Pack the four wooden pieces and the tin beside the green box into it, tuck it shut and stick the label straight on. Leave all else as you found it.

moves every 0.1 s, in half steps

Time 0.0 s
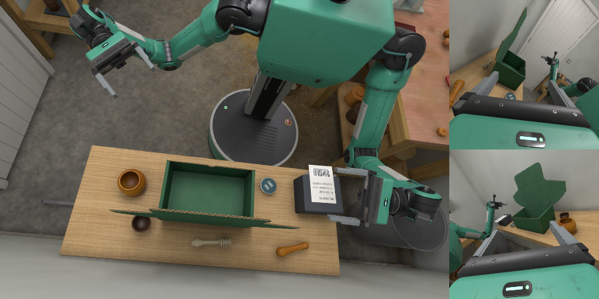C569 R460638347563507423423520439110e470706429 L588639277401507511507460591110e665706327

R501498502 L501498502
B499497501
R504498502 B495490503
B490479505
B484469507
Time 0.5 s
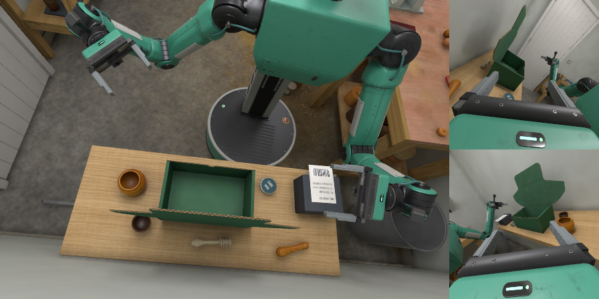C569 R457638349564508424424520438110e466706431 L585639281401507510507459591110e662706330

B480459510
L498498504 B477452512
B475446513
B472442514
B471440515
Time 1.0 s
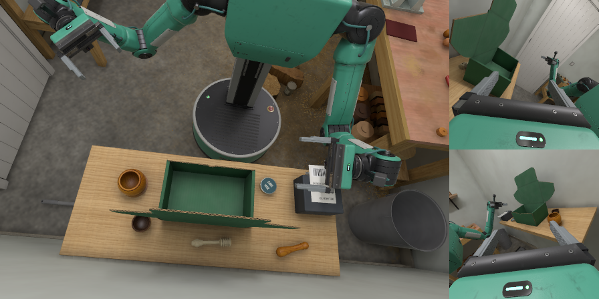C569 R435638361568507427427520435110e442706443 L566639299400507505502459591110e642706351

R499498503 B471440515
B473442514
B474446514
B477451512
B480458510
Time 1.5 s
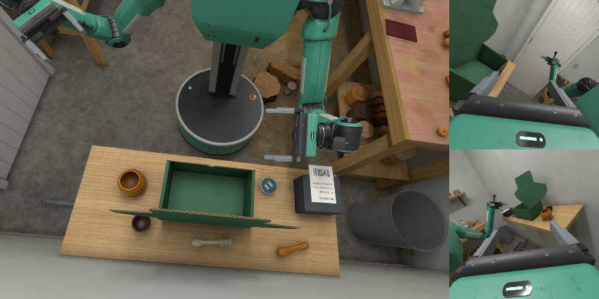C569 R411638372571507430430520431110e414706454 L545639317400507500498460591110e619706373

B484467508
B489478506
B494488503
hold
hold
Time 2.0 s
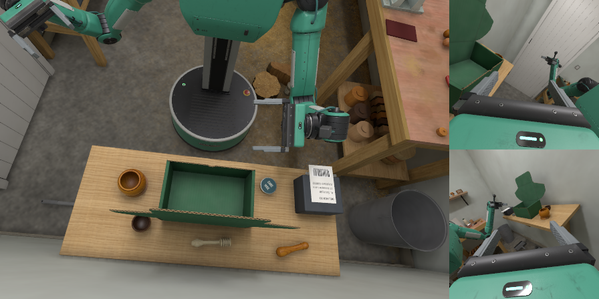C569 R405638375572507431431520430110e403706458 L540639321400507499496459591110e610706380

hold
hold
hold
E509500
E532500
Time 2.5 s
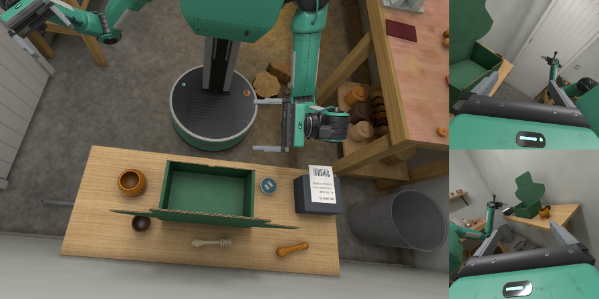C569 R404638375572507431431520430110e404706458 L539639321400507499496460591110e610706380

E562500
E584500
E586500
E564500
hold
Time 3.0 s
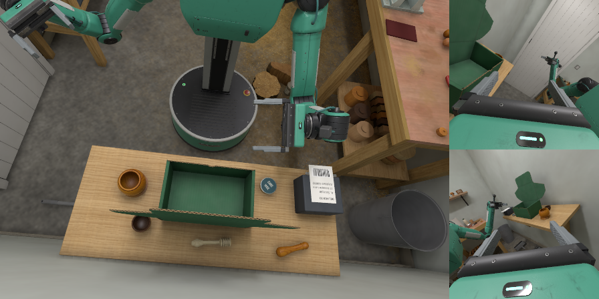C569 R405638375572507431431520430110e404706458 L540639321400507499496460591110e610706380

hold
hold
hold
hold
hold
R532504471504508506500 L521516464495500490500
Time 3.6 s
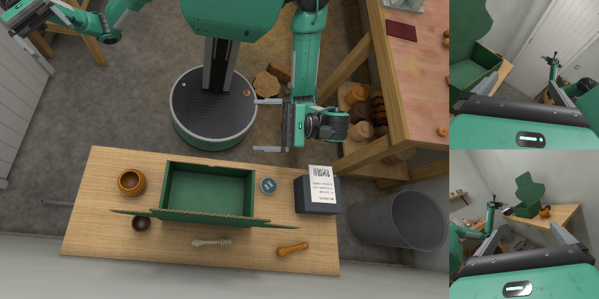C569 R405638374572508431431520431110e404706458 L540639321400508499496460592110e610706380

R559510439511516509500 L541532429492500479496
R572512424515518511500 L553538410490500475500
R570514426515520509492 L551538412490498475477e529452458
R569514428513520509500 L547536414490498475500e523452458
R569514430513520511485 L547536414488498475476e523448458
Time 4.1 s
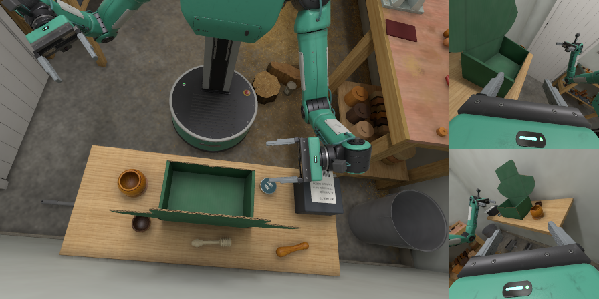C569 R423642354558523422418521446092e399702456 L552650297405530497488470595076e618695370

R569514428513520511500 L549536412488498475500e521446458
R569514428513518511481e456460449 L551538412490500475481e515444459
R569514428513518509500e456456431 L551536412490500475500
R569512428513520509481e459452415 L549536412490498475497
R569512430513520511500e470454396 L549536414488498475500
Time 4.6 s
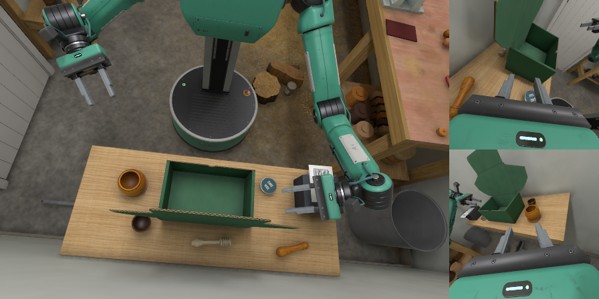C569 R441647334540538417409518464049e388692442 L565660273414550493482483597043e622679359

R567512431513520511491e490464378 L549536412488498473500
R567514431515520511500e518480366 L549536412488498473500
R567512429515518511500e541490358 L549536410490498475500
R569510428513518511500 L549536410488498475500
R569512430513518511500 L546532418488498475500
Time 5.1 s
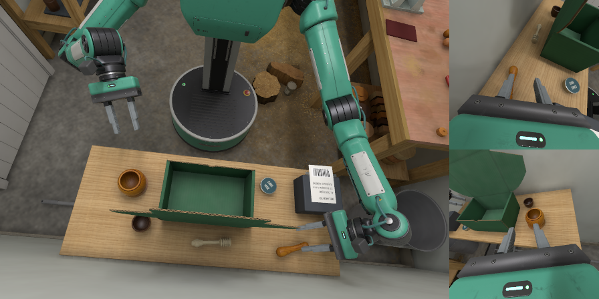C569 R458651314521552417402512483040e394686407 L578670248427567487480497598043e619659347

R569512432513520511500 L530518449
R567510433513520511497 L511504485497498492500
R569510434513518511500e572470400
R569512434513518509500e549440408 L498498504
R565512435513518509500e533418413
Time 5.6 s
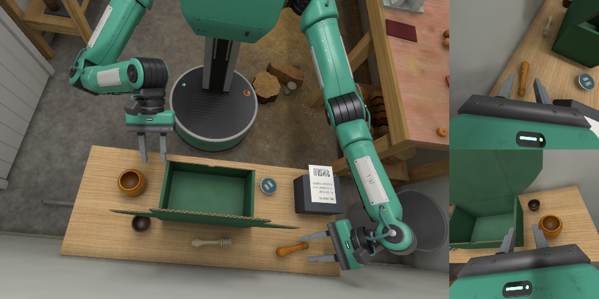C569 R477655296501563422400504502037e412679378 L581672244431571485479500598043e616651344

R555510439513516509500e530414423
R535506463508510505500e518438452
R513502487e505466482
R500500500500500500500e496490498
Re498496500
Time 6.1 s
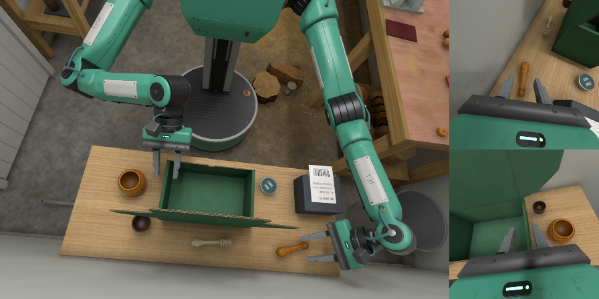C569 R483656288493567426400500508037e415665367 L581672244431571485479500598043e616651344

hold
hold
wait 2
R498498504 L498496504
R498496506 L498494506
hold
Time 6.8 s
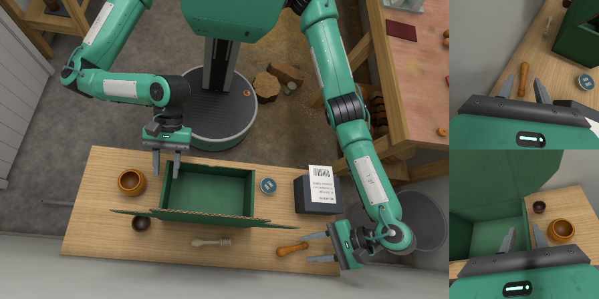C569 R483656289494567426400500508037e415665368 L581672244431571485479500598043e616652344

hold
hold
R495524490e484490505 L486516503
R492548481e479494510 L474536502
R490552479e489508511 L470546500500498500500
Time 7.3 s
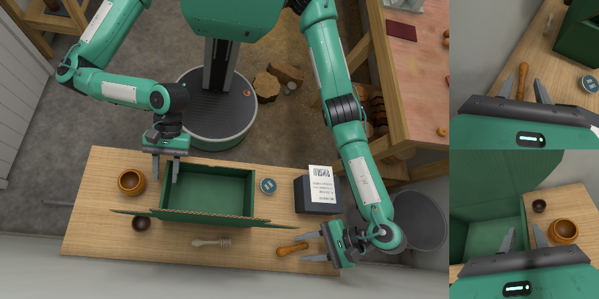C569 R482663286493567426400500508037e412664369 L577677244431571485479500598043e615654345

R495542482500500498488e499518510 L474540498
R499526490e500510506 L480530500
R502512498500500500487e502502500 L484522501498500500488
Re502502500 L490514503
L494508502500500500500
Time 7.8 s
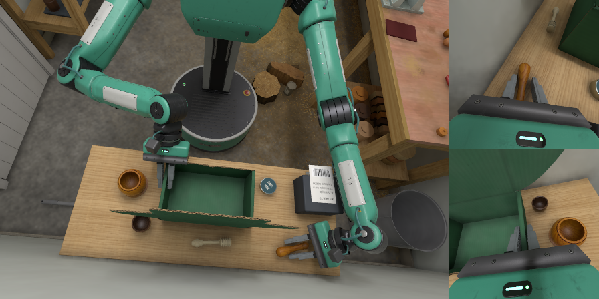C569 R481668284494567426400500508014e412666370 L573684243431571484478500598031e613658345

hold
R498498502
R498498502500500500494 L500498504500500500482
hold
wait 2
R500498502500498500497
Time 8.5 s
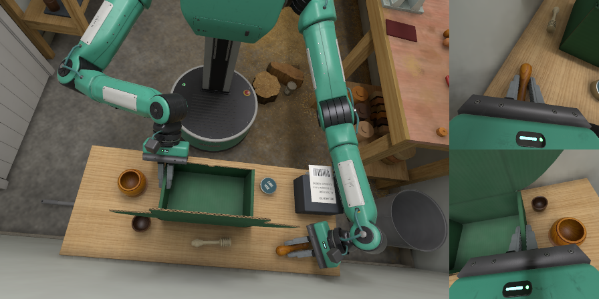C569 R481668284494567426400500509010e412666370 L573684243431571484478500598022e612657345

R497498508500498500505
R489498517 L498496502
R482498527 L498494502
R477498536 L498488504
R473498540 L500474504
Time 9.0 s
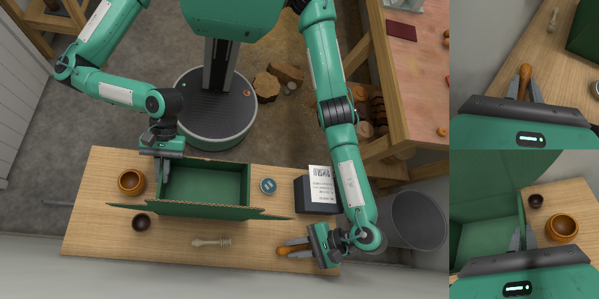C569 R478668288494567426400500508010e408666373 L573684243431571485478500598022e612657345

R475498540 L500460504
R480498532 L500454504
R486498521500502500522 L500458504
L500472502
R498498504
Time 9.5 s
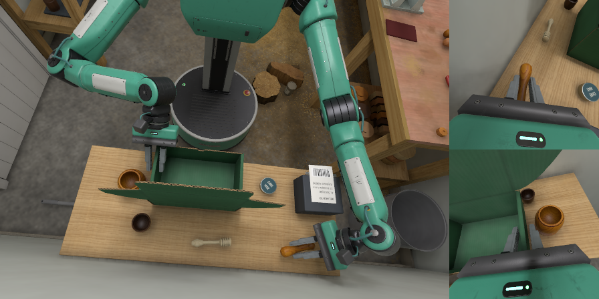C569 R473668295494567426400500508032e403667378 L573674243431571484478500598022e613653344

hold
hold
hold
R499468516500498500500 L497474542500504496500
R500440526500496500500 L494454581501510490500e538548525
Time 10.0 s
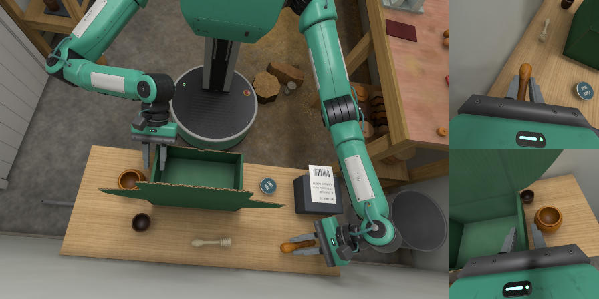C569 R473664297494567426400500508032e402666378 L573671248433573486480501598022e615656345

R500436524500484502500 L490446599503512488500e536544527
R495452510502472504500 L479444596503510490500e526530520
R483472493504466504500 L467446591503508492500
R474482482504464504500 L457448586504506494500e521508512
R468488474504464502500 L448452582502506494500e525496508
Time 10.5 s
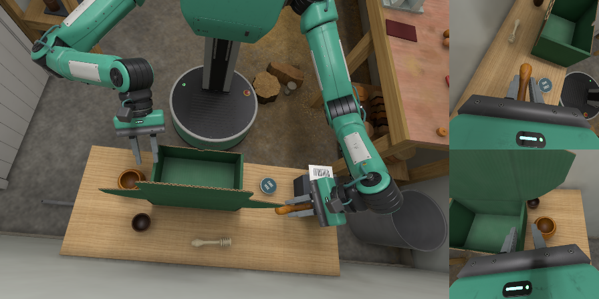C569 R470654296512569429402497481032e396659381 L565658272439579491487501599022e624665351

R462490471504464502500 L438456577502506496500e524484504
R455496467504462504500 L427464570502506496500e504486496
R453498462502462504503 L417472565502506496500e481494489
R453504460502462504500 L408482555502506496500
R455504459502464504509 L405490548502506494500
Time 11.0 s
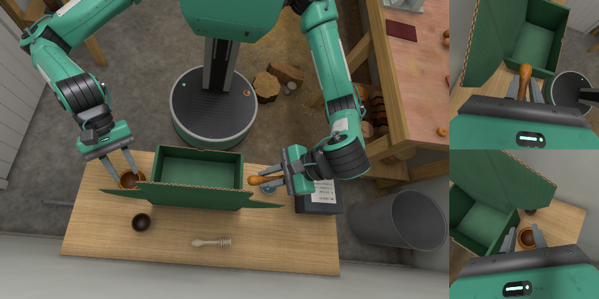C569 R457655286533573440414495448041e389655386 L544651288442581495492500600022e624663350

R461506459502464504500 L405500540503506492500e460478477
R467510458502462504511 L402510532503508492500e456474475
R471514460504462506500 L404518524501510490500e438482475
R475516462504464506509 L403526520501512488500
R483516463502464504500 L405532514503512486500
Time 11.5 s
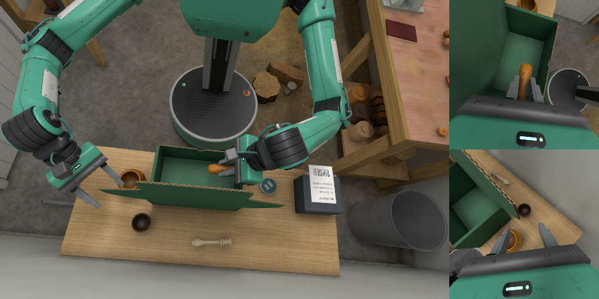C569 R449658275548576457437496423062e393653381 L518656295451587502500498600022e609658344

R489518465502462504508 L409538511503514484500
R497520466502462506500 L412542507503516482500
R506522469502464506505 L416546503503516482500
R514522473502464504500 L428554502501514484500
R518524475502464504500 L444564502501510488500
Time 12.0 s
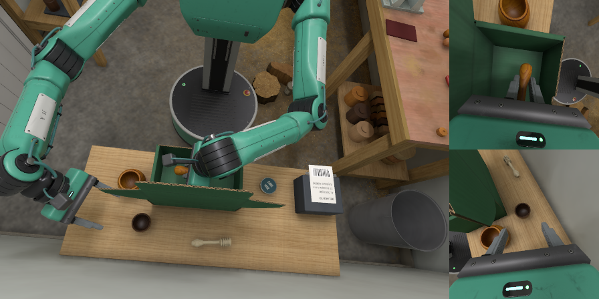C569 R449665266557579478468497405075e405649368 L495670296467594510513494599022e587653341

R526526478502464506500 L470570502502506494500e458522507
R534526479502464506500 L490570501500502498500e483534511
R541528481504464506500 L502556502
R539526485504466506500 L502534502
R526516494502478504500 L502516504
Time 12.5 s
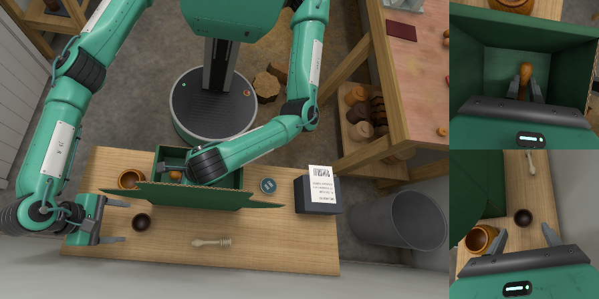C569 R458673261558582500500500400075e426640355 L493683296468594510515494599021e582659343

L502510502500500498512
hold
L500506502
hold
hold
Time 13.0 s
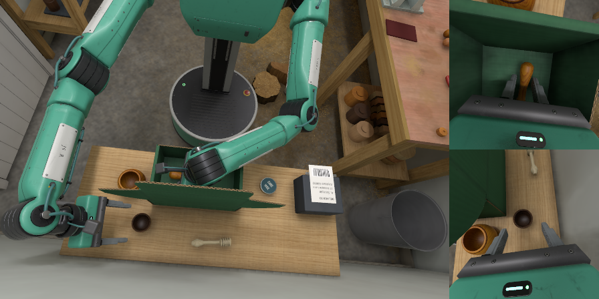C569 R458673261558582501501500400075e429639353 L492685296469594511515494599033e582659343

hold
hold
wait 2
R504496506
R506496506 L504498500
hold
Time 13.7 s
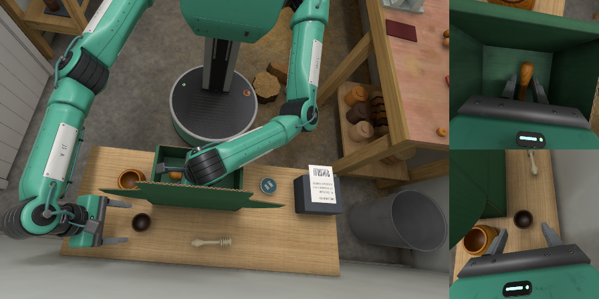C569 R458673261557582501501500400075e428639353 L493685296469595511515494599033e582659343

L504498502
hold
hold
R519514507 L508462501500498500500
R533532507 L516426501498492502500
R537540505 L538418499496480504500
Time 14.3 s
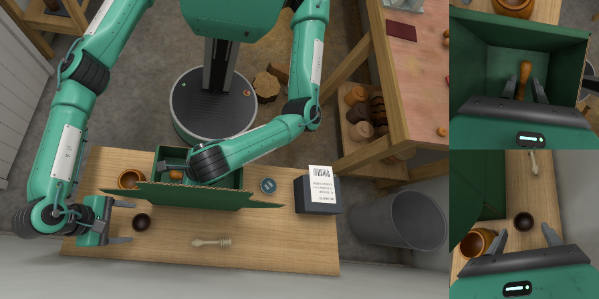C569 R461677261557582501501500400075e428642354 L494677296468594509512494599033e584656342

R533534505 L558434499494470504500
R528528504 L570442497494464504500e560502501
R520524504498500500489 L572446498494464504500e559506505
R512514503 L572450500494464504500
R506506504500500500477 L572454500494464504500
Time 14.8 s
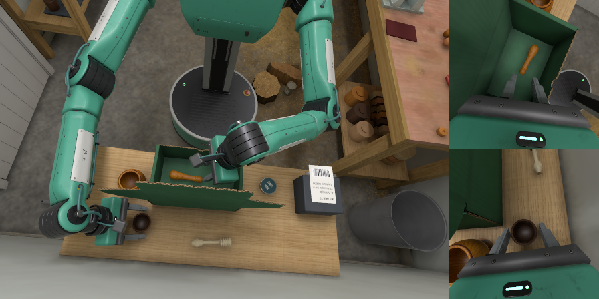C569 R467684261557582500501500400064e430647354 L511662295464593493481500598033e601656342

L574462500496462506500
L576468500496462506500
L578476500494464504500
R502500504500500500495 L576480500494464504506
R500496504 L574492502494464504500e554520524
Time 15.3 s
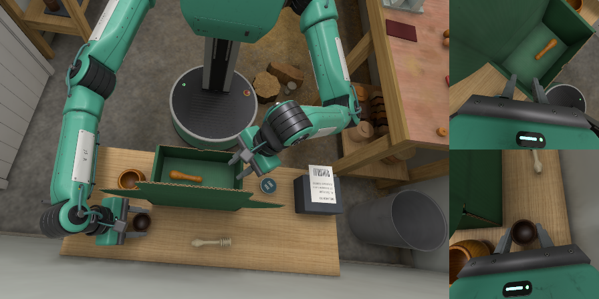C569 R467684261557582500501500400051e430647354 L532654294464590476449502586039e618657346

R496492504 L572500502494464504512
R488478503 L568512503494464504500
R480466502 L562516503494464504514
R476462502 L557524506494464504500
R476466504 L550528504494464504509
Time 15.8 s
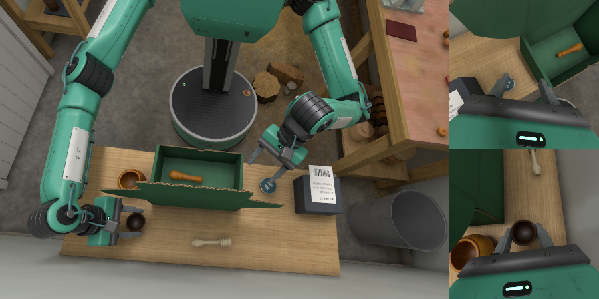C569 R464679261557582500501500400051e429644354 L549657295470587460423503564065e632663354

R486478503 L542534503494464504500
L536534503494464504503
R500498504 L532534503494464504500
L528532502494464504500
L524532502494464504500
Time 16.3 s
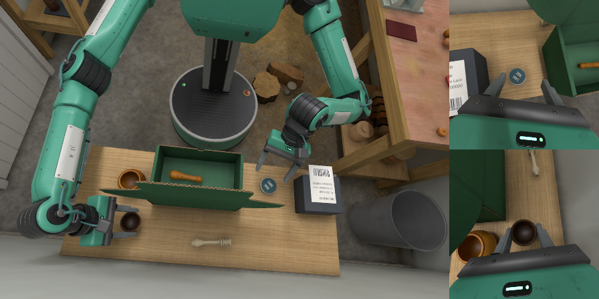C569 R462676261557582500501500400051e429642354 L559667295482583448406501535078e638670362

L520528502496466504500
L512518503498478502500
L504506504498492500500
L502500502
hold
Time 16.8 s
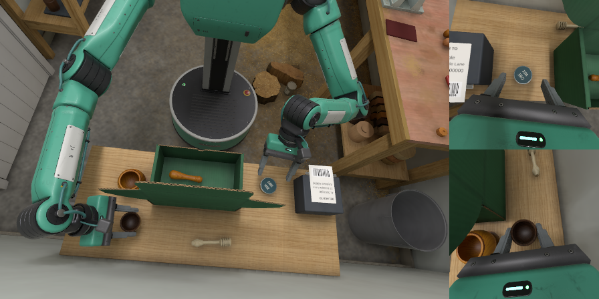C569 R462677261557582500501500400051e429642354 L562671295489582443402500519078e639673364

hold
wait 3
L498498502
R498498502
L498498502
hold
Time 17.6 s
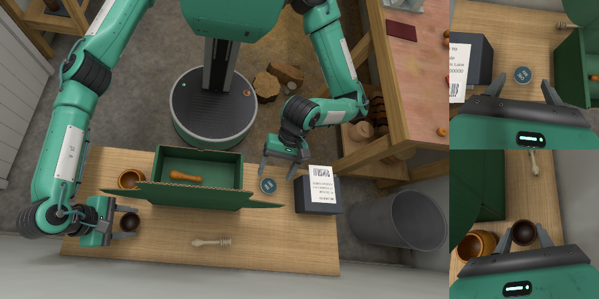C569 R462677261557582500501500400051e429642354 L562671295489582443402500519078e639673364

hold
L500520494
L497542484
R500498504 L496550480
L497542482
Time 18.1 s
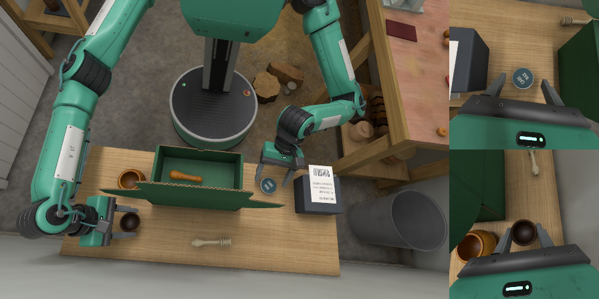C569 R462677261557582500501500400051e429642354 L561680291489582444402500519078e639675365

L497534486
L497526488500500500488
L498518494
L500508498
hold
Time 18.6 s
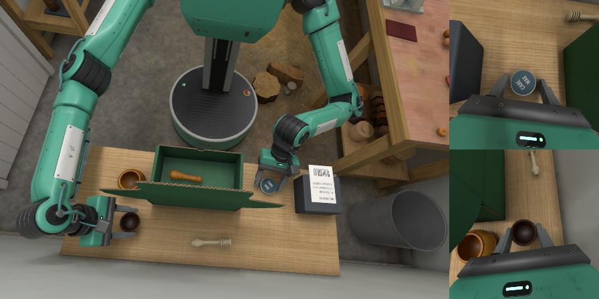C569 R462677261557582500501500400051e429642354 L561685289489582444402500519066e638678366

L500498502
L500498502500500500483
hold
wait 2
L500498502498500500495
hold
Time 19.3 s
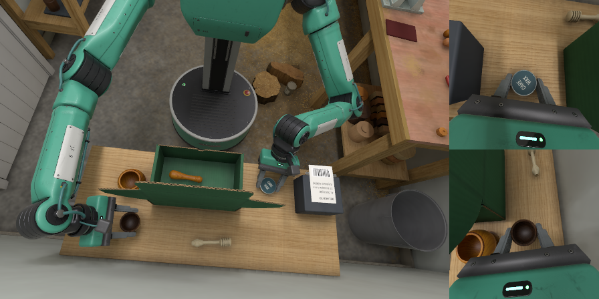C569 R462677261557582500501500400051e429642354 L561685289489582444402500519052e638678367

L500498502500500500500
L500494504
L500488506
L501476510
L501466516
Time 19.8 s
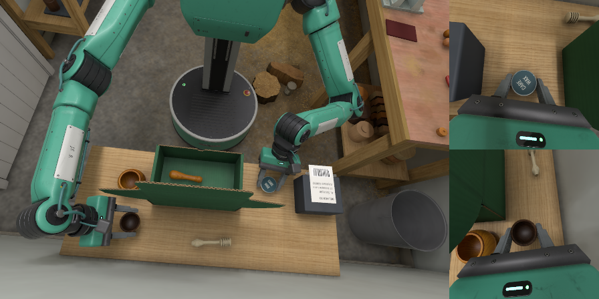C569 R462677261557582500501500400051e429642354 L561683290489582444402500519052e638677366

L504462520
L503464518
L503474512e494498494
hold
hold
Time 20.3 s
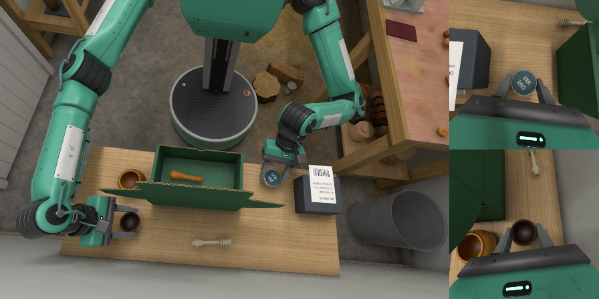C569 R462677261557582500501500400051e429642354 L562676293489582444402500519052e638675365

hold
R481486512500514500500 L480460498
R461476519500530500500 L461422493e472442448
R450472524500538498500 L445408494e471414436
R456474526500538498500 L439416495e463418441
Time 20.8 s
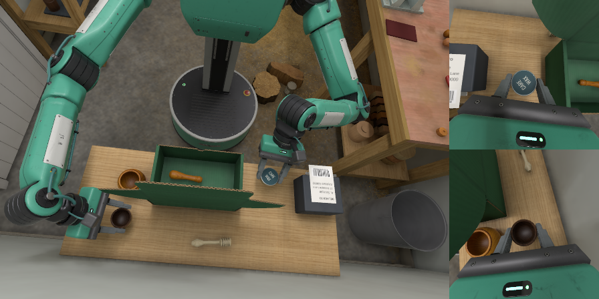C569 R455673264556582490483500401051e416646360 L555664291490582444402500519052e634665356

R464474527500538500500 L429432494500502500500e444438446
R470472528500538500500 L419446490500504502500e442438452
R474472530500536500500 L409468491500504502500e435452459
R480470532500536500500 L405488489498504500500
R489472535502538500500 L403510490498504500500
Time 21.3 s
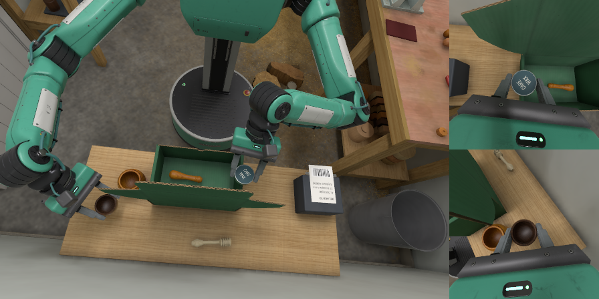C569 R447666271549582471450499413051e400650373 L532652289488582444402500521052e617651344

R497470538502538498500 L405524487
R507470542500536500500e470508532 L411534485500502502500
R516468545500536500500 L415542485
R524468548500538500500 L417548485498502500500
R528470552500538500500 L419550486
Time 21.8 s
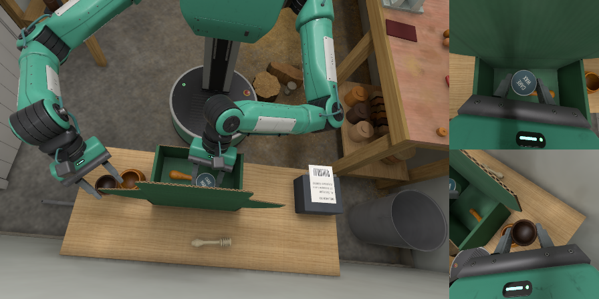C569 R449658281537582455423500436051e391650382 L507662284487582444403500523052e597653341

R532472552502536500500 L425556486
R530472550502536500500 L433562485
R522474546502538500500 L455566489
R511476541500536500500 L480564496
R504484526500522500500 L498550500
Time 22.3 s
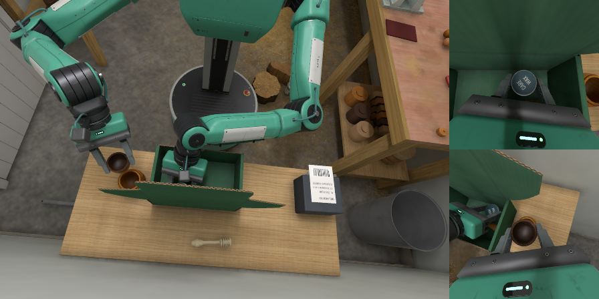C569 R455652294520582446406500466051e388648385 L492679281487582444403501523052e584658342

R503492510 L502534504
L502516502
L502504500500500500512
L502498502
hold
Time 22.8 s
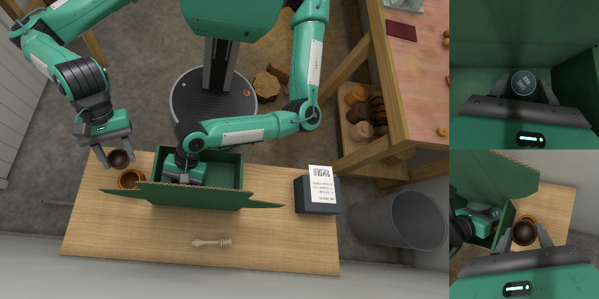C569 R455651295518582445405500469051e388648385 L492684281487582444403500523064e585661343

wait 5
R504498502 L504498502
hold
L504498502
hold
hold
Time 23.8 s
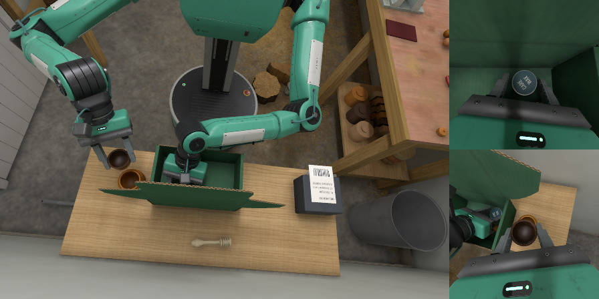C569 R455651295518582445405500468051e388648384 L493684281487582444403500523064e585661343

L506462504500502500500
L512426505500506502500
R502496502 L527408514498518502500
R510498499 L546416522498530502500
R545504488500504500500 L562424523496536504500
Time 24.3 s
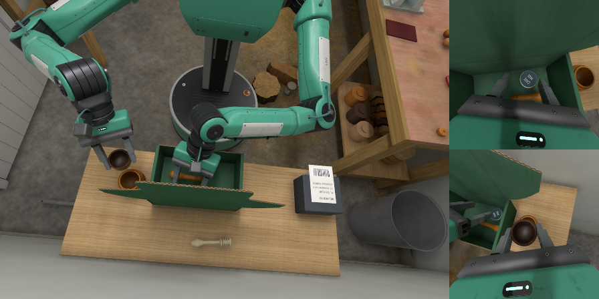C569 R456651294518582445405500469051e389648384 L499665284477581446408499538064e593654341

R584508475500510500500 L572436520496536506500e587496507
R604508470500516502500 L581450514498536504500
R604506468500522502500 L587460511498538504495
R598516468500526500500 L593470509496538504500
R588536467498530500500 L597480504496536504490
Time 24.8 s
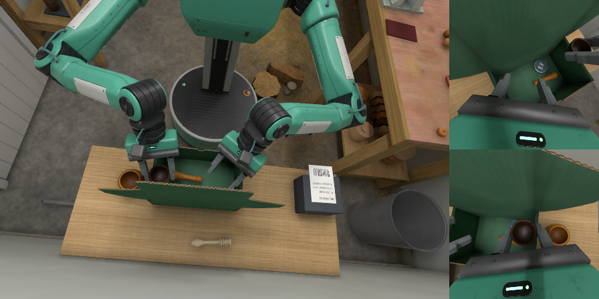C569 R482656285508582444401500487051e407649366 L522654287457578455426498567054e619654345

R570562468498532500500 L600490496498536504500
R548582474500530500500 L600498490498536504496
R525588484500522500500 L597508484496536504500
R509582493498512500500 L591514479496536504497
R502560500 L582522469496538504500
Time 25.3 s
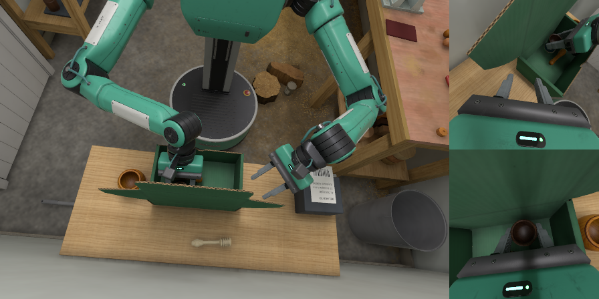C569 R491677279495582443400499507051e421658361 L548656282441575470452497588047e640656356

R498538502 L571528460496538504500
R498516502 L552536448496536504500
R498506502502500500512 L527542438496536502500
L492544428496532502500
L464540423496528502500
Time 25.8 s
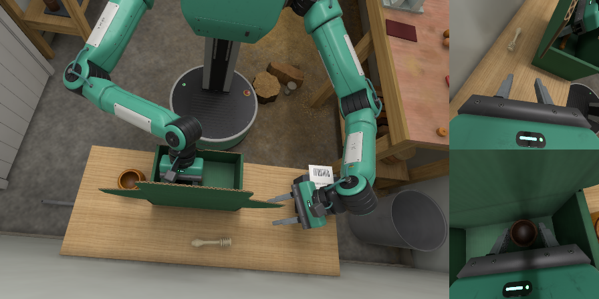C569 R491681279496582443400499507063e421660362 L555667266431571489483498599047e635657353

L440534428496522500500
L427526436498516500500
L419520440498512500500
L424516448496510500500
L449508470498506498500
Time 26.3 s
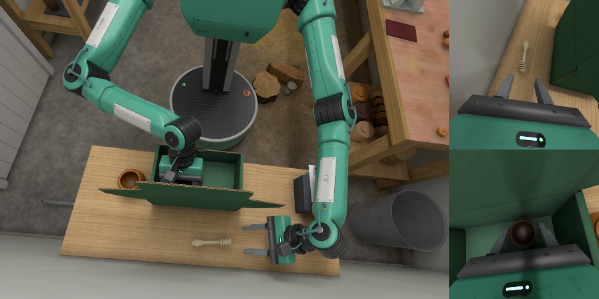C569 R491680279496582443400500507063e421660362 L537674249429570498497499600047e605648341

L477502490498502498500
hold
hold
hold
hold
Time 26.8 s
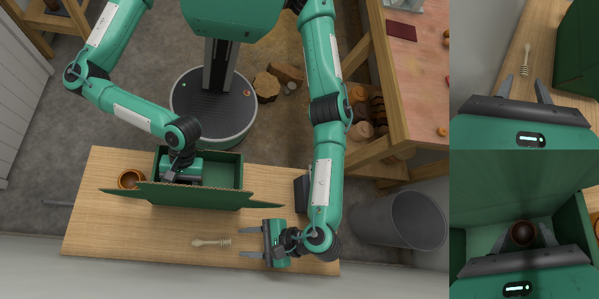C569 R491680279496582443400500507063e421660362 L536674248429571498497500600047e600646340

hold
hold
R498498502 L498496506
hold
hold
hold
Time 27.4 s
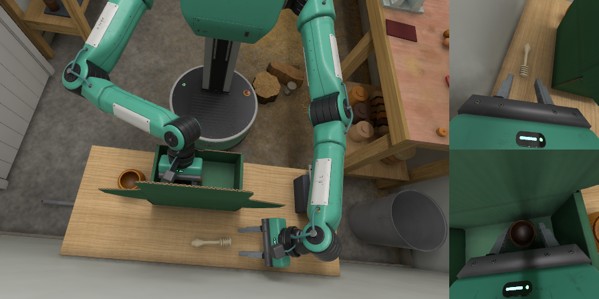C569 R491680279496582443400500507063e420660362 L536674249429571498497500600047e600646340

R500464504500498500500 L480512504
R498428506500494500500 L462526505
R495406516500484500500 L456532505
R488410525502474500500 L464530505
R470418526502468500500 L470526504
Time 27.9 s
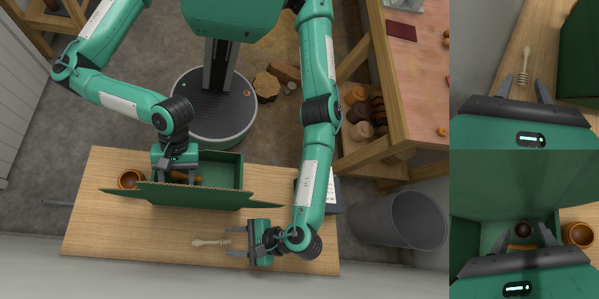C569 R489661283504582444400500493063e417652361 L527681249429571498497500600047e594648339

R450434524502464500503 L478522504500500500488
R431452521502464500500 L484514503
R417470519502464502513 L492506503500500500478
R411490517502464502500
R409508515502464500518
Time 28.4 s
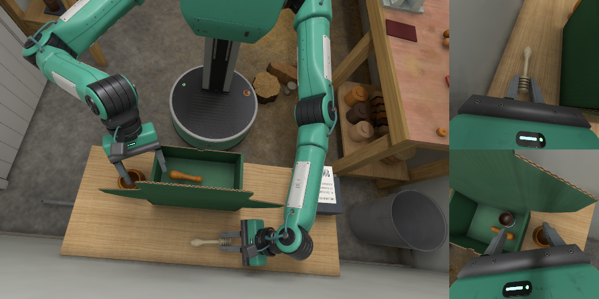C569 R469653288521584449408499460089e400647372 L524684249429571498498500600023e590648339

R413528515502464500500
R423544516502464500505 L502496504500500500494
R445564518502466502500 L502494504
R467574519502468502500 L502488506
R487550513502478500500 L502476506
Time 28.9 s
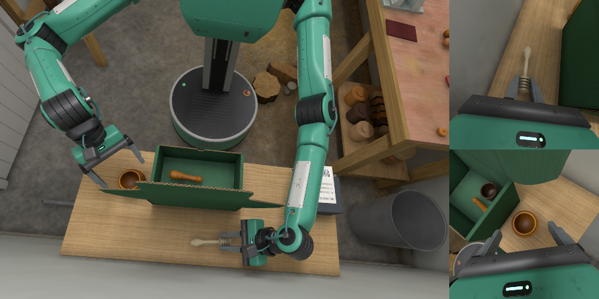C569 R453668292535585460425500434102e388653387 L524682249429571498497500600022e590648339

R496516504500492500500 L502462504
L502454504
L502458504
L502474504
hold
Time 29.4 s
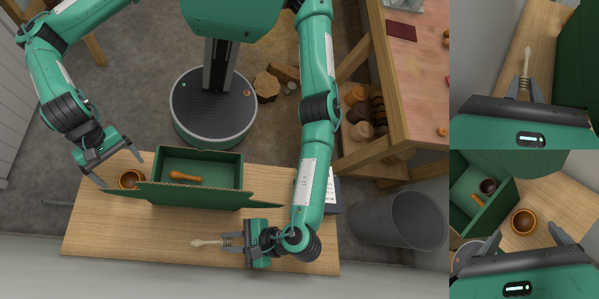C569 R453669292536585460426500433102e387654388 L524674249429571498498500600022e591644339

L502496504
hold
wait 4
R504498502 L504498506
hold
hold
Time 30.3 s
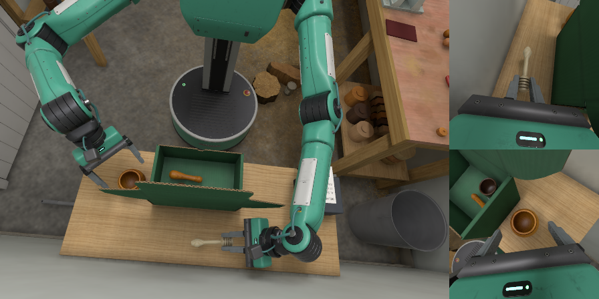C569 R453669292536585460426500433102e387654388 L524674249429571498498500600022e592644339

L502498504
hold
R502500502 L506492504
R508518495 L529464508500500498500
R515540487 L555430510
R519546484 L569414511500502498500
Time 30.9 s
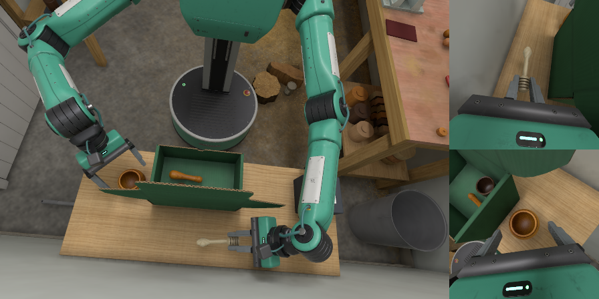C569 R454673290536585461426500433102e388656387 L530667249430572498497500600022e597642339

R517540485 L569414513502502498500
R513534487 L567414513502502496500
R513526489500500500488 L565412515
R508516493 L564412519500502498500e524462502
R506506498500500500471 L564414523500502498500
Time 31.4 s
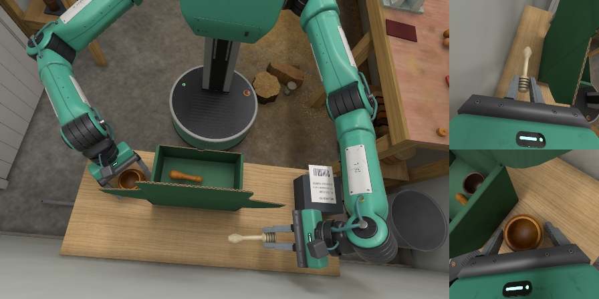C569 R457682287536585461426500433090e391659385 L547644252432573500499500600022e608632339

L560414529502502496500
R502500502 L557414536502502496500
L550416546502504494500
R500498502500500500494 L539422559502504494500
R500496504 L512444577503504492500
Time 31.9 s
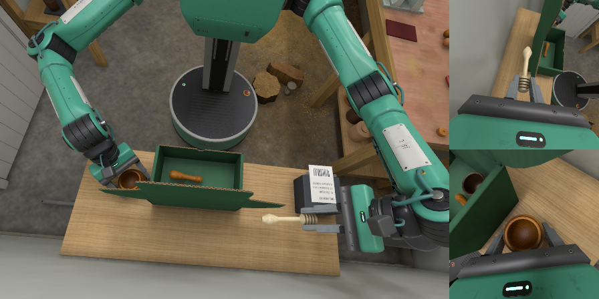C569 R458682287536585461426500433077e392659385 L561622263436576502501499600022e619624342

R498490504 L487470589503506488500
R495476508 L459504588505508486500e529510512
R489464511 L442530581505508486500
R489458515 L433550569505508484500
R489460513 L430560558505508484500
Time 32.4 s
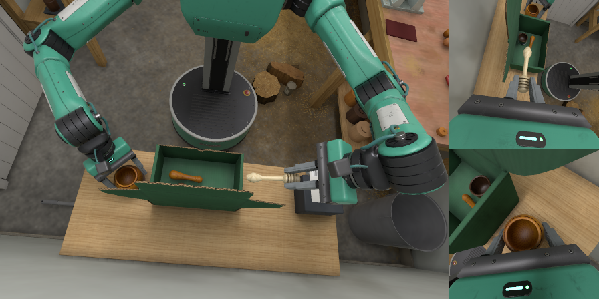C569 R456676289536585461426500433077e390657386 L551624284447584507506495600022e626628344

R495474508 L428566550505508484500
R498490504 L429570544505508482500e473504490
L431570540504510480500e463498487
L434570533504510480500e451504484
L434576529506510477500
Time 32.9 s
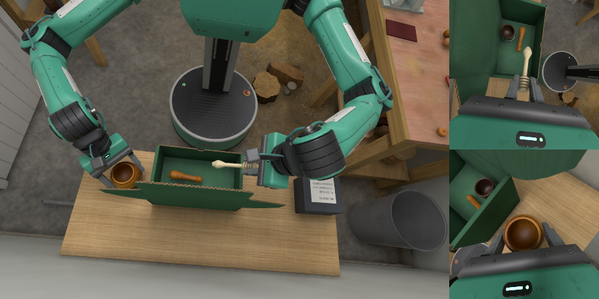C569 R455673290536585461426500433077e389655386 L532643294464592515513489599022e618631341

L436576525506510477500
L439580521504510478500
L447580516504510478500e433498487
L463574511503508484500e451498492
L481566508501504492500e472514496
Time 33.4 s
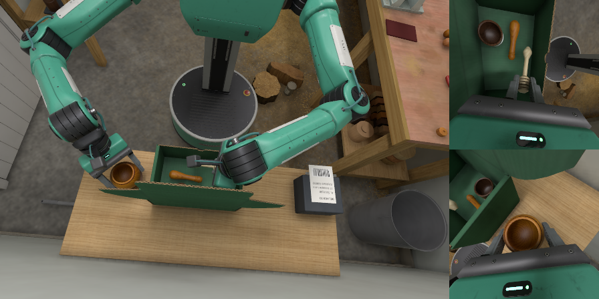C569 R455674289536585461426500433077e389656386 L517665299484596522519481596022e602632338

L494564504
L502562502
L504552502
L502540502
L500532502
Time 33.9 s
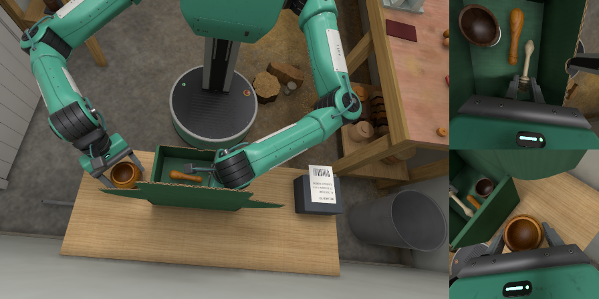C569 R455673289536585461426500433077e389656386 L516680299485596522519481596023e601639339

L500528502
L502518502
R502496502 L502506502500500500510
L502498502500500500509
hold
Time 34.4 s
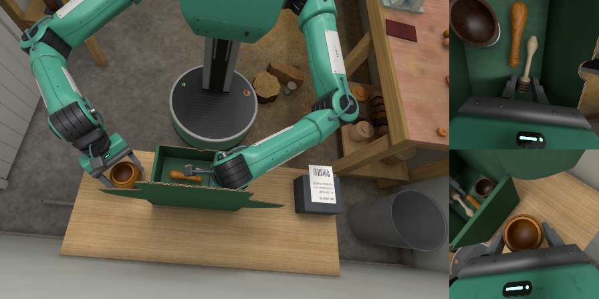C569 R455673289536585461426500433077e389656386 L516684299485596523519480596032e601641339

hold
hold
hold
hold
hold
hold
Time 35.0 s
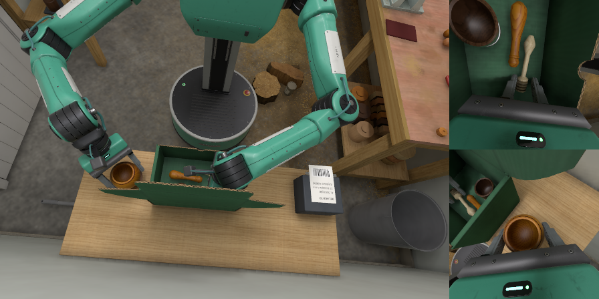C569 R455673289536585461426500433077e389656386 L516684299485596522519480596032e601641339

L502498500
hold
hold
hold
R506456502500502500500 L502462502498500502500
R512416501500506500500 L504426500494500504500
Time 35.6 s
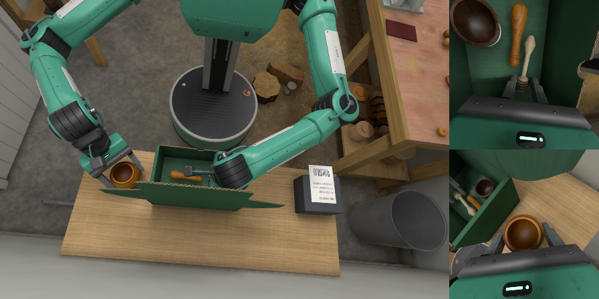C569 R455671289536585461426501433077e389655385 L516681299485596522519481596032e602640339

R526400500498516502500 L509406491487500513500
R540412497498524502500 L513408485482502522500
R562432495500526500500 L514408479478502526500
R580452498500524500500 L514408479476502526500
R590474501500520500500 L515406481476502528500
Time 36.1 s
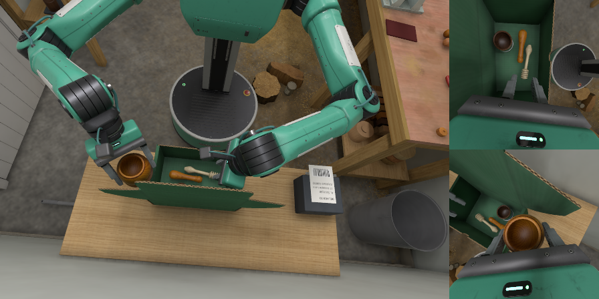C569 R468651288527585454414500449077e397646374 L519657294468594506522501598032e612632340

R595492505500514500500 L515402483476502528500
R597508506500508500500 L515400483476502528500
R591514509500504500500 L515398483476500528500
R557508506 L515396485476502528500
R520502504 L515396485476502526505
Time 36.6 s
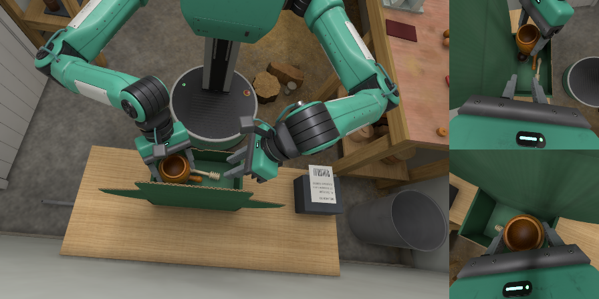C569 R490652289523585453410500456077e410646364 L523630289444582487520528594032e622627343

L513400483476502526500
L510404479476502528510
L510412473476502528500
L509426467476500528504
L503454456476500526500
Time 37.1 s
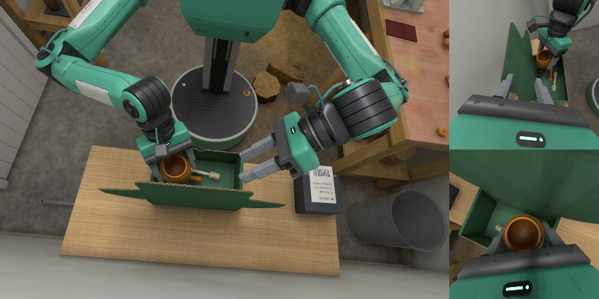C569 R491652289524585453410500455077e410646364 L525606282426561472511552585049e627626345

L496482450478502524500
L495496464485502515500
L497498486495500508500
hold
hold
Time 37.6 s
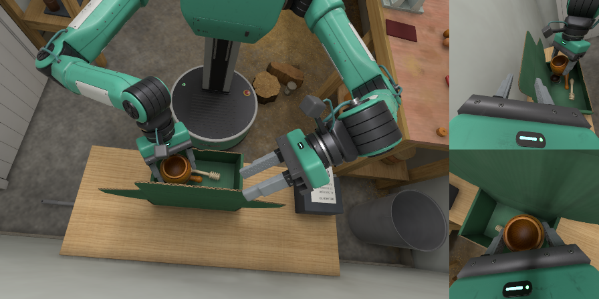C569 R491652289524585453410500455077e410646364 L525604275419548467505561579049e626631344

hold
hold
L500500502
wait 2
R498496502 L498498504
hold
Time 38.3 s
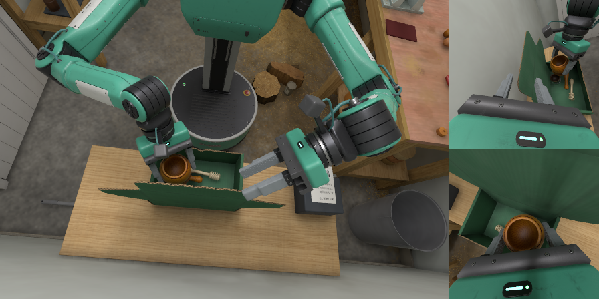C569 R490652289524585453410500455077e410646364 L525604275419548467505561579049e626631344

hold
hold
R533522491500508500500
R567544481500514500500
R584556475498516502500
R582552475498516500500
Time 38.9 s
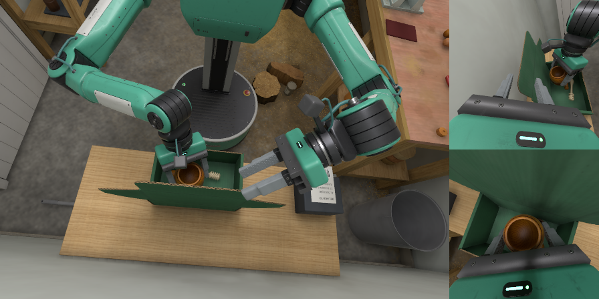C569 R501660285520585451407500463077e419649359 L525604275419548467505561579049e626631344

R578554478500514500500 L500498504
R571556480500512500500
R545562488498508500500
R518566497498504498500
R502552502
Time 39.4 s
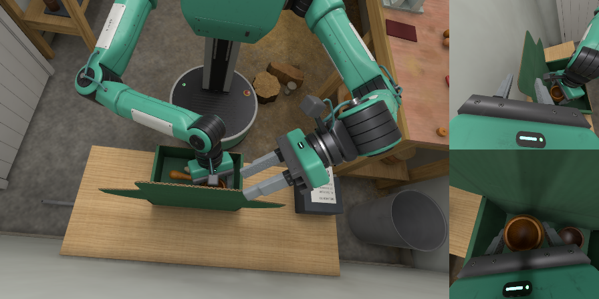C569 R516676280515585449404500471077e432656356 L525604275419548467505561579049e626631344

R498534502
R498514504500500500500
R498504504500500500510
R500498502
hold
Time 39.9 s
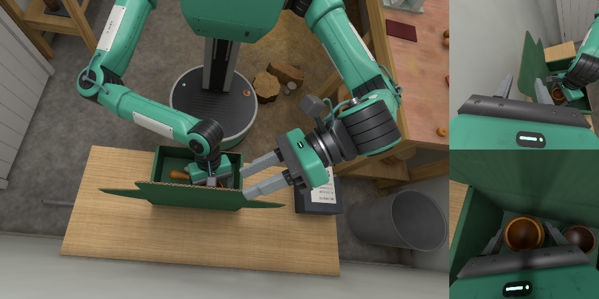C569 R516681280515585449404500472087e432658357 L525604275419548467505561579049e626631344

hold
R498498502
hold
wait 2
R500464502
R496432504
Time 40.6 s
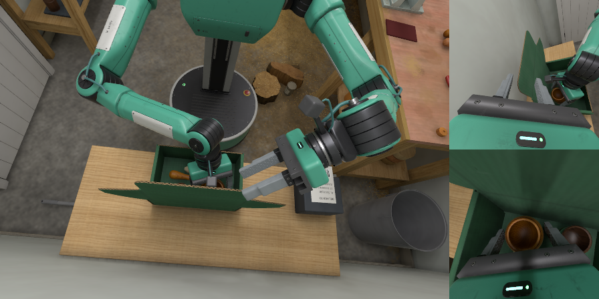C569 R516677280515584449404500472087e432657356 L525604275419548467505561579049e626631344

R479424514496506500500
R458436521492510501496
R436450531488514499500
R423462538486518497472
R415468543486520497500
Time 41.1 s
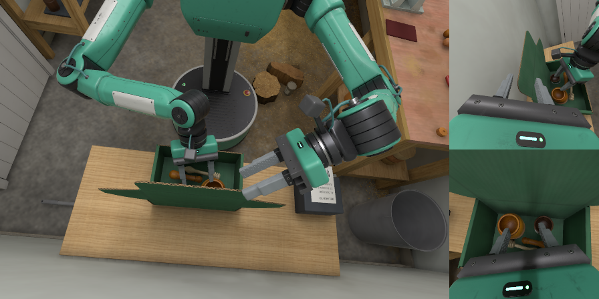C569 R501663287510579439401499483055e421652359 L525604275419548467505561579049e626631344

R415468541486520499476
R415470541486520499500
R415474539484520499500
R413484539484522499500
R419492536484520497500
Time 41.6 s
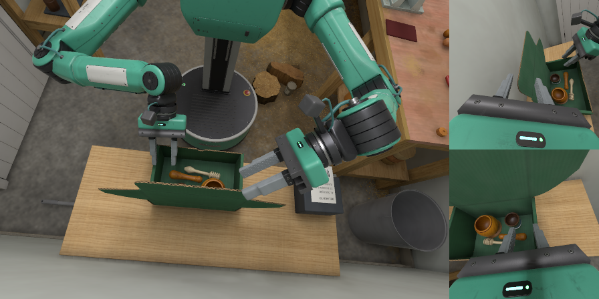C569 R479657298498569428400500502038e403652371 L525604275419548467505561579049e626631344

R448496526490514499500
R481498512
hold
R502500500
hold
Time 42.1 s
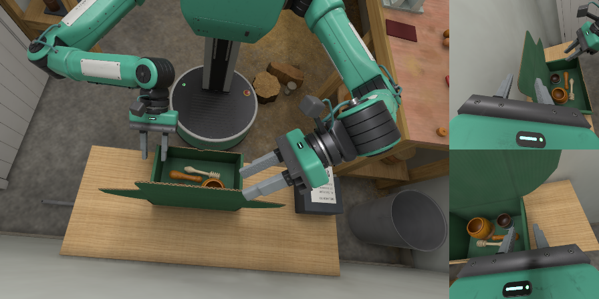C569 R474656300495567426400500507038e398653376 L525604275419548467505561579049e626631344

hold
R501524488
R502550474 L498500500
R502556472 L483512493
R500544478500500498487 L469524488
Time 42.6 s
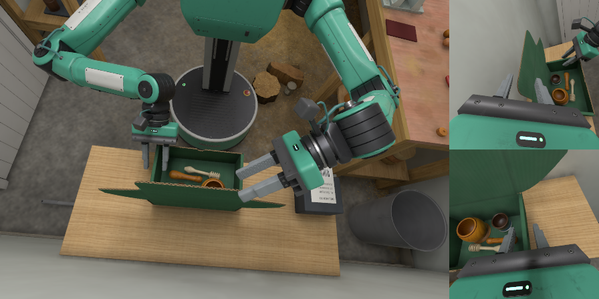C569 R474666295495567426400500507038e399657376 L522606274419549467505561579049e625631344

R499528488 L463528487
R500512498498500500483 L467524489
R502502502 L475518492
R502498502 L481512493
L492506497
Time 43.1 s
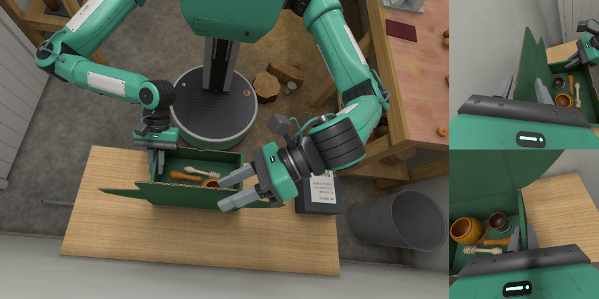C569 R474669294495567426400500507014e399659377 L515612270419548467505561579049e619633342

L498500500
hold
R500496502500500500494 L500496504500500500482
hold
R500498502
hold
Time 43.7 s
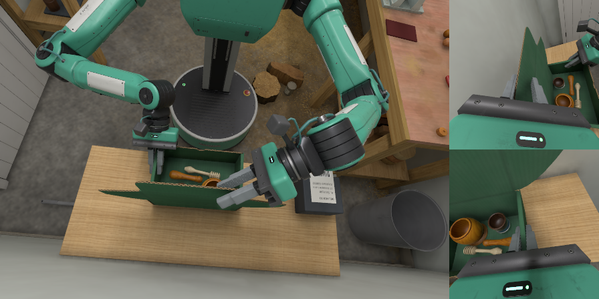C569 R474669294495567426400500507010e399659377 L515612270419549467505561579032e619633342

L501500508490500501494
L501502518476500502500
L502506526466500501494
L504508526464498501500
L502512526464498503493
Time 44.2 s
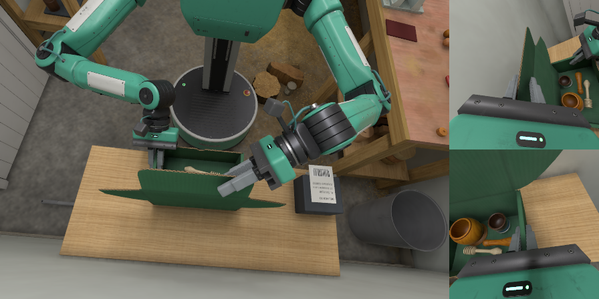C569 R474669294495567426400500507010e399659377 L515612275419540458504576565025e625638345

L502518524462500503500
L502520522462500503493
L502524520464500503500
L502524520464500503495
L501528518462500501500
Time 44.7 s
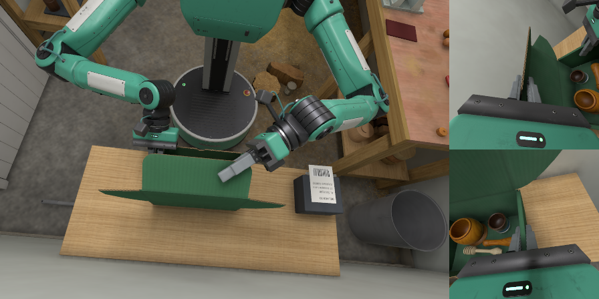C569 R474669294495567426400500507010e399659377 L515616281418522447502593536013e633648350

L501528516462500501496
L501528512464500503500
L501522510472502502500
L500512506484502501500
hold
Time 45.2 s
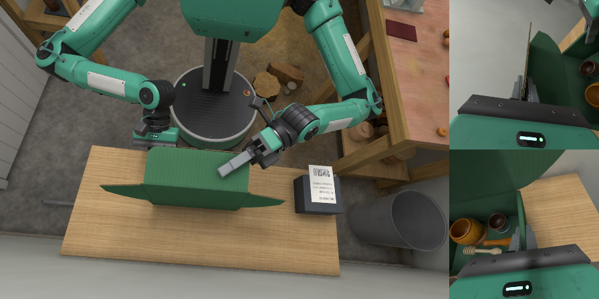C569 R474669294495567426400500507010e399659377 L516622283417507444501599511009e636657354

hold
L500494498516500499508
L500486496532500499519
L500478494538500499500
L499478490540500497511
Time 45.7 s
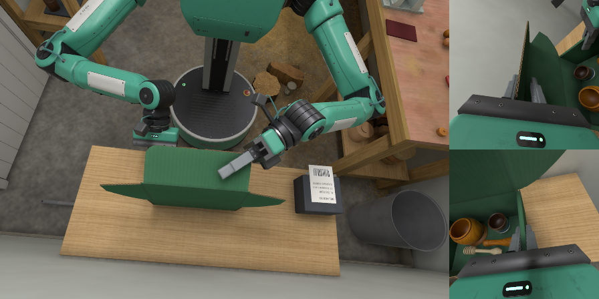C569 R474669294495567426400500507010e399659377 L516619282418517446502596528028e634651351

L501476486540500497500
R502498502500498500520 L501476490536500499500
L509470511522500498500
L519464533508498499500
L530462544504496500500
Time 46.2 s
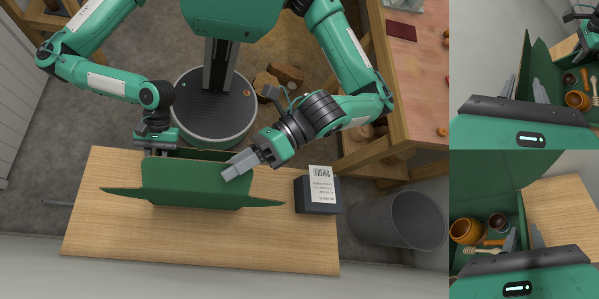C569 R474669294495567426400500506030e399659377 L517612283418532452503586552039e633642348

L535466539506494502500
L544476523516488503500
R498494504 L553492506526482502503
R499470514 L556508492530480504500
R500444522500498500503 L553518484530480504500
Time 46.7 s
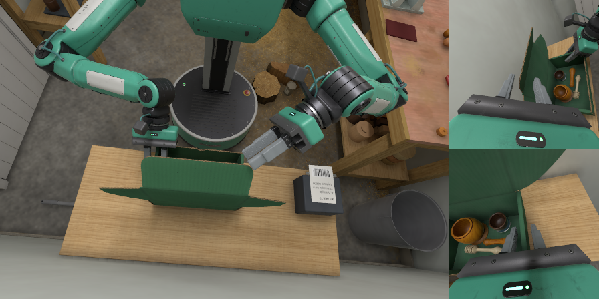C569 R474666295495567426400500506030e399658377 L529609287424539448494575566042e640638352

R493430513502490500500 L548526476530478504500
R482426495504480502506 L540528475530478504504
R470428478504472502500 L532532475530478502500
R463432469504466502504 L530532478530478502500
R459434463504464502500 L526528480530478504500
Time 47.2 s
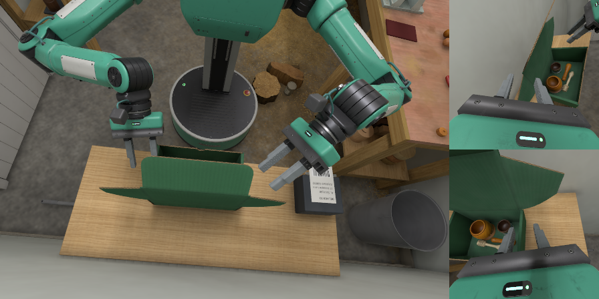C569 R468648292509569428401499487040e393648378 L540617280433552447477553581046e643637353

R459434463504466502505 L527526482530478504504
R459438465504466502500 L525526486530480504500
R461444469504466502504 L525524488530480504500
R468454470504466504500 L523522490530478502500
R472464472504464504500 L521520490530478502500
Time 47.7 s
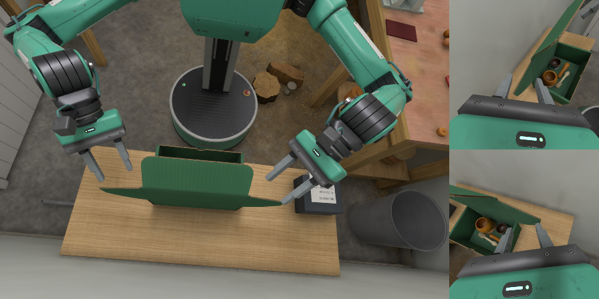C569 R458633283529573438410499456049e391640379 L547624275441565451459528587050e642635353

R480476475504464502500 L521520490530478504500
R486484479504466502500 L519518492530480504500
R493492483504466502500 L520516494530480504500
R497500486504470502503 L520514496526480502500
R499502492502480502500 L514510499518488501500
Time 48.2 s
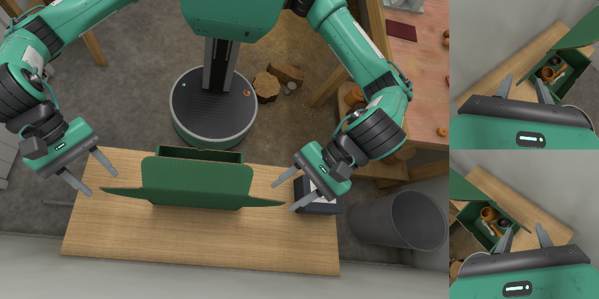C569 R454630277546576454428500430052e395637374 L552629273448575460442503582050e639633351

R500498498
R500498502 L502498502500498500500
hold
L500498502500500500500
hold
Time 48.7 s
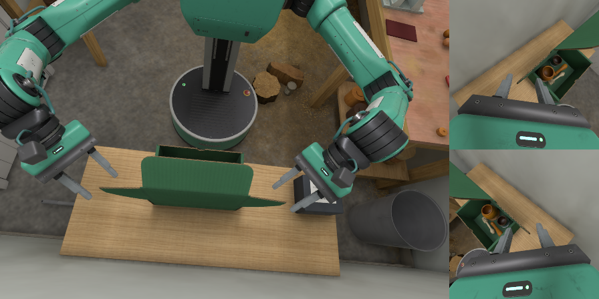C569 R454630276547576455431500428052e396637373 L552630273448577462441500580050e639633351

hold
hold
R512512499498500500500 L492512499498500500500
R520526494496500500500 L481528493496498500500
R523532492496498500500 L479534492496498500500
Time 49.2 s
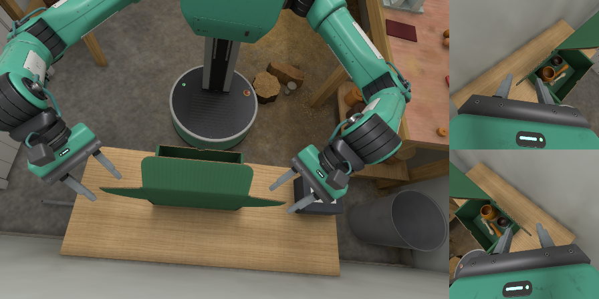C569 R456633276547576454431499428052e396639373 L551633272449576461440501580050e638635351

R519528492 L481528493496500500500
R516520497496500500500 L486518495496500500500
R512514499 L490514499496500500500
R508506501 L496506500
R504500502
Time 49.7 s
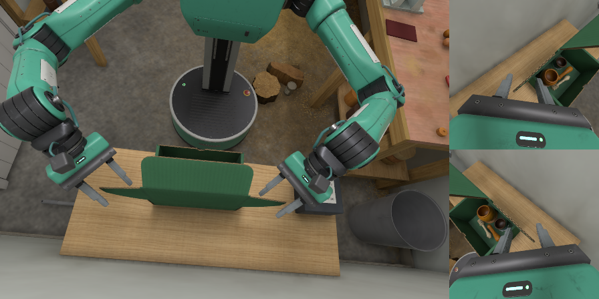C569 R460639274547575453431497427052e397642373 L547638270449575458440503580050e637638350

hold
R500498502500500500481 L500498502500500500484
hold
hold
hold
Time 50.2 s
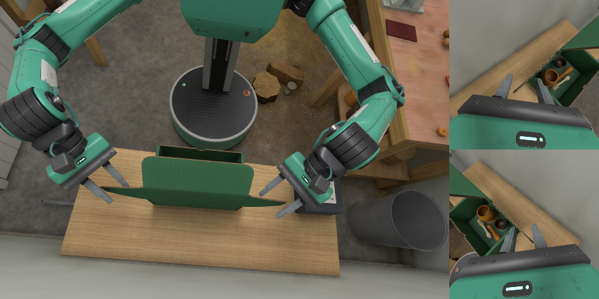C569 R460639274547575453431497427033e397642373 L547638270449575458440503580050e637638350

hold
hold
L500498504500500500497
hold
R502498506500500500491 L500498504500498500490
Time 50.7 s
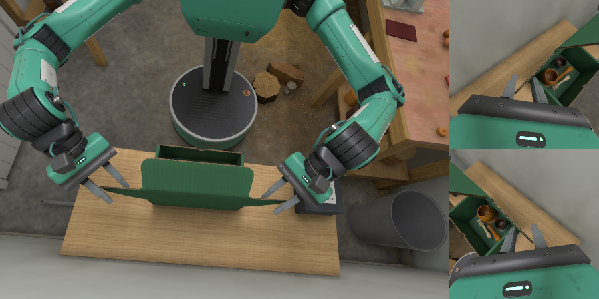C569 R460639274547575453431497427033e397642373 L547638270449575458440503580032e637638350

R503498516502502504500 L499498514504496496490
R506500528507508508490 L496500526507492491492
R513500535511520509500 L491500537507480491500
R517502541511532509491 L487500541507468491493
R525500540506536506500 L479498542506462496500
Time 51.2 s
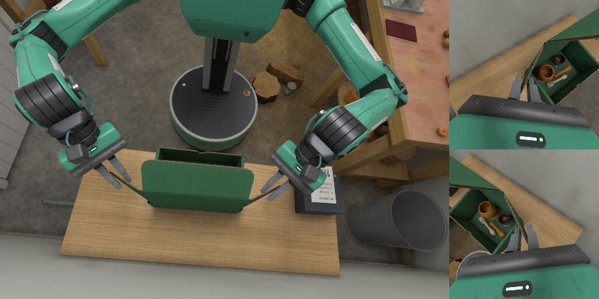C569 R463639281536580453423498437012e396639374 L545639277459580457430503571012e637635350

R527500536502538500494 L477498538502462500494
R535498531500538498495 L469498535500462502494
R532498526500538500500 L472498528500462500500
R527498518500538500500 L475498520500462500500
R523498510500538498500 L479500514500462502500
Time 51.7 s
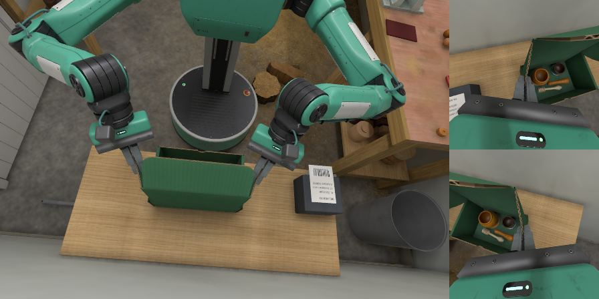C569 R470639288518581444406498467003e398638372 L538639284476581446410502543003e631632346

R523500506500536498500 L481498510500462502500
R520500504500536498500 L481498508500464502500
R520500504500536498500 L480498506500464502500
R520500502500536498500 L480498506500464502500
R520498500502536498500 L482498503500466502500
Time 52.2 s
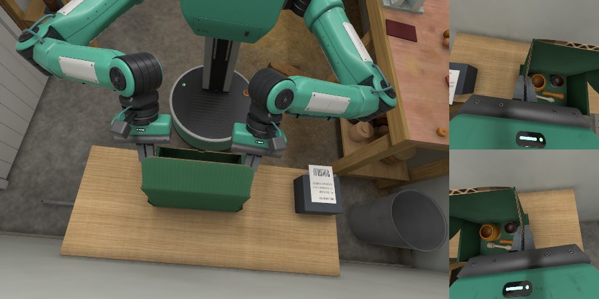C569 R475639288499580440400500501003e405636366 L534639286495580441400500509003e620629342

R518498501502532498500 L482498503500470502500
R512498501500520500500 L488498501500480500500
R506500502500508500500 L494500502500492500500
hold
hold
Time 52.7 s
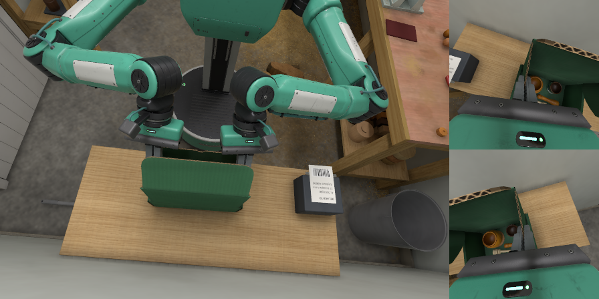C569 R477639288490580442402501518003e411635362 L531639286504580441400499493003e613628340

hold
R501508512488500501500 L501508512490500501500
R502516522476500502500 L502516524478500500500
R502522528472500500500 L502522528472500500500
R502522526472500500500 L502522526472502502500e529518510
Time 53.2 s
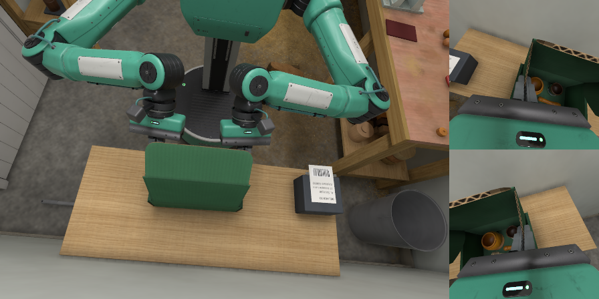C569 R478643292489570429402503518003e406639365 L531642290503570428400497493003e617631341

R502524524474500502500 L502524524472502502500e529504510
R502526524474500502500 L502526522472500500500e521496506
R502528522472500500500 L502528522474500500500e517500507
R502528520472500500500 L501528518474500500500e514500505
R501528518472500502500 L501528516474500500500e510490503
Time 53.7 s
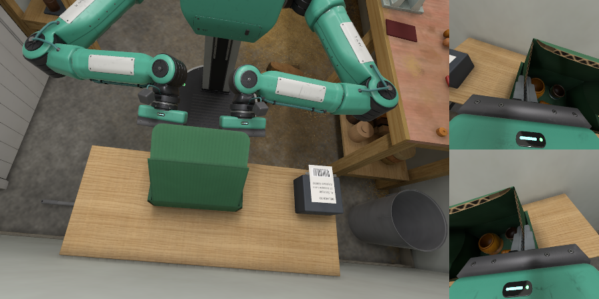C569 R478650297488548413402506517003e400647372 L532649295502548412400494495003e623631343

R505530518474500502500e483510515 L501532516474498500500e504488498
R511520511480498502500e484440499 L501522510480500500500e498486500
R507514509486498501500e485386491 L501516508486500499500e498494500
R509512507490498501500e497352486 L500510506490500501500e494484496
R509514509492498501500e521334482 L500512506490500501500e490472497
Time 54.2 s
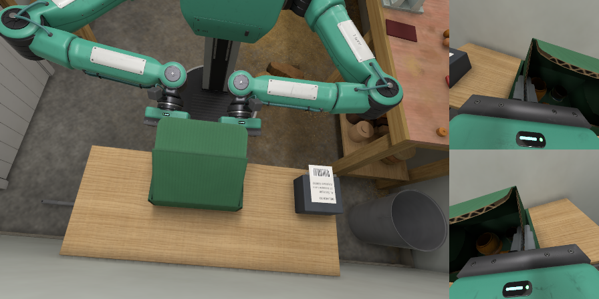C569 R480655299488533406401508515004e397629372 L532655297501533406400492496003e624628343

R494512506492502501500e533338487 L500510504492500501525e490468495
R488506503e522394498 L500504504496500498500e492478495
R492500501
hold
L500496506
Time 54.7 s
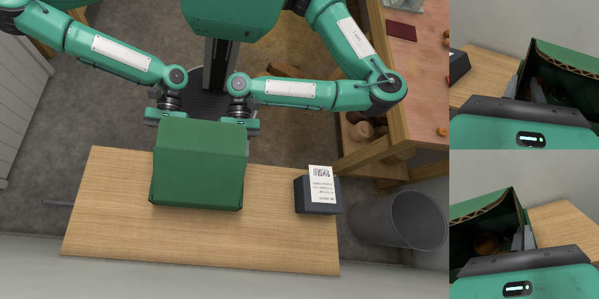C569 R479656300488530405401508515003e401607371 L532656298501530405400493496028e622623343

L506488530e500466502
L510480553e492434503
R498498502 L505472566504504500500e492418507
L499470562510510497491e497412514
L488468557517516493500e505430518
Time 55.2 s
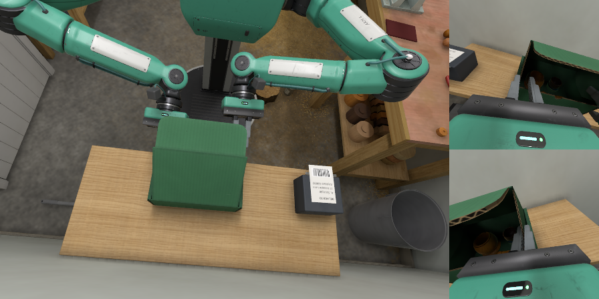C569 R478657300488530405401508515003e401607371 L533651311497534406400494501019e621607345

L480462550523522490491e516452519
L475458544525524490500e520460519
L475456540525524492490e520460521
L471450534525524492500
L470446526523524490500
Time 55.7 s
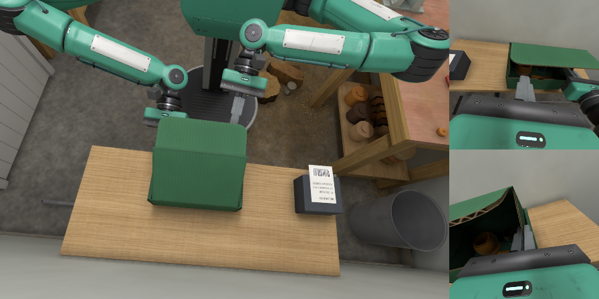C569 R478657300488530405401508515003e401607371 L526639322482556419403501522000e625594350

L469444512523524490500
L468446499525524490500
L467452483525526492500
L466462471523526492500
L469474460523524490500
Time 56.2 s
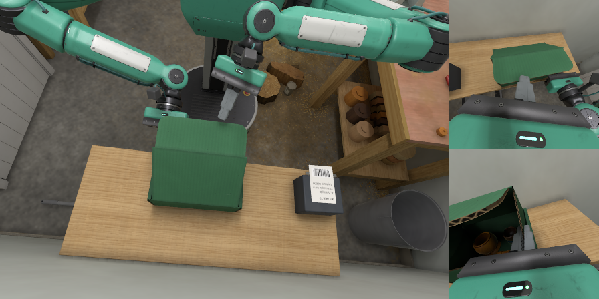C569 R478657300488530405401508515003e401607371 L517627318471574439410502544000e626589352

L471490460523524490500
L480514470518518495500
L487534485510512497500e489518489
L496542498504506498500e495518492
L501538508
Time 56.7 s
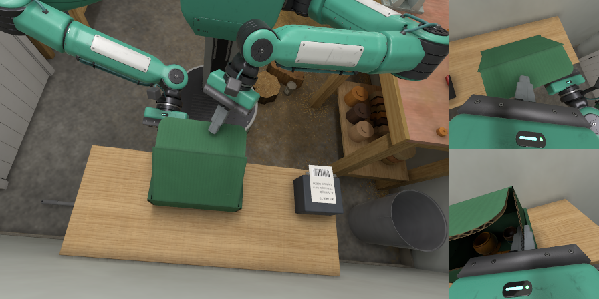C569 R478657300488530405401508515003e401607371 L512633313469582452416500555000e622592349

L503526508
hold
hold
R500496502500500500525 L500500504
hold
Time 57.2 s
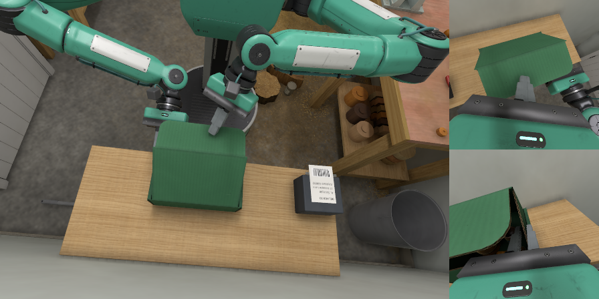C569 R478657300488530405401508515024e401607371 L513636313469582452416500555000e623594349

hold
hold
hold
R500494520
R496484546
R484472557504498500500e470484530
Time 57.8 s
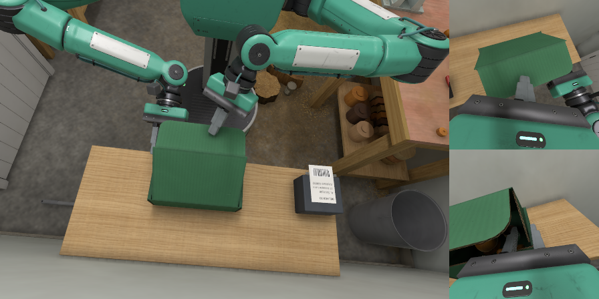C569 R478655304488530405401508515028e399607373 L513636313469582452416500555000e622594349

R470466551510492497500e450478556
R456460530516486495500e430474584
R448452508523480492500e420474607
R457444487527476492500e434472602
R472438476527474492503e460470577
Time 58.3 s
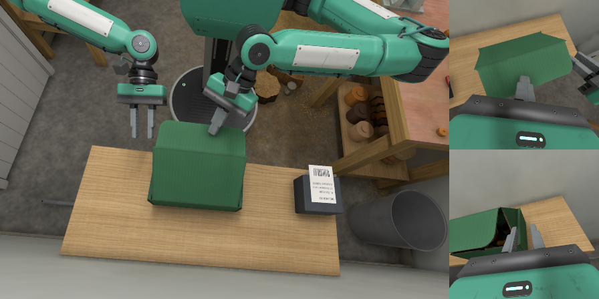C569 R467644310503546411401511502028e383600395 L512635313469582452416500555000e622594349

R497438466527474492500
R523442456527474492521
R544454446527474492500
R558468441527474492523
R568488441527474490500
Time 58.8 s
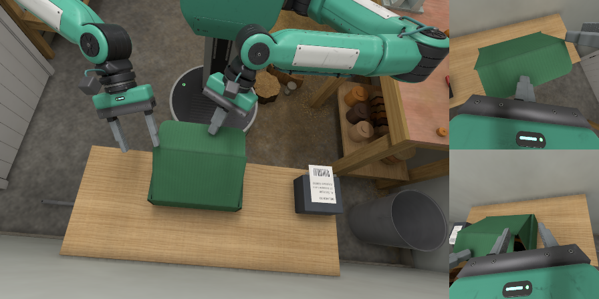C569 R473631297527565429404521483072e387590394 L512635313469582452416500555000e622594349

R574504442527474490518e562496423
R574520446527476492500
R574528448527476492508
R568542452527474492500
R565548455525474492500
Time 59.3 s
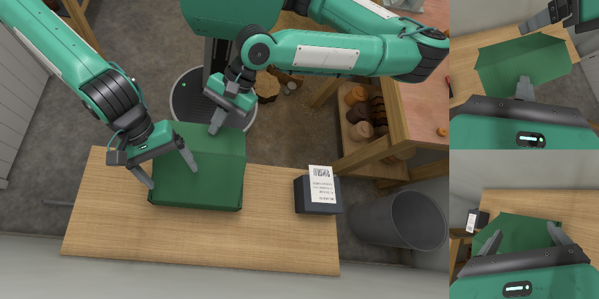C569 R491637281546577457412535468098e403595373 L512635313469582452416500555000e622594349

R561554459525474490500
R559558461525474490500
R546560470521480492500
R531554482514488497500
R515536491506494498500
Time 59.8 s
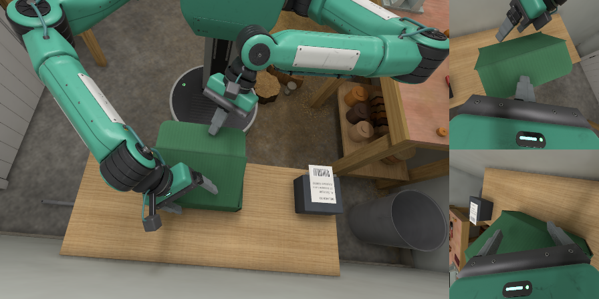C569 R504653272558580484422548461098e420610358 L513636313469582452416500555000e622594349

R506514498
R500502500500500500500
hold
hold
hold
R500504502 L503508510500502500500
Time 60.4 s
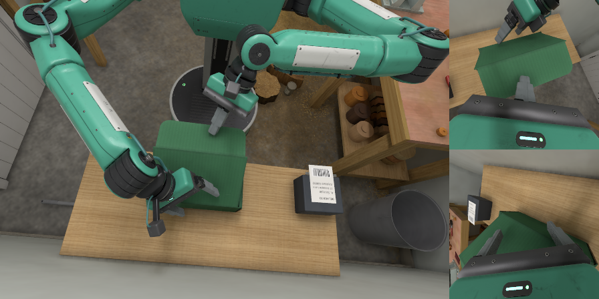C569 R505655271558580485423549460098e422612357 L513635313469582452416500555000e622594349

R500508502 L505518516
R501512508 L505522512500502500500
R501510514 L502524504
L502530494
L501536484
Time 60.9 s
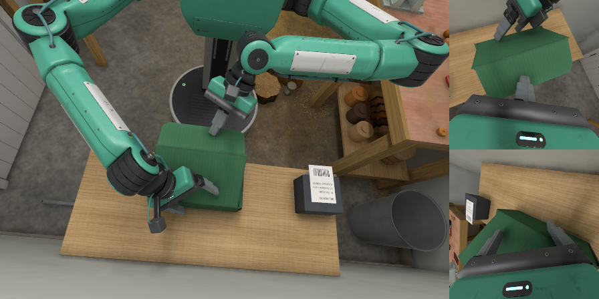C569 R505658272558580485423549460098e420613357 L513642315468582452417500556000e624597348

L500536474
L497532468
L497522462
R500502506 L497516460
L498508472
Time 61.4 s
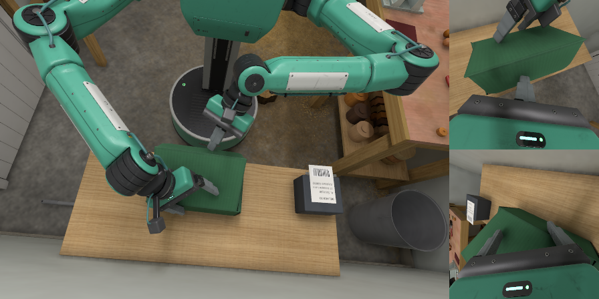C569 R505657272559579485423550460099e420613357 L513649306468582453417500556000e622603346

R500504506500498502500
L500498496
hold
hold
hold
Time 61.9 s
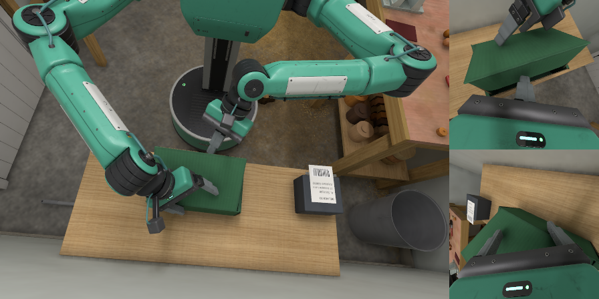C569 R505657272559579485423550460099e420613357 L513650305468582453417500556000e622603346

R502504506494498502500 L502510496500504500500
R502506506488498503500 L504520494500506500500e502512498
R502506506484500503500 L504522496e502512498
R500504506484500503500 L502516502e500508498
R500506506484500503500 L502512506
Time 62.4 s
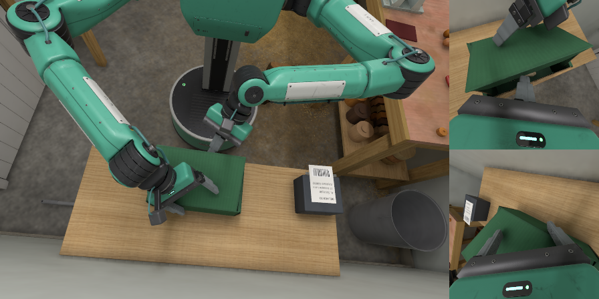C569 R505658273558578477422544455099e417612359 L513654305467582454419500559000e623605346

R500506506486500503500 L503508508
R500506506486498503500 L503506510
R500508506484498503500 L505502516
R500510506480500506500 L511488541498500500500
R501512508476500506500e489488509 L523474562494502498500
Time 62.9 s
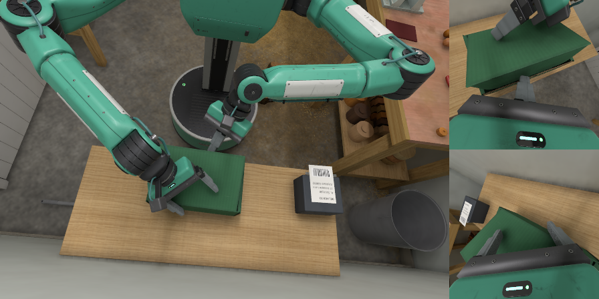C569 R505658273557574465422537450099e413611362 L514656310467582454419500558000e625605346

R503508508472498506500 L546480555486510495500
R500508506472498506500 L566496529477516492500
R502510504474500506500 L575506506471520490500e575506538
R500510502474500504500 L574510496469520488500
R500508504472500504500 L572510492469520488500
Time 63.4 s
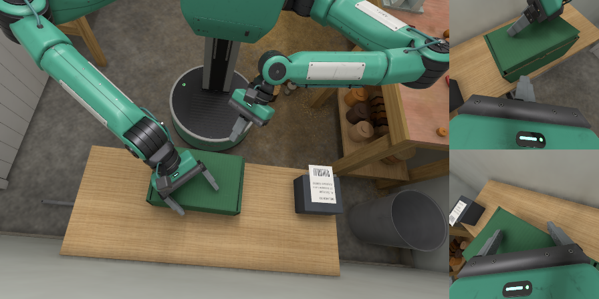C569 R505659273555566448421521443099e409607365 L530654316465573442428519567000e642605355

R500510504474500504500 L572512492471522488510
R500516504484498503500 L572510494471522488507e574526554
R500522504 L572510494469520488503e571524559
R500522504 L570510494469520488500e573532564
R500518504 L572512494469520488505e572532573
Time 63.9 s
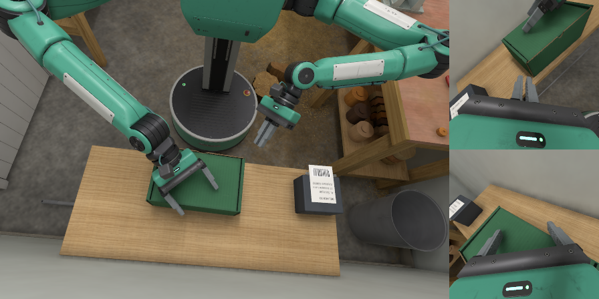C569 R505660273554559440421512440099e408606366 L549657314459559430446546570007e662612370

R500498504 L572512492469520488500
R494478506506500504472 L570510494469520488504
R477460514508498505500 L570510496471522488500
R454452526511494509460 L570508498471522490503
R437460537515490511460e464488531 L568508497469520490500
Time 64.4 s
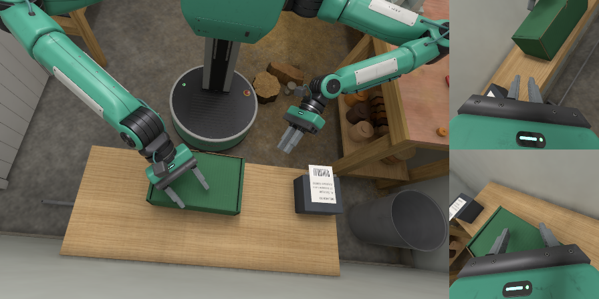C569 R501654276553564445422512439057e405603369 L569661312450543425465569563018e679621393

R431468540519488513460 L566510497469520488504
R437474535517488513463 L558508497473518490500
R446478528515490511500 L548508498479514492500
R454480526513492509500 L542506499481512493503
R469486518508496505500 L538504499483512493500
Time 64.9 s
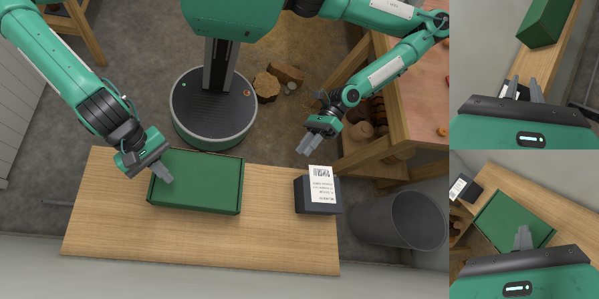C569 R485647285550577460426514434000e397602377 L583663311442530424480585549025e686628411

R487494509e496500502 L536504499484510495500e507526536
Re504498496 L532502499484510495500e506522530
L538508501483510493503e505518534
Re504504496 L538506501483510493500e504512528
L528502500488508495500e501508518
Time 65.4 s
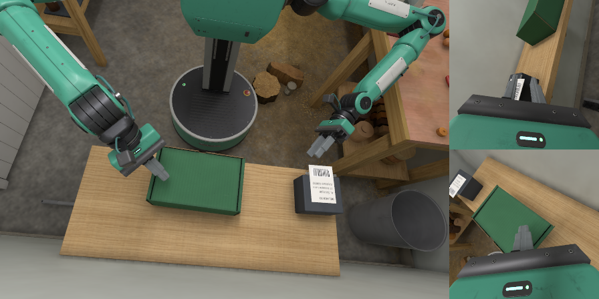C569 R484647286550578461426514434000e396602377 L593665311436523426489592538028e687632420

L520502500490508497500e501504512
Re502504496 L520504502490508497500e501504510
L522504502490508497500e501500512
L524504502490506497500e501498510
R498498502 L534506501484510495500
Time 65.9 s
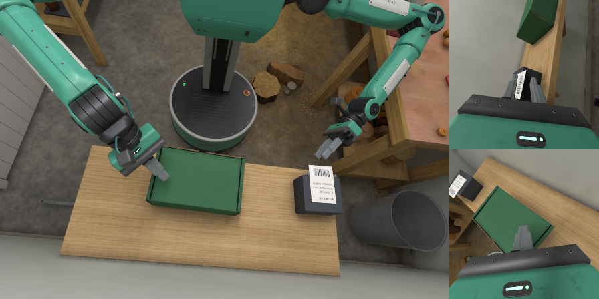C569 R484647286550578461426514434000e396602377 L599666310432518429494595530028e688632423

L550508502477514492500
L546506502479514492500
L522504504
L504500504496502498500
hold
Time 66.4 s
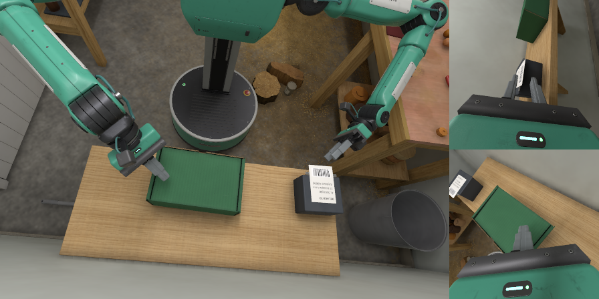C569 R484647285550578461426514434000e396602377 L607667310427512433501599517028e688629425

hold
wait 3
R496500500
L498496504
hold
hold
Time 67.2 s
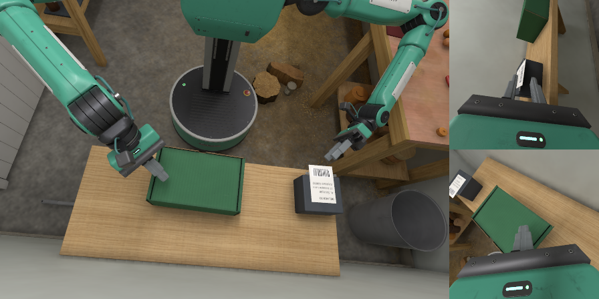C569 R483647285550578461426514434000e396602377 L607667310427512433501599517028e688629425

R498498502500500502500 L496498502
L492500495
L487500487
L485500483
L480500481500500500497
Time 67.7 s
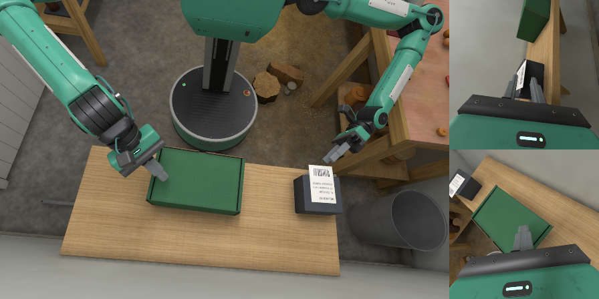C569 R483647285549578461426514434000e396601377 L605667307427512433501599517028e688634423

L474500478
L472498476
L474500480
L483496487500500500488
L492490495
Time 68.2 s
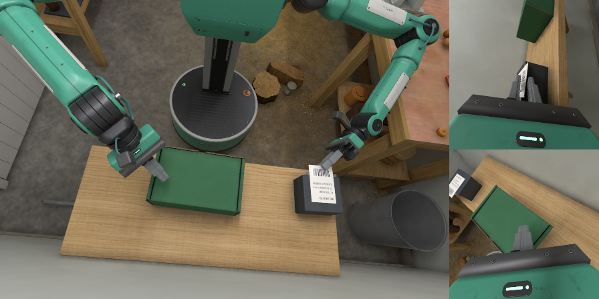C569 R483647285549578461426514434000e396601377 L599668301427512433501599517013e686637416

L498490500
hold
L498498504
L498498504500500500487
hold
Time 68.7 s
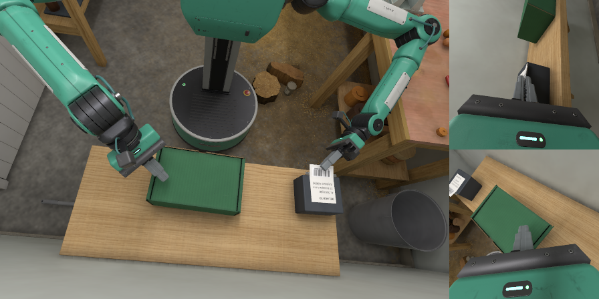C569 R483647285549578461426514434000e396601377 L599667301427512433501599517000e686636415

L498496502
L498492500502500500500
L498486500504500500500
L498480500506500500500
L498480500506500500500
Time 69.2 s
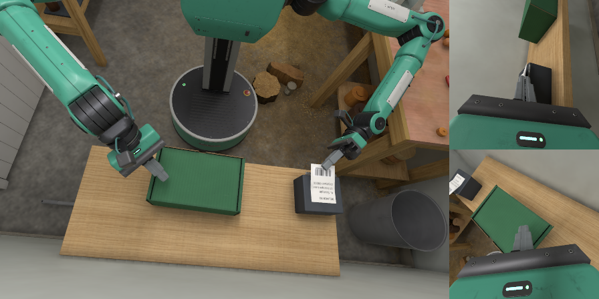C569 R483647285549578461426514434000e396601377 L599664301427514433500598520000e686633415

L498474500504500500500
L498470500
L500462498
L498450498498500500500
L498438496494500500500
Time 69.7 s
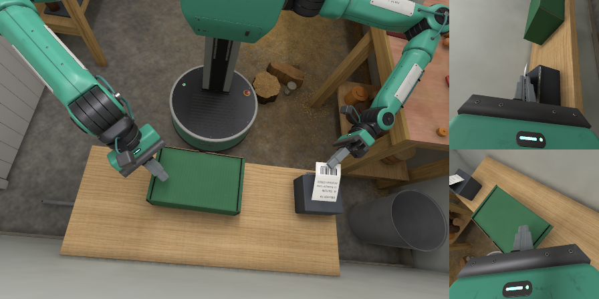C569 R483647285549578461426514434000e396601377 L599656300427515433500598521000e686626414

L498436496492500499500
L498446498494500498500
L498466500
hold
hold
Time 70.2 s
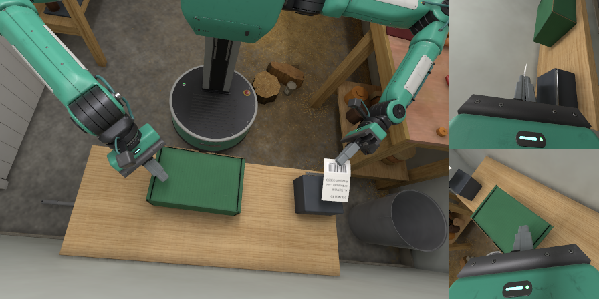C569 R483647285549578461426514434000e396601377 L599645299427513433501598518000e686621415

hold
hold
L456494501498502500500
L414490501
R498498502 L398492500500504500500
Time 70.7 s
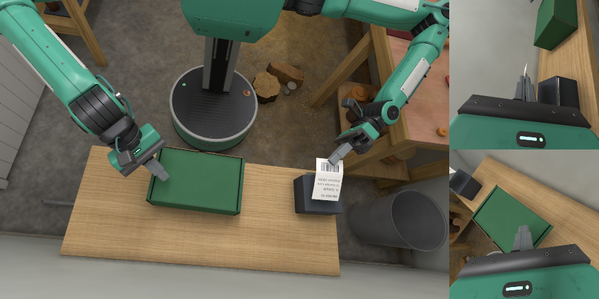C569 R484647285549578461426513434000e396601377 L590645299426512434501599517000e685620409

L406492501
L412490503500502500500
L418492502500502500500
Re502502498 L420492502e473554442
L412492501500502500500e465562435
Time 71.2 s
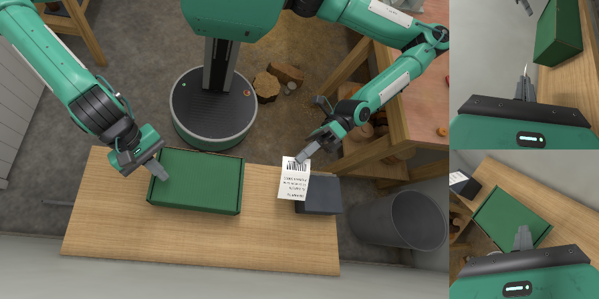C569 R483647285549578461426514434000e396601377 L567643299425513435501598517000e679630394

L402492500500504500500
L400494500
L406496499
L410498501498502500500e439564435
L412498501e431566437
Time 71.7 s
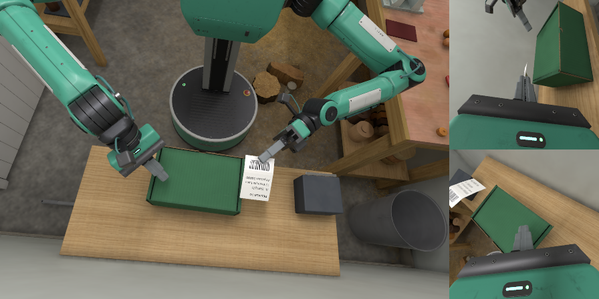C569 R483647285549578461426514434000e396601377 L541643298423513437502598517000e666645376

L412502501e431556441
L412502501
L412502501500502500500
L414502501
L416504501
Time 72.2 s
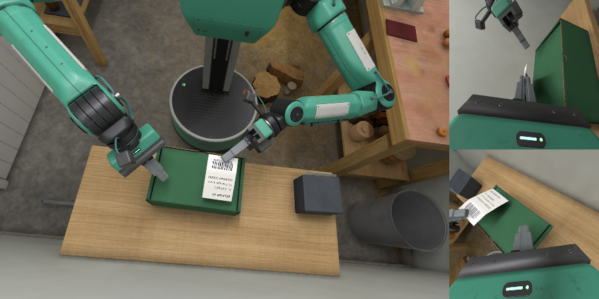C569 R483647285549578461426514434000e396601377 L518644298422513438502598517000e647657361

R502498502 L420510502500502500500e421548466
R518504497 L446520502e443550484
R535512491 L476528504e468548505
R547516490 L498532506504500502500e485540513
R547516490 L505534512510500501500e493528513
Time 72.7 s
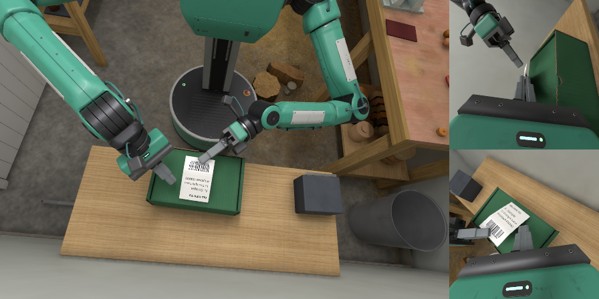C569 R489649283549578462426514434000e400601373 L506650298422513439502598519000e634669359

R545516490500502500500 L503534514520500498500e500506504
R545516488 L501530512528500496500
R543516491 L501520508520500496500
R541516491
R528510494
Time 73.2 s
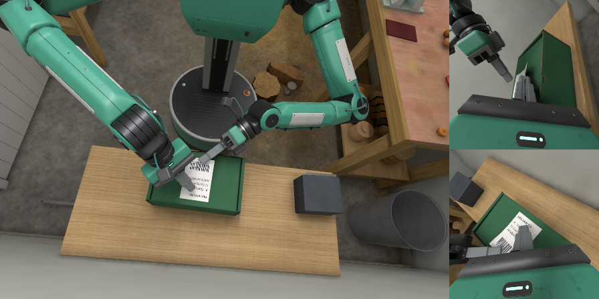C569 R501654280549578461426514434000e409602366 L506657300422524442504594534000e634669359

R512502499 L500496502500500500500
hold
hold
R500498502
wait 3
L502498502
R502498504
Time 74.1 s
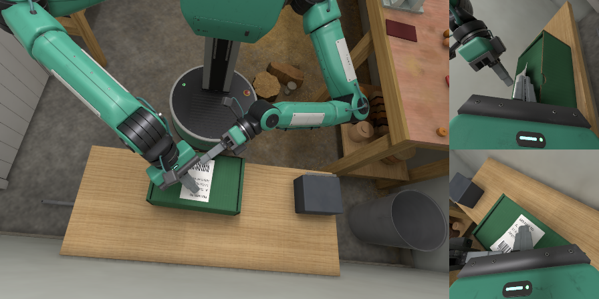C569 R503655279549578461426514434000e410602366 L506656300422524442504594534000e634669359

hold
hold
hold
R502512502
R504526504
R504530504
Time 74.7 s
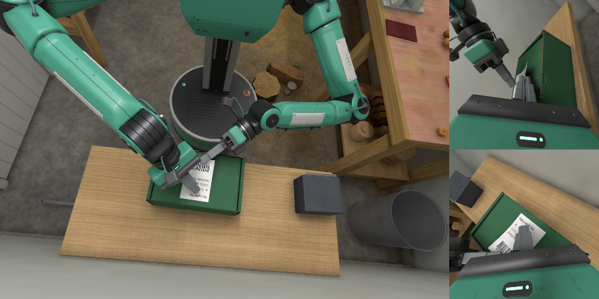C569 R503658280549578461426514434000e410603365 L506656300422524442504594534000e634669359

R502522502 L502498502500500500512
R500518502 L502492502
R500518502 L500488502500500500508
L500490500
L502496502
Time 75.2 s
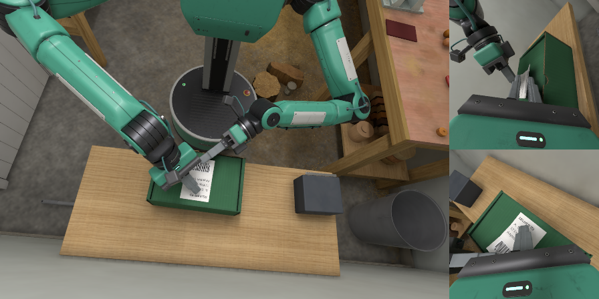C569 R503659280549577460426513434000e410604365 L506655300422524442504594534016e634668358

L513498509
L524498518
L530496522
R502514502 L536492523500500500506
R502502502 L552474526
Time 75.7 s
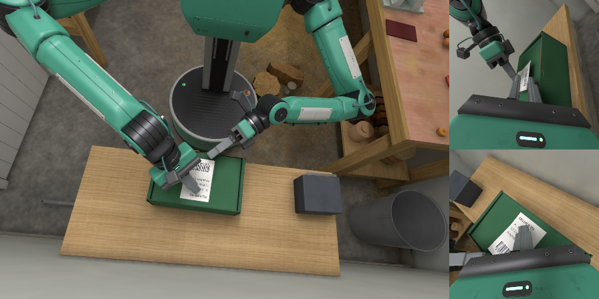C569 R503659280549577460426513434000e410604365 L513654304422524442504594534019e641667362

R503490508 L572458526502500500512
R505486540e491478513 L582448526504496504500
R507488568 L584448525508492505510
R502500554 L584452523517488507500e564456543
R500514522 L582456518523484508509e557454542
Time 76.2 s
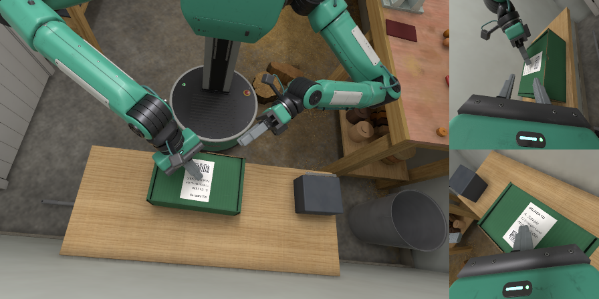C569 R505657289549578461426514434000e407599369 L534642311425526440499591540041e659656372

R498522502 L581462510525480510500e551458542
R500520500 L575466508523480510500e545466543
L547476508515488507500
R500514500
R500502500
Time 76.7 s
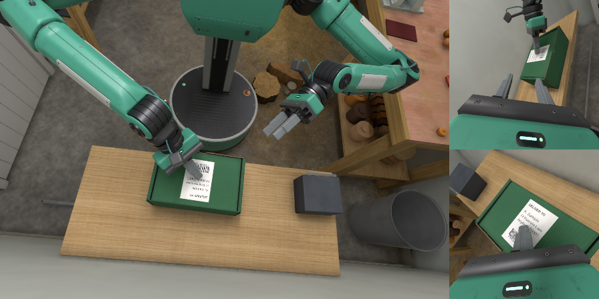C569 R505659289549577460426513434000e407600368 L549635313431531435487583554050e669649381

R501488508
R503484538
R505488568 L500496504500500500500
R504502556
R502514522
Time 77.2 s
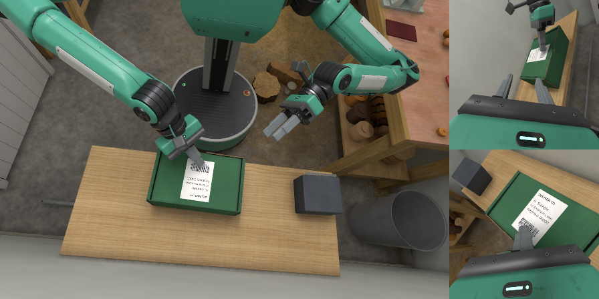C569 R506658299549578461426514434000e404597372 L549635313431531435487583554050e669649381

R500522500
R500520498
R498514502e506502496
R498510502
R496490502
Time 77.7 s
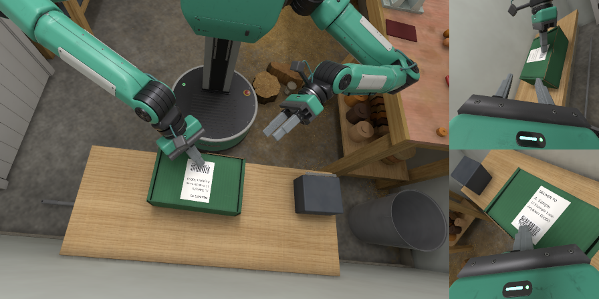C569 R506659298549577460426514434000e404597372 L549635312431531435487583554050e669649381

R489466507502500502510
R469446516500500500509
R446442532500500500512
R431450538
R427456538500500500522e444496559
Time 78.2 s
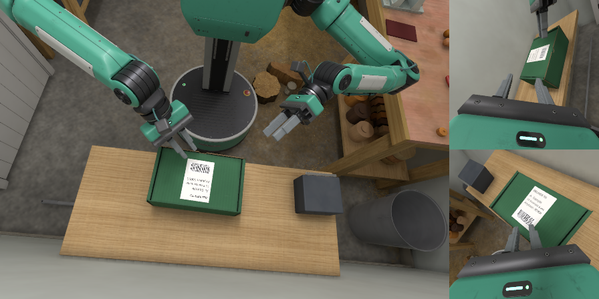C569 R496648304549578461426514434021e395595381 L549635312430531435487583554050e669649381

R427460538
R429456538500500500515
R429458540
R435460535
R460476523
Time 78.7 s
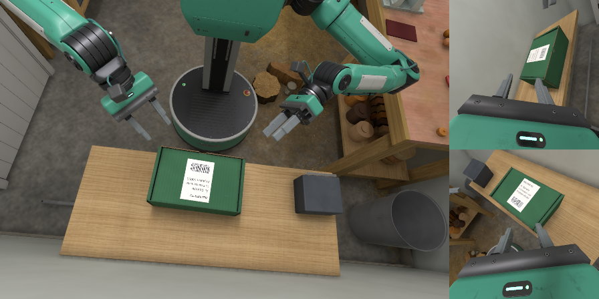C569 R477638314549578461426514435050e382597398 L549635312431531435487583554050e669649381

R485490509
hold
hold
hold
hold
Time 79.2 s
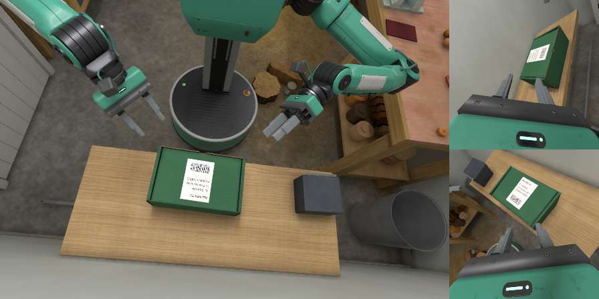C569 R475637315549578461426514435050e380597400 L549635312431531435487583554050e669649381

hold
R500498502
hold
hold
hold
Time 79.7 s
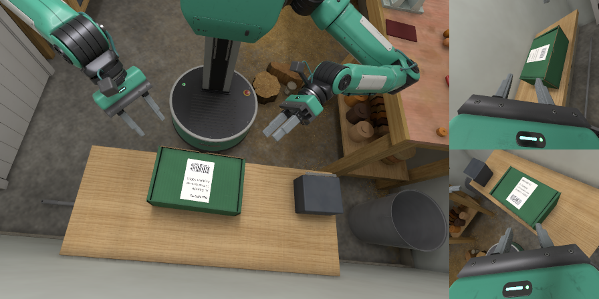C569 R475637315549578461426514435050e380597400 L549635312431531435487583554050e669649381

done
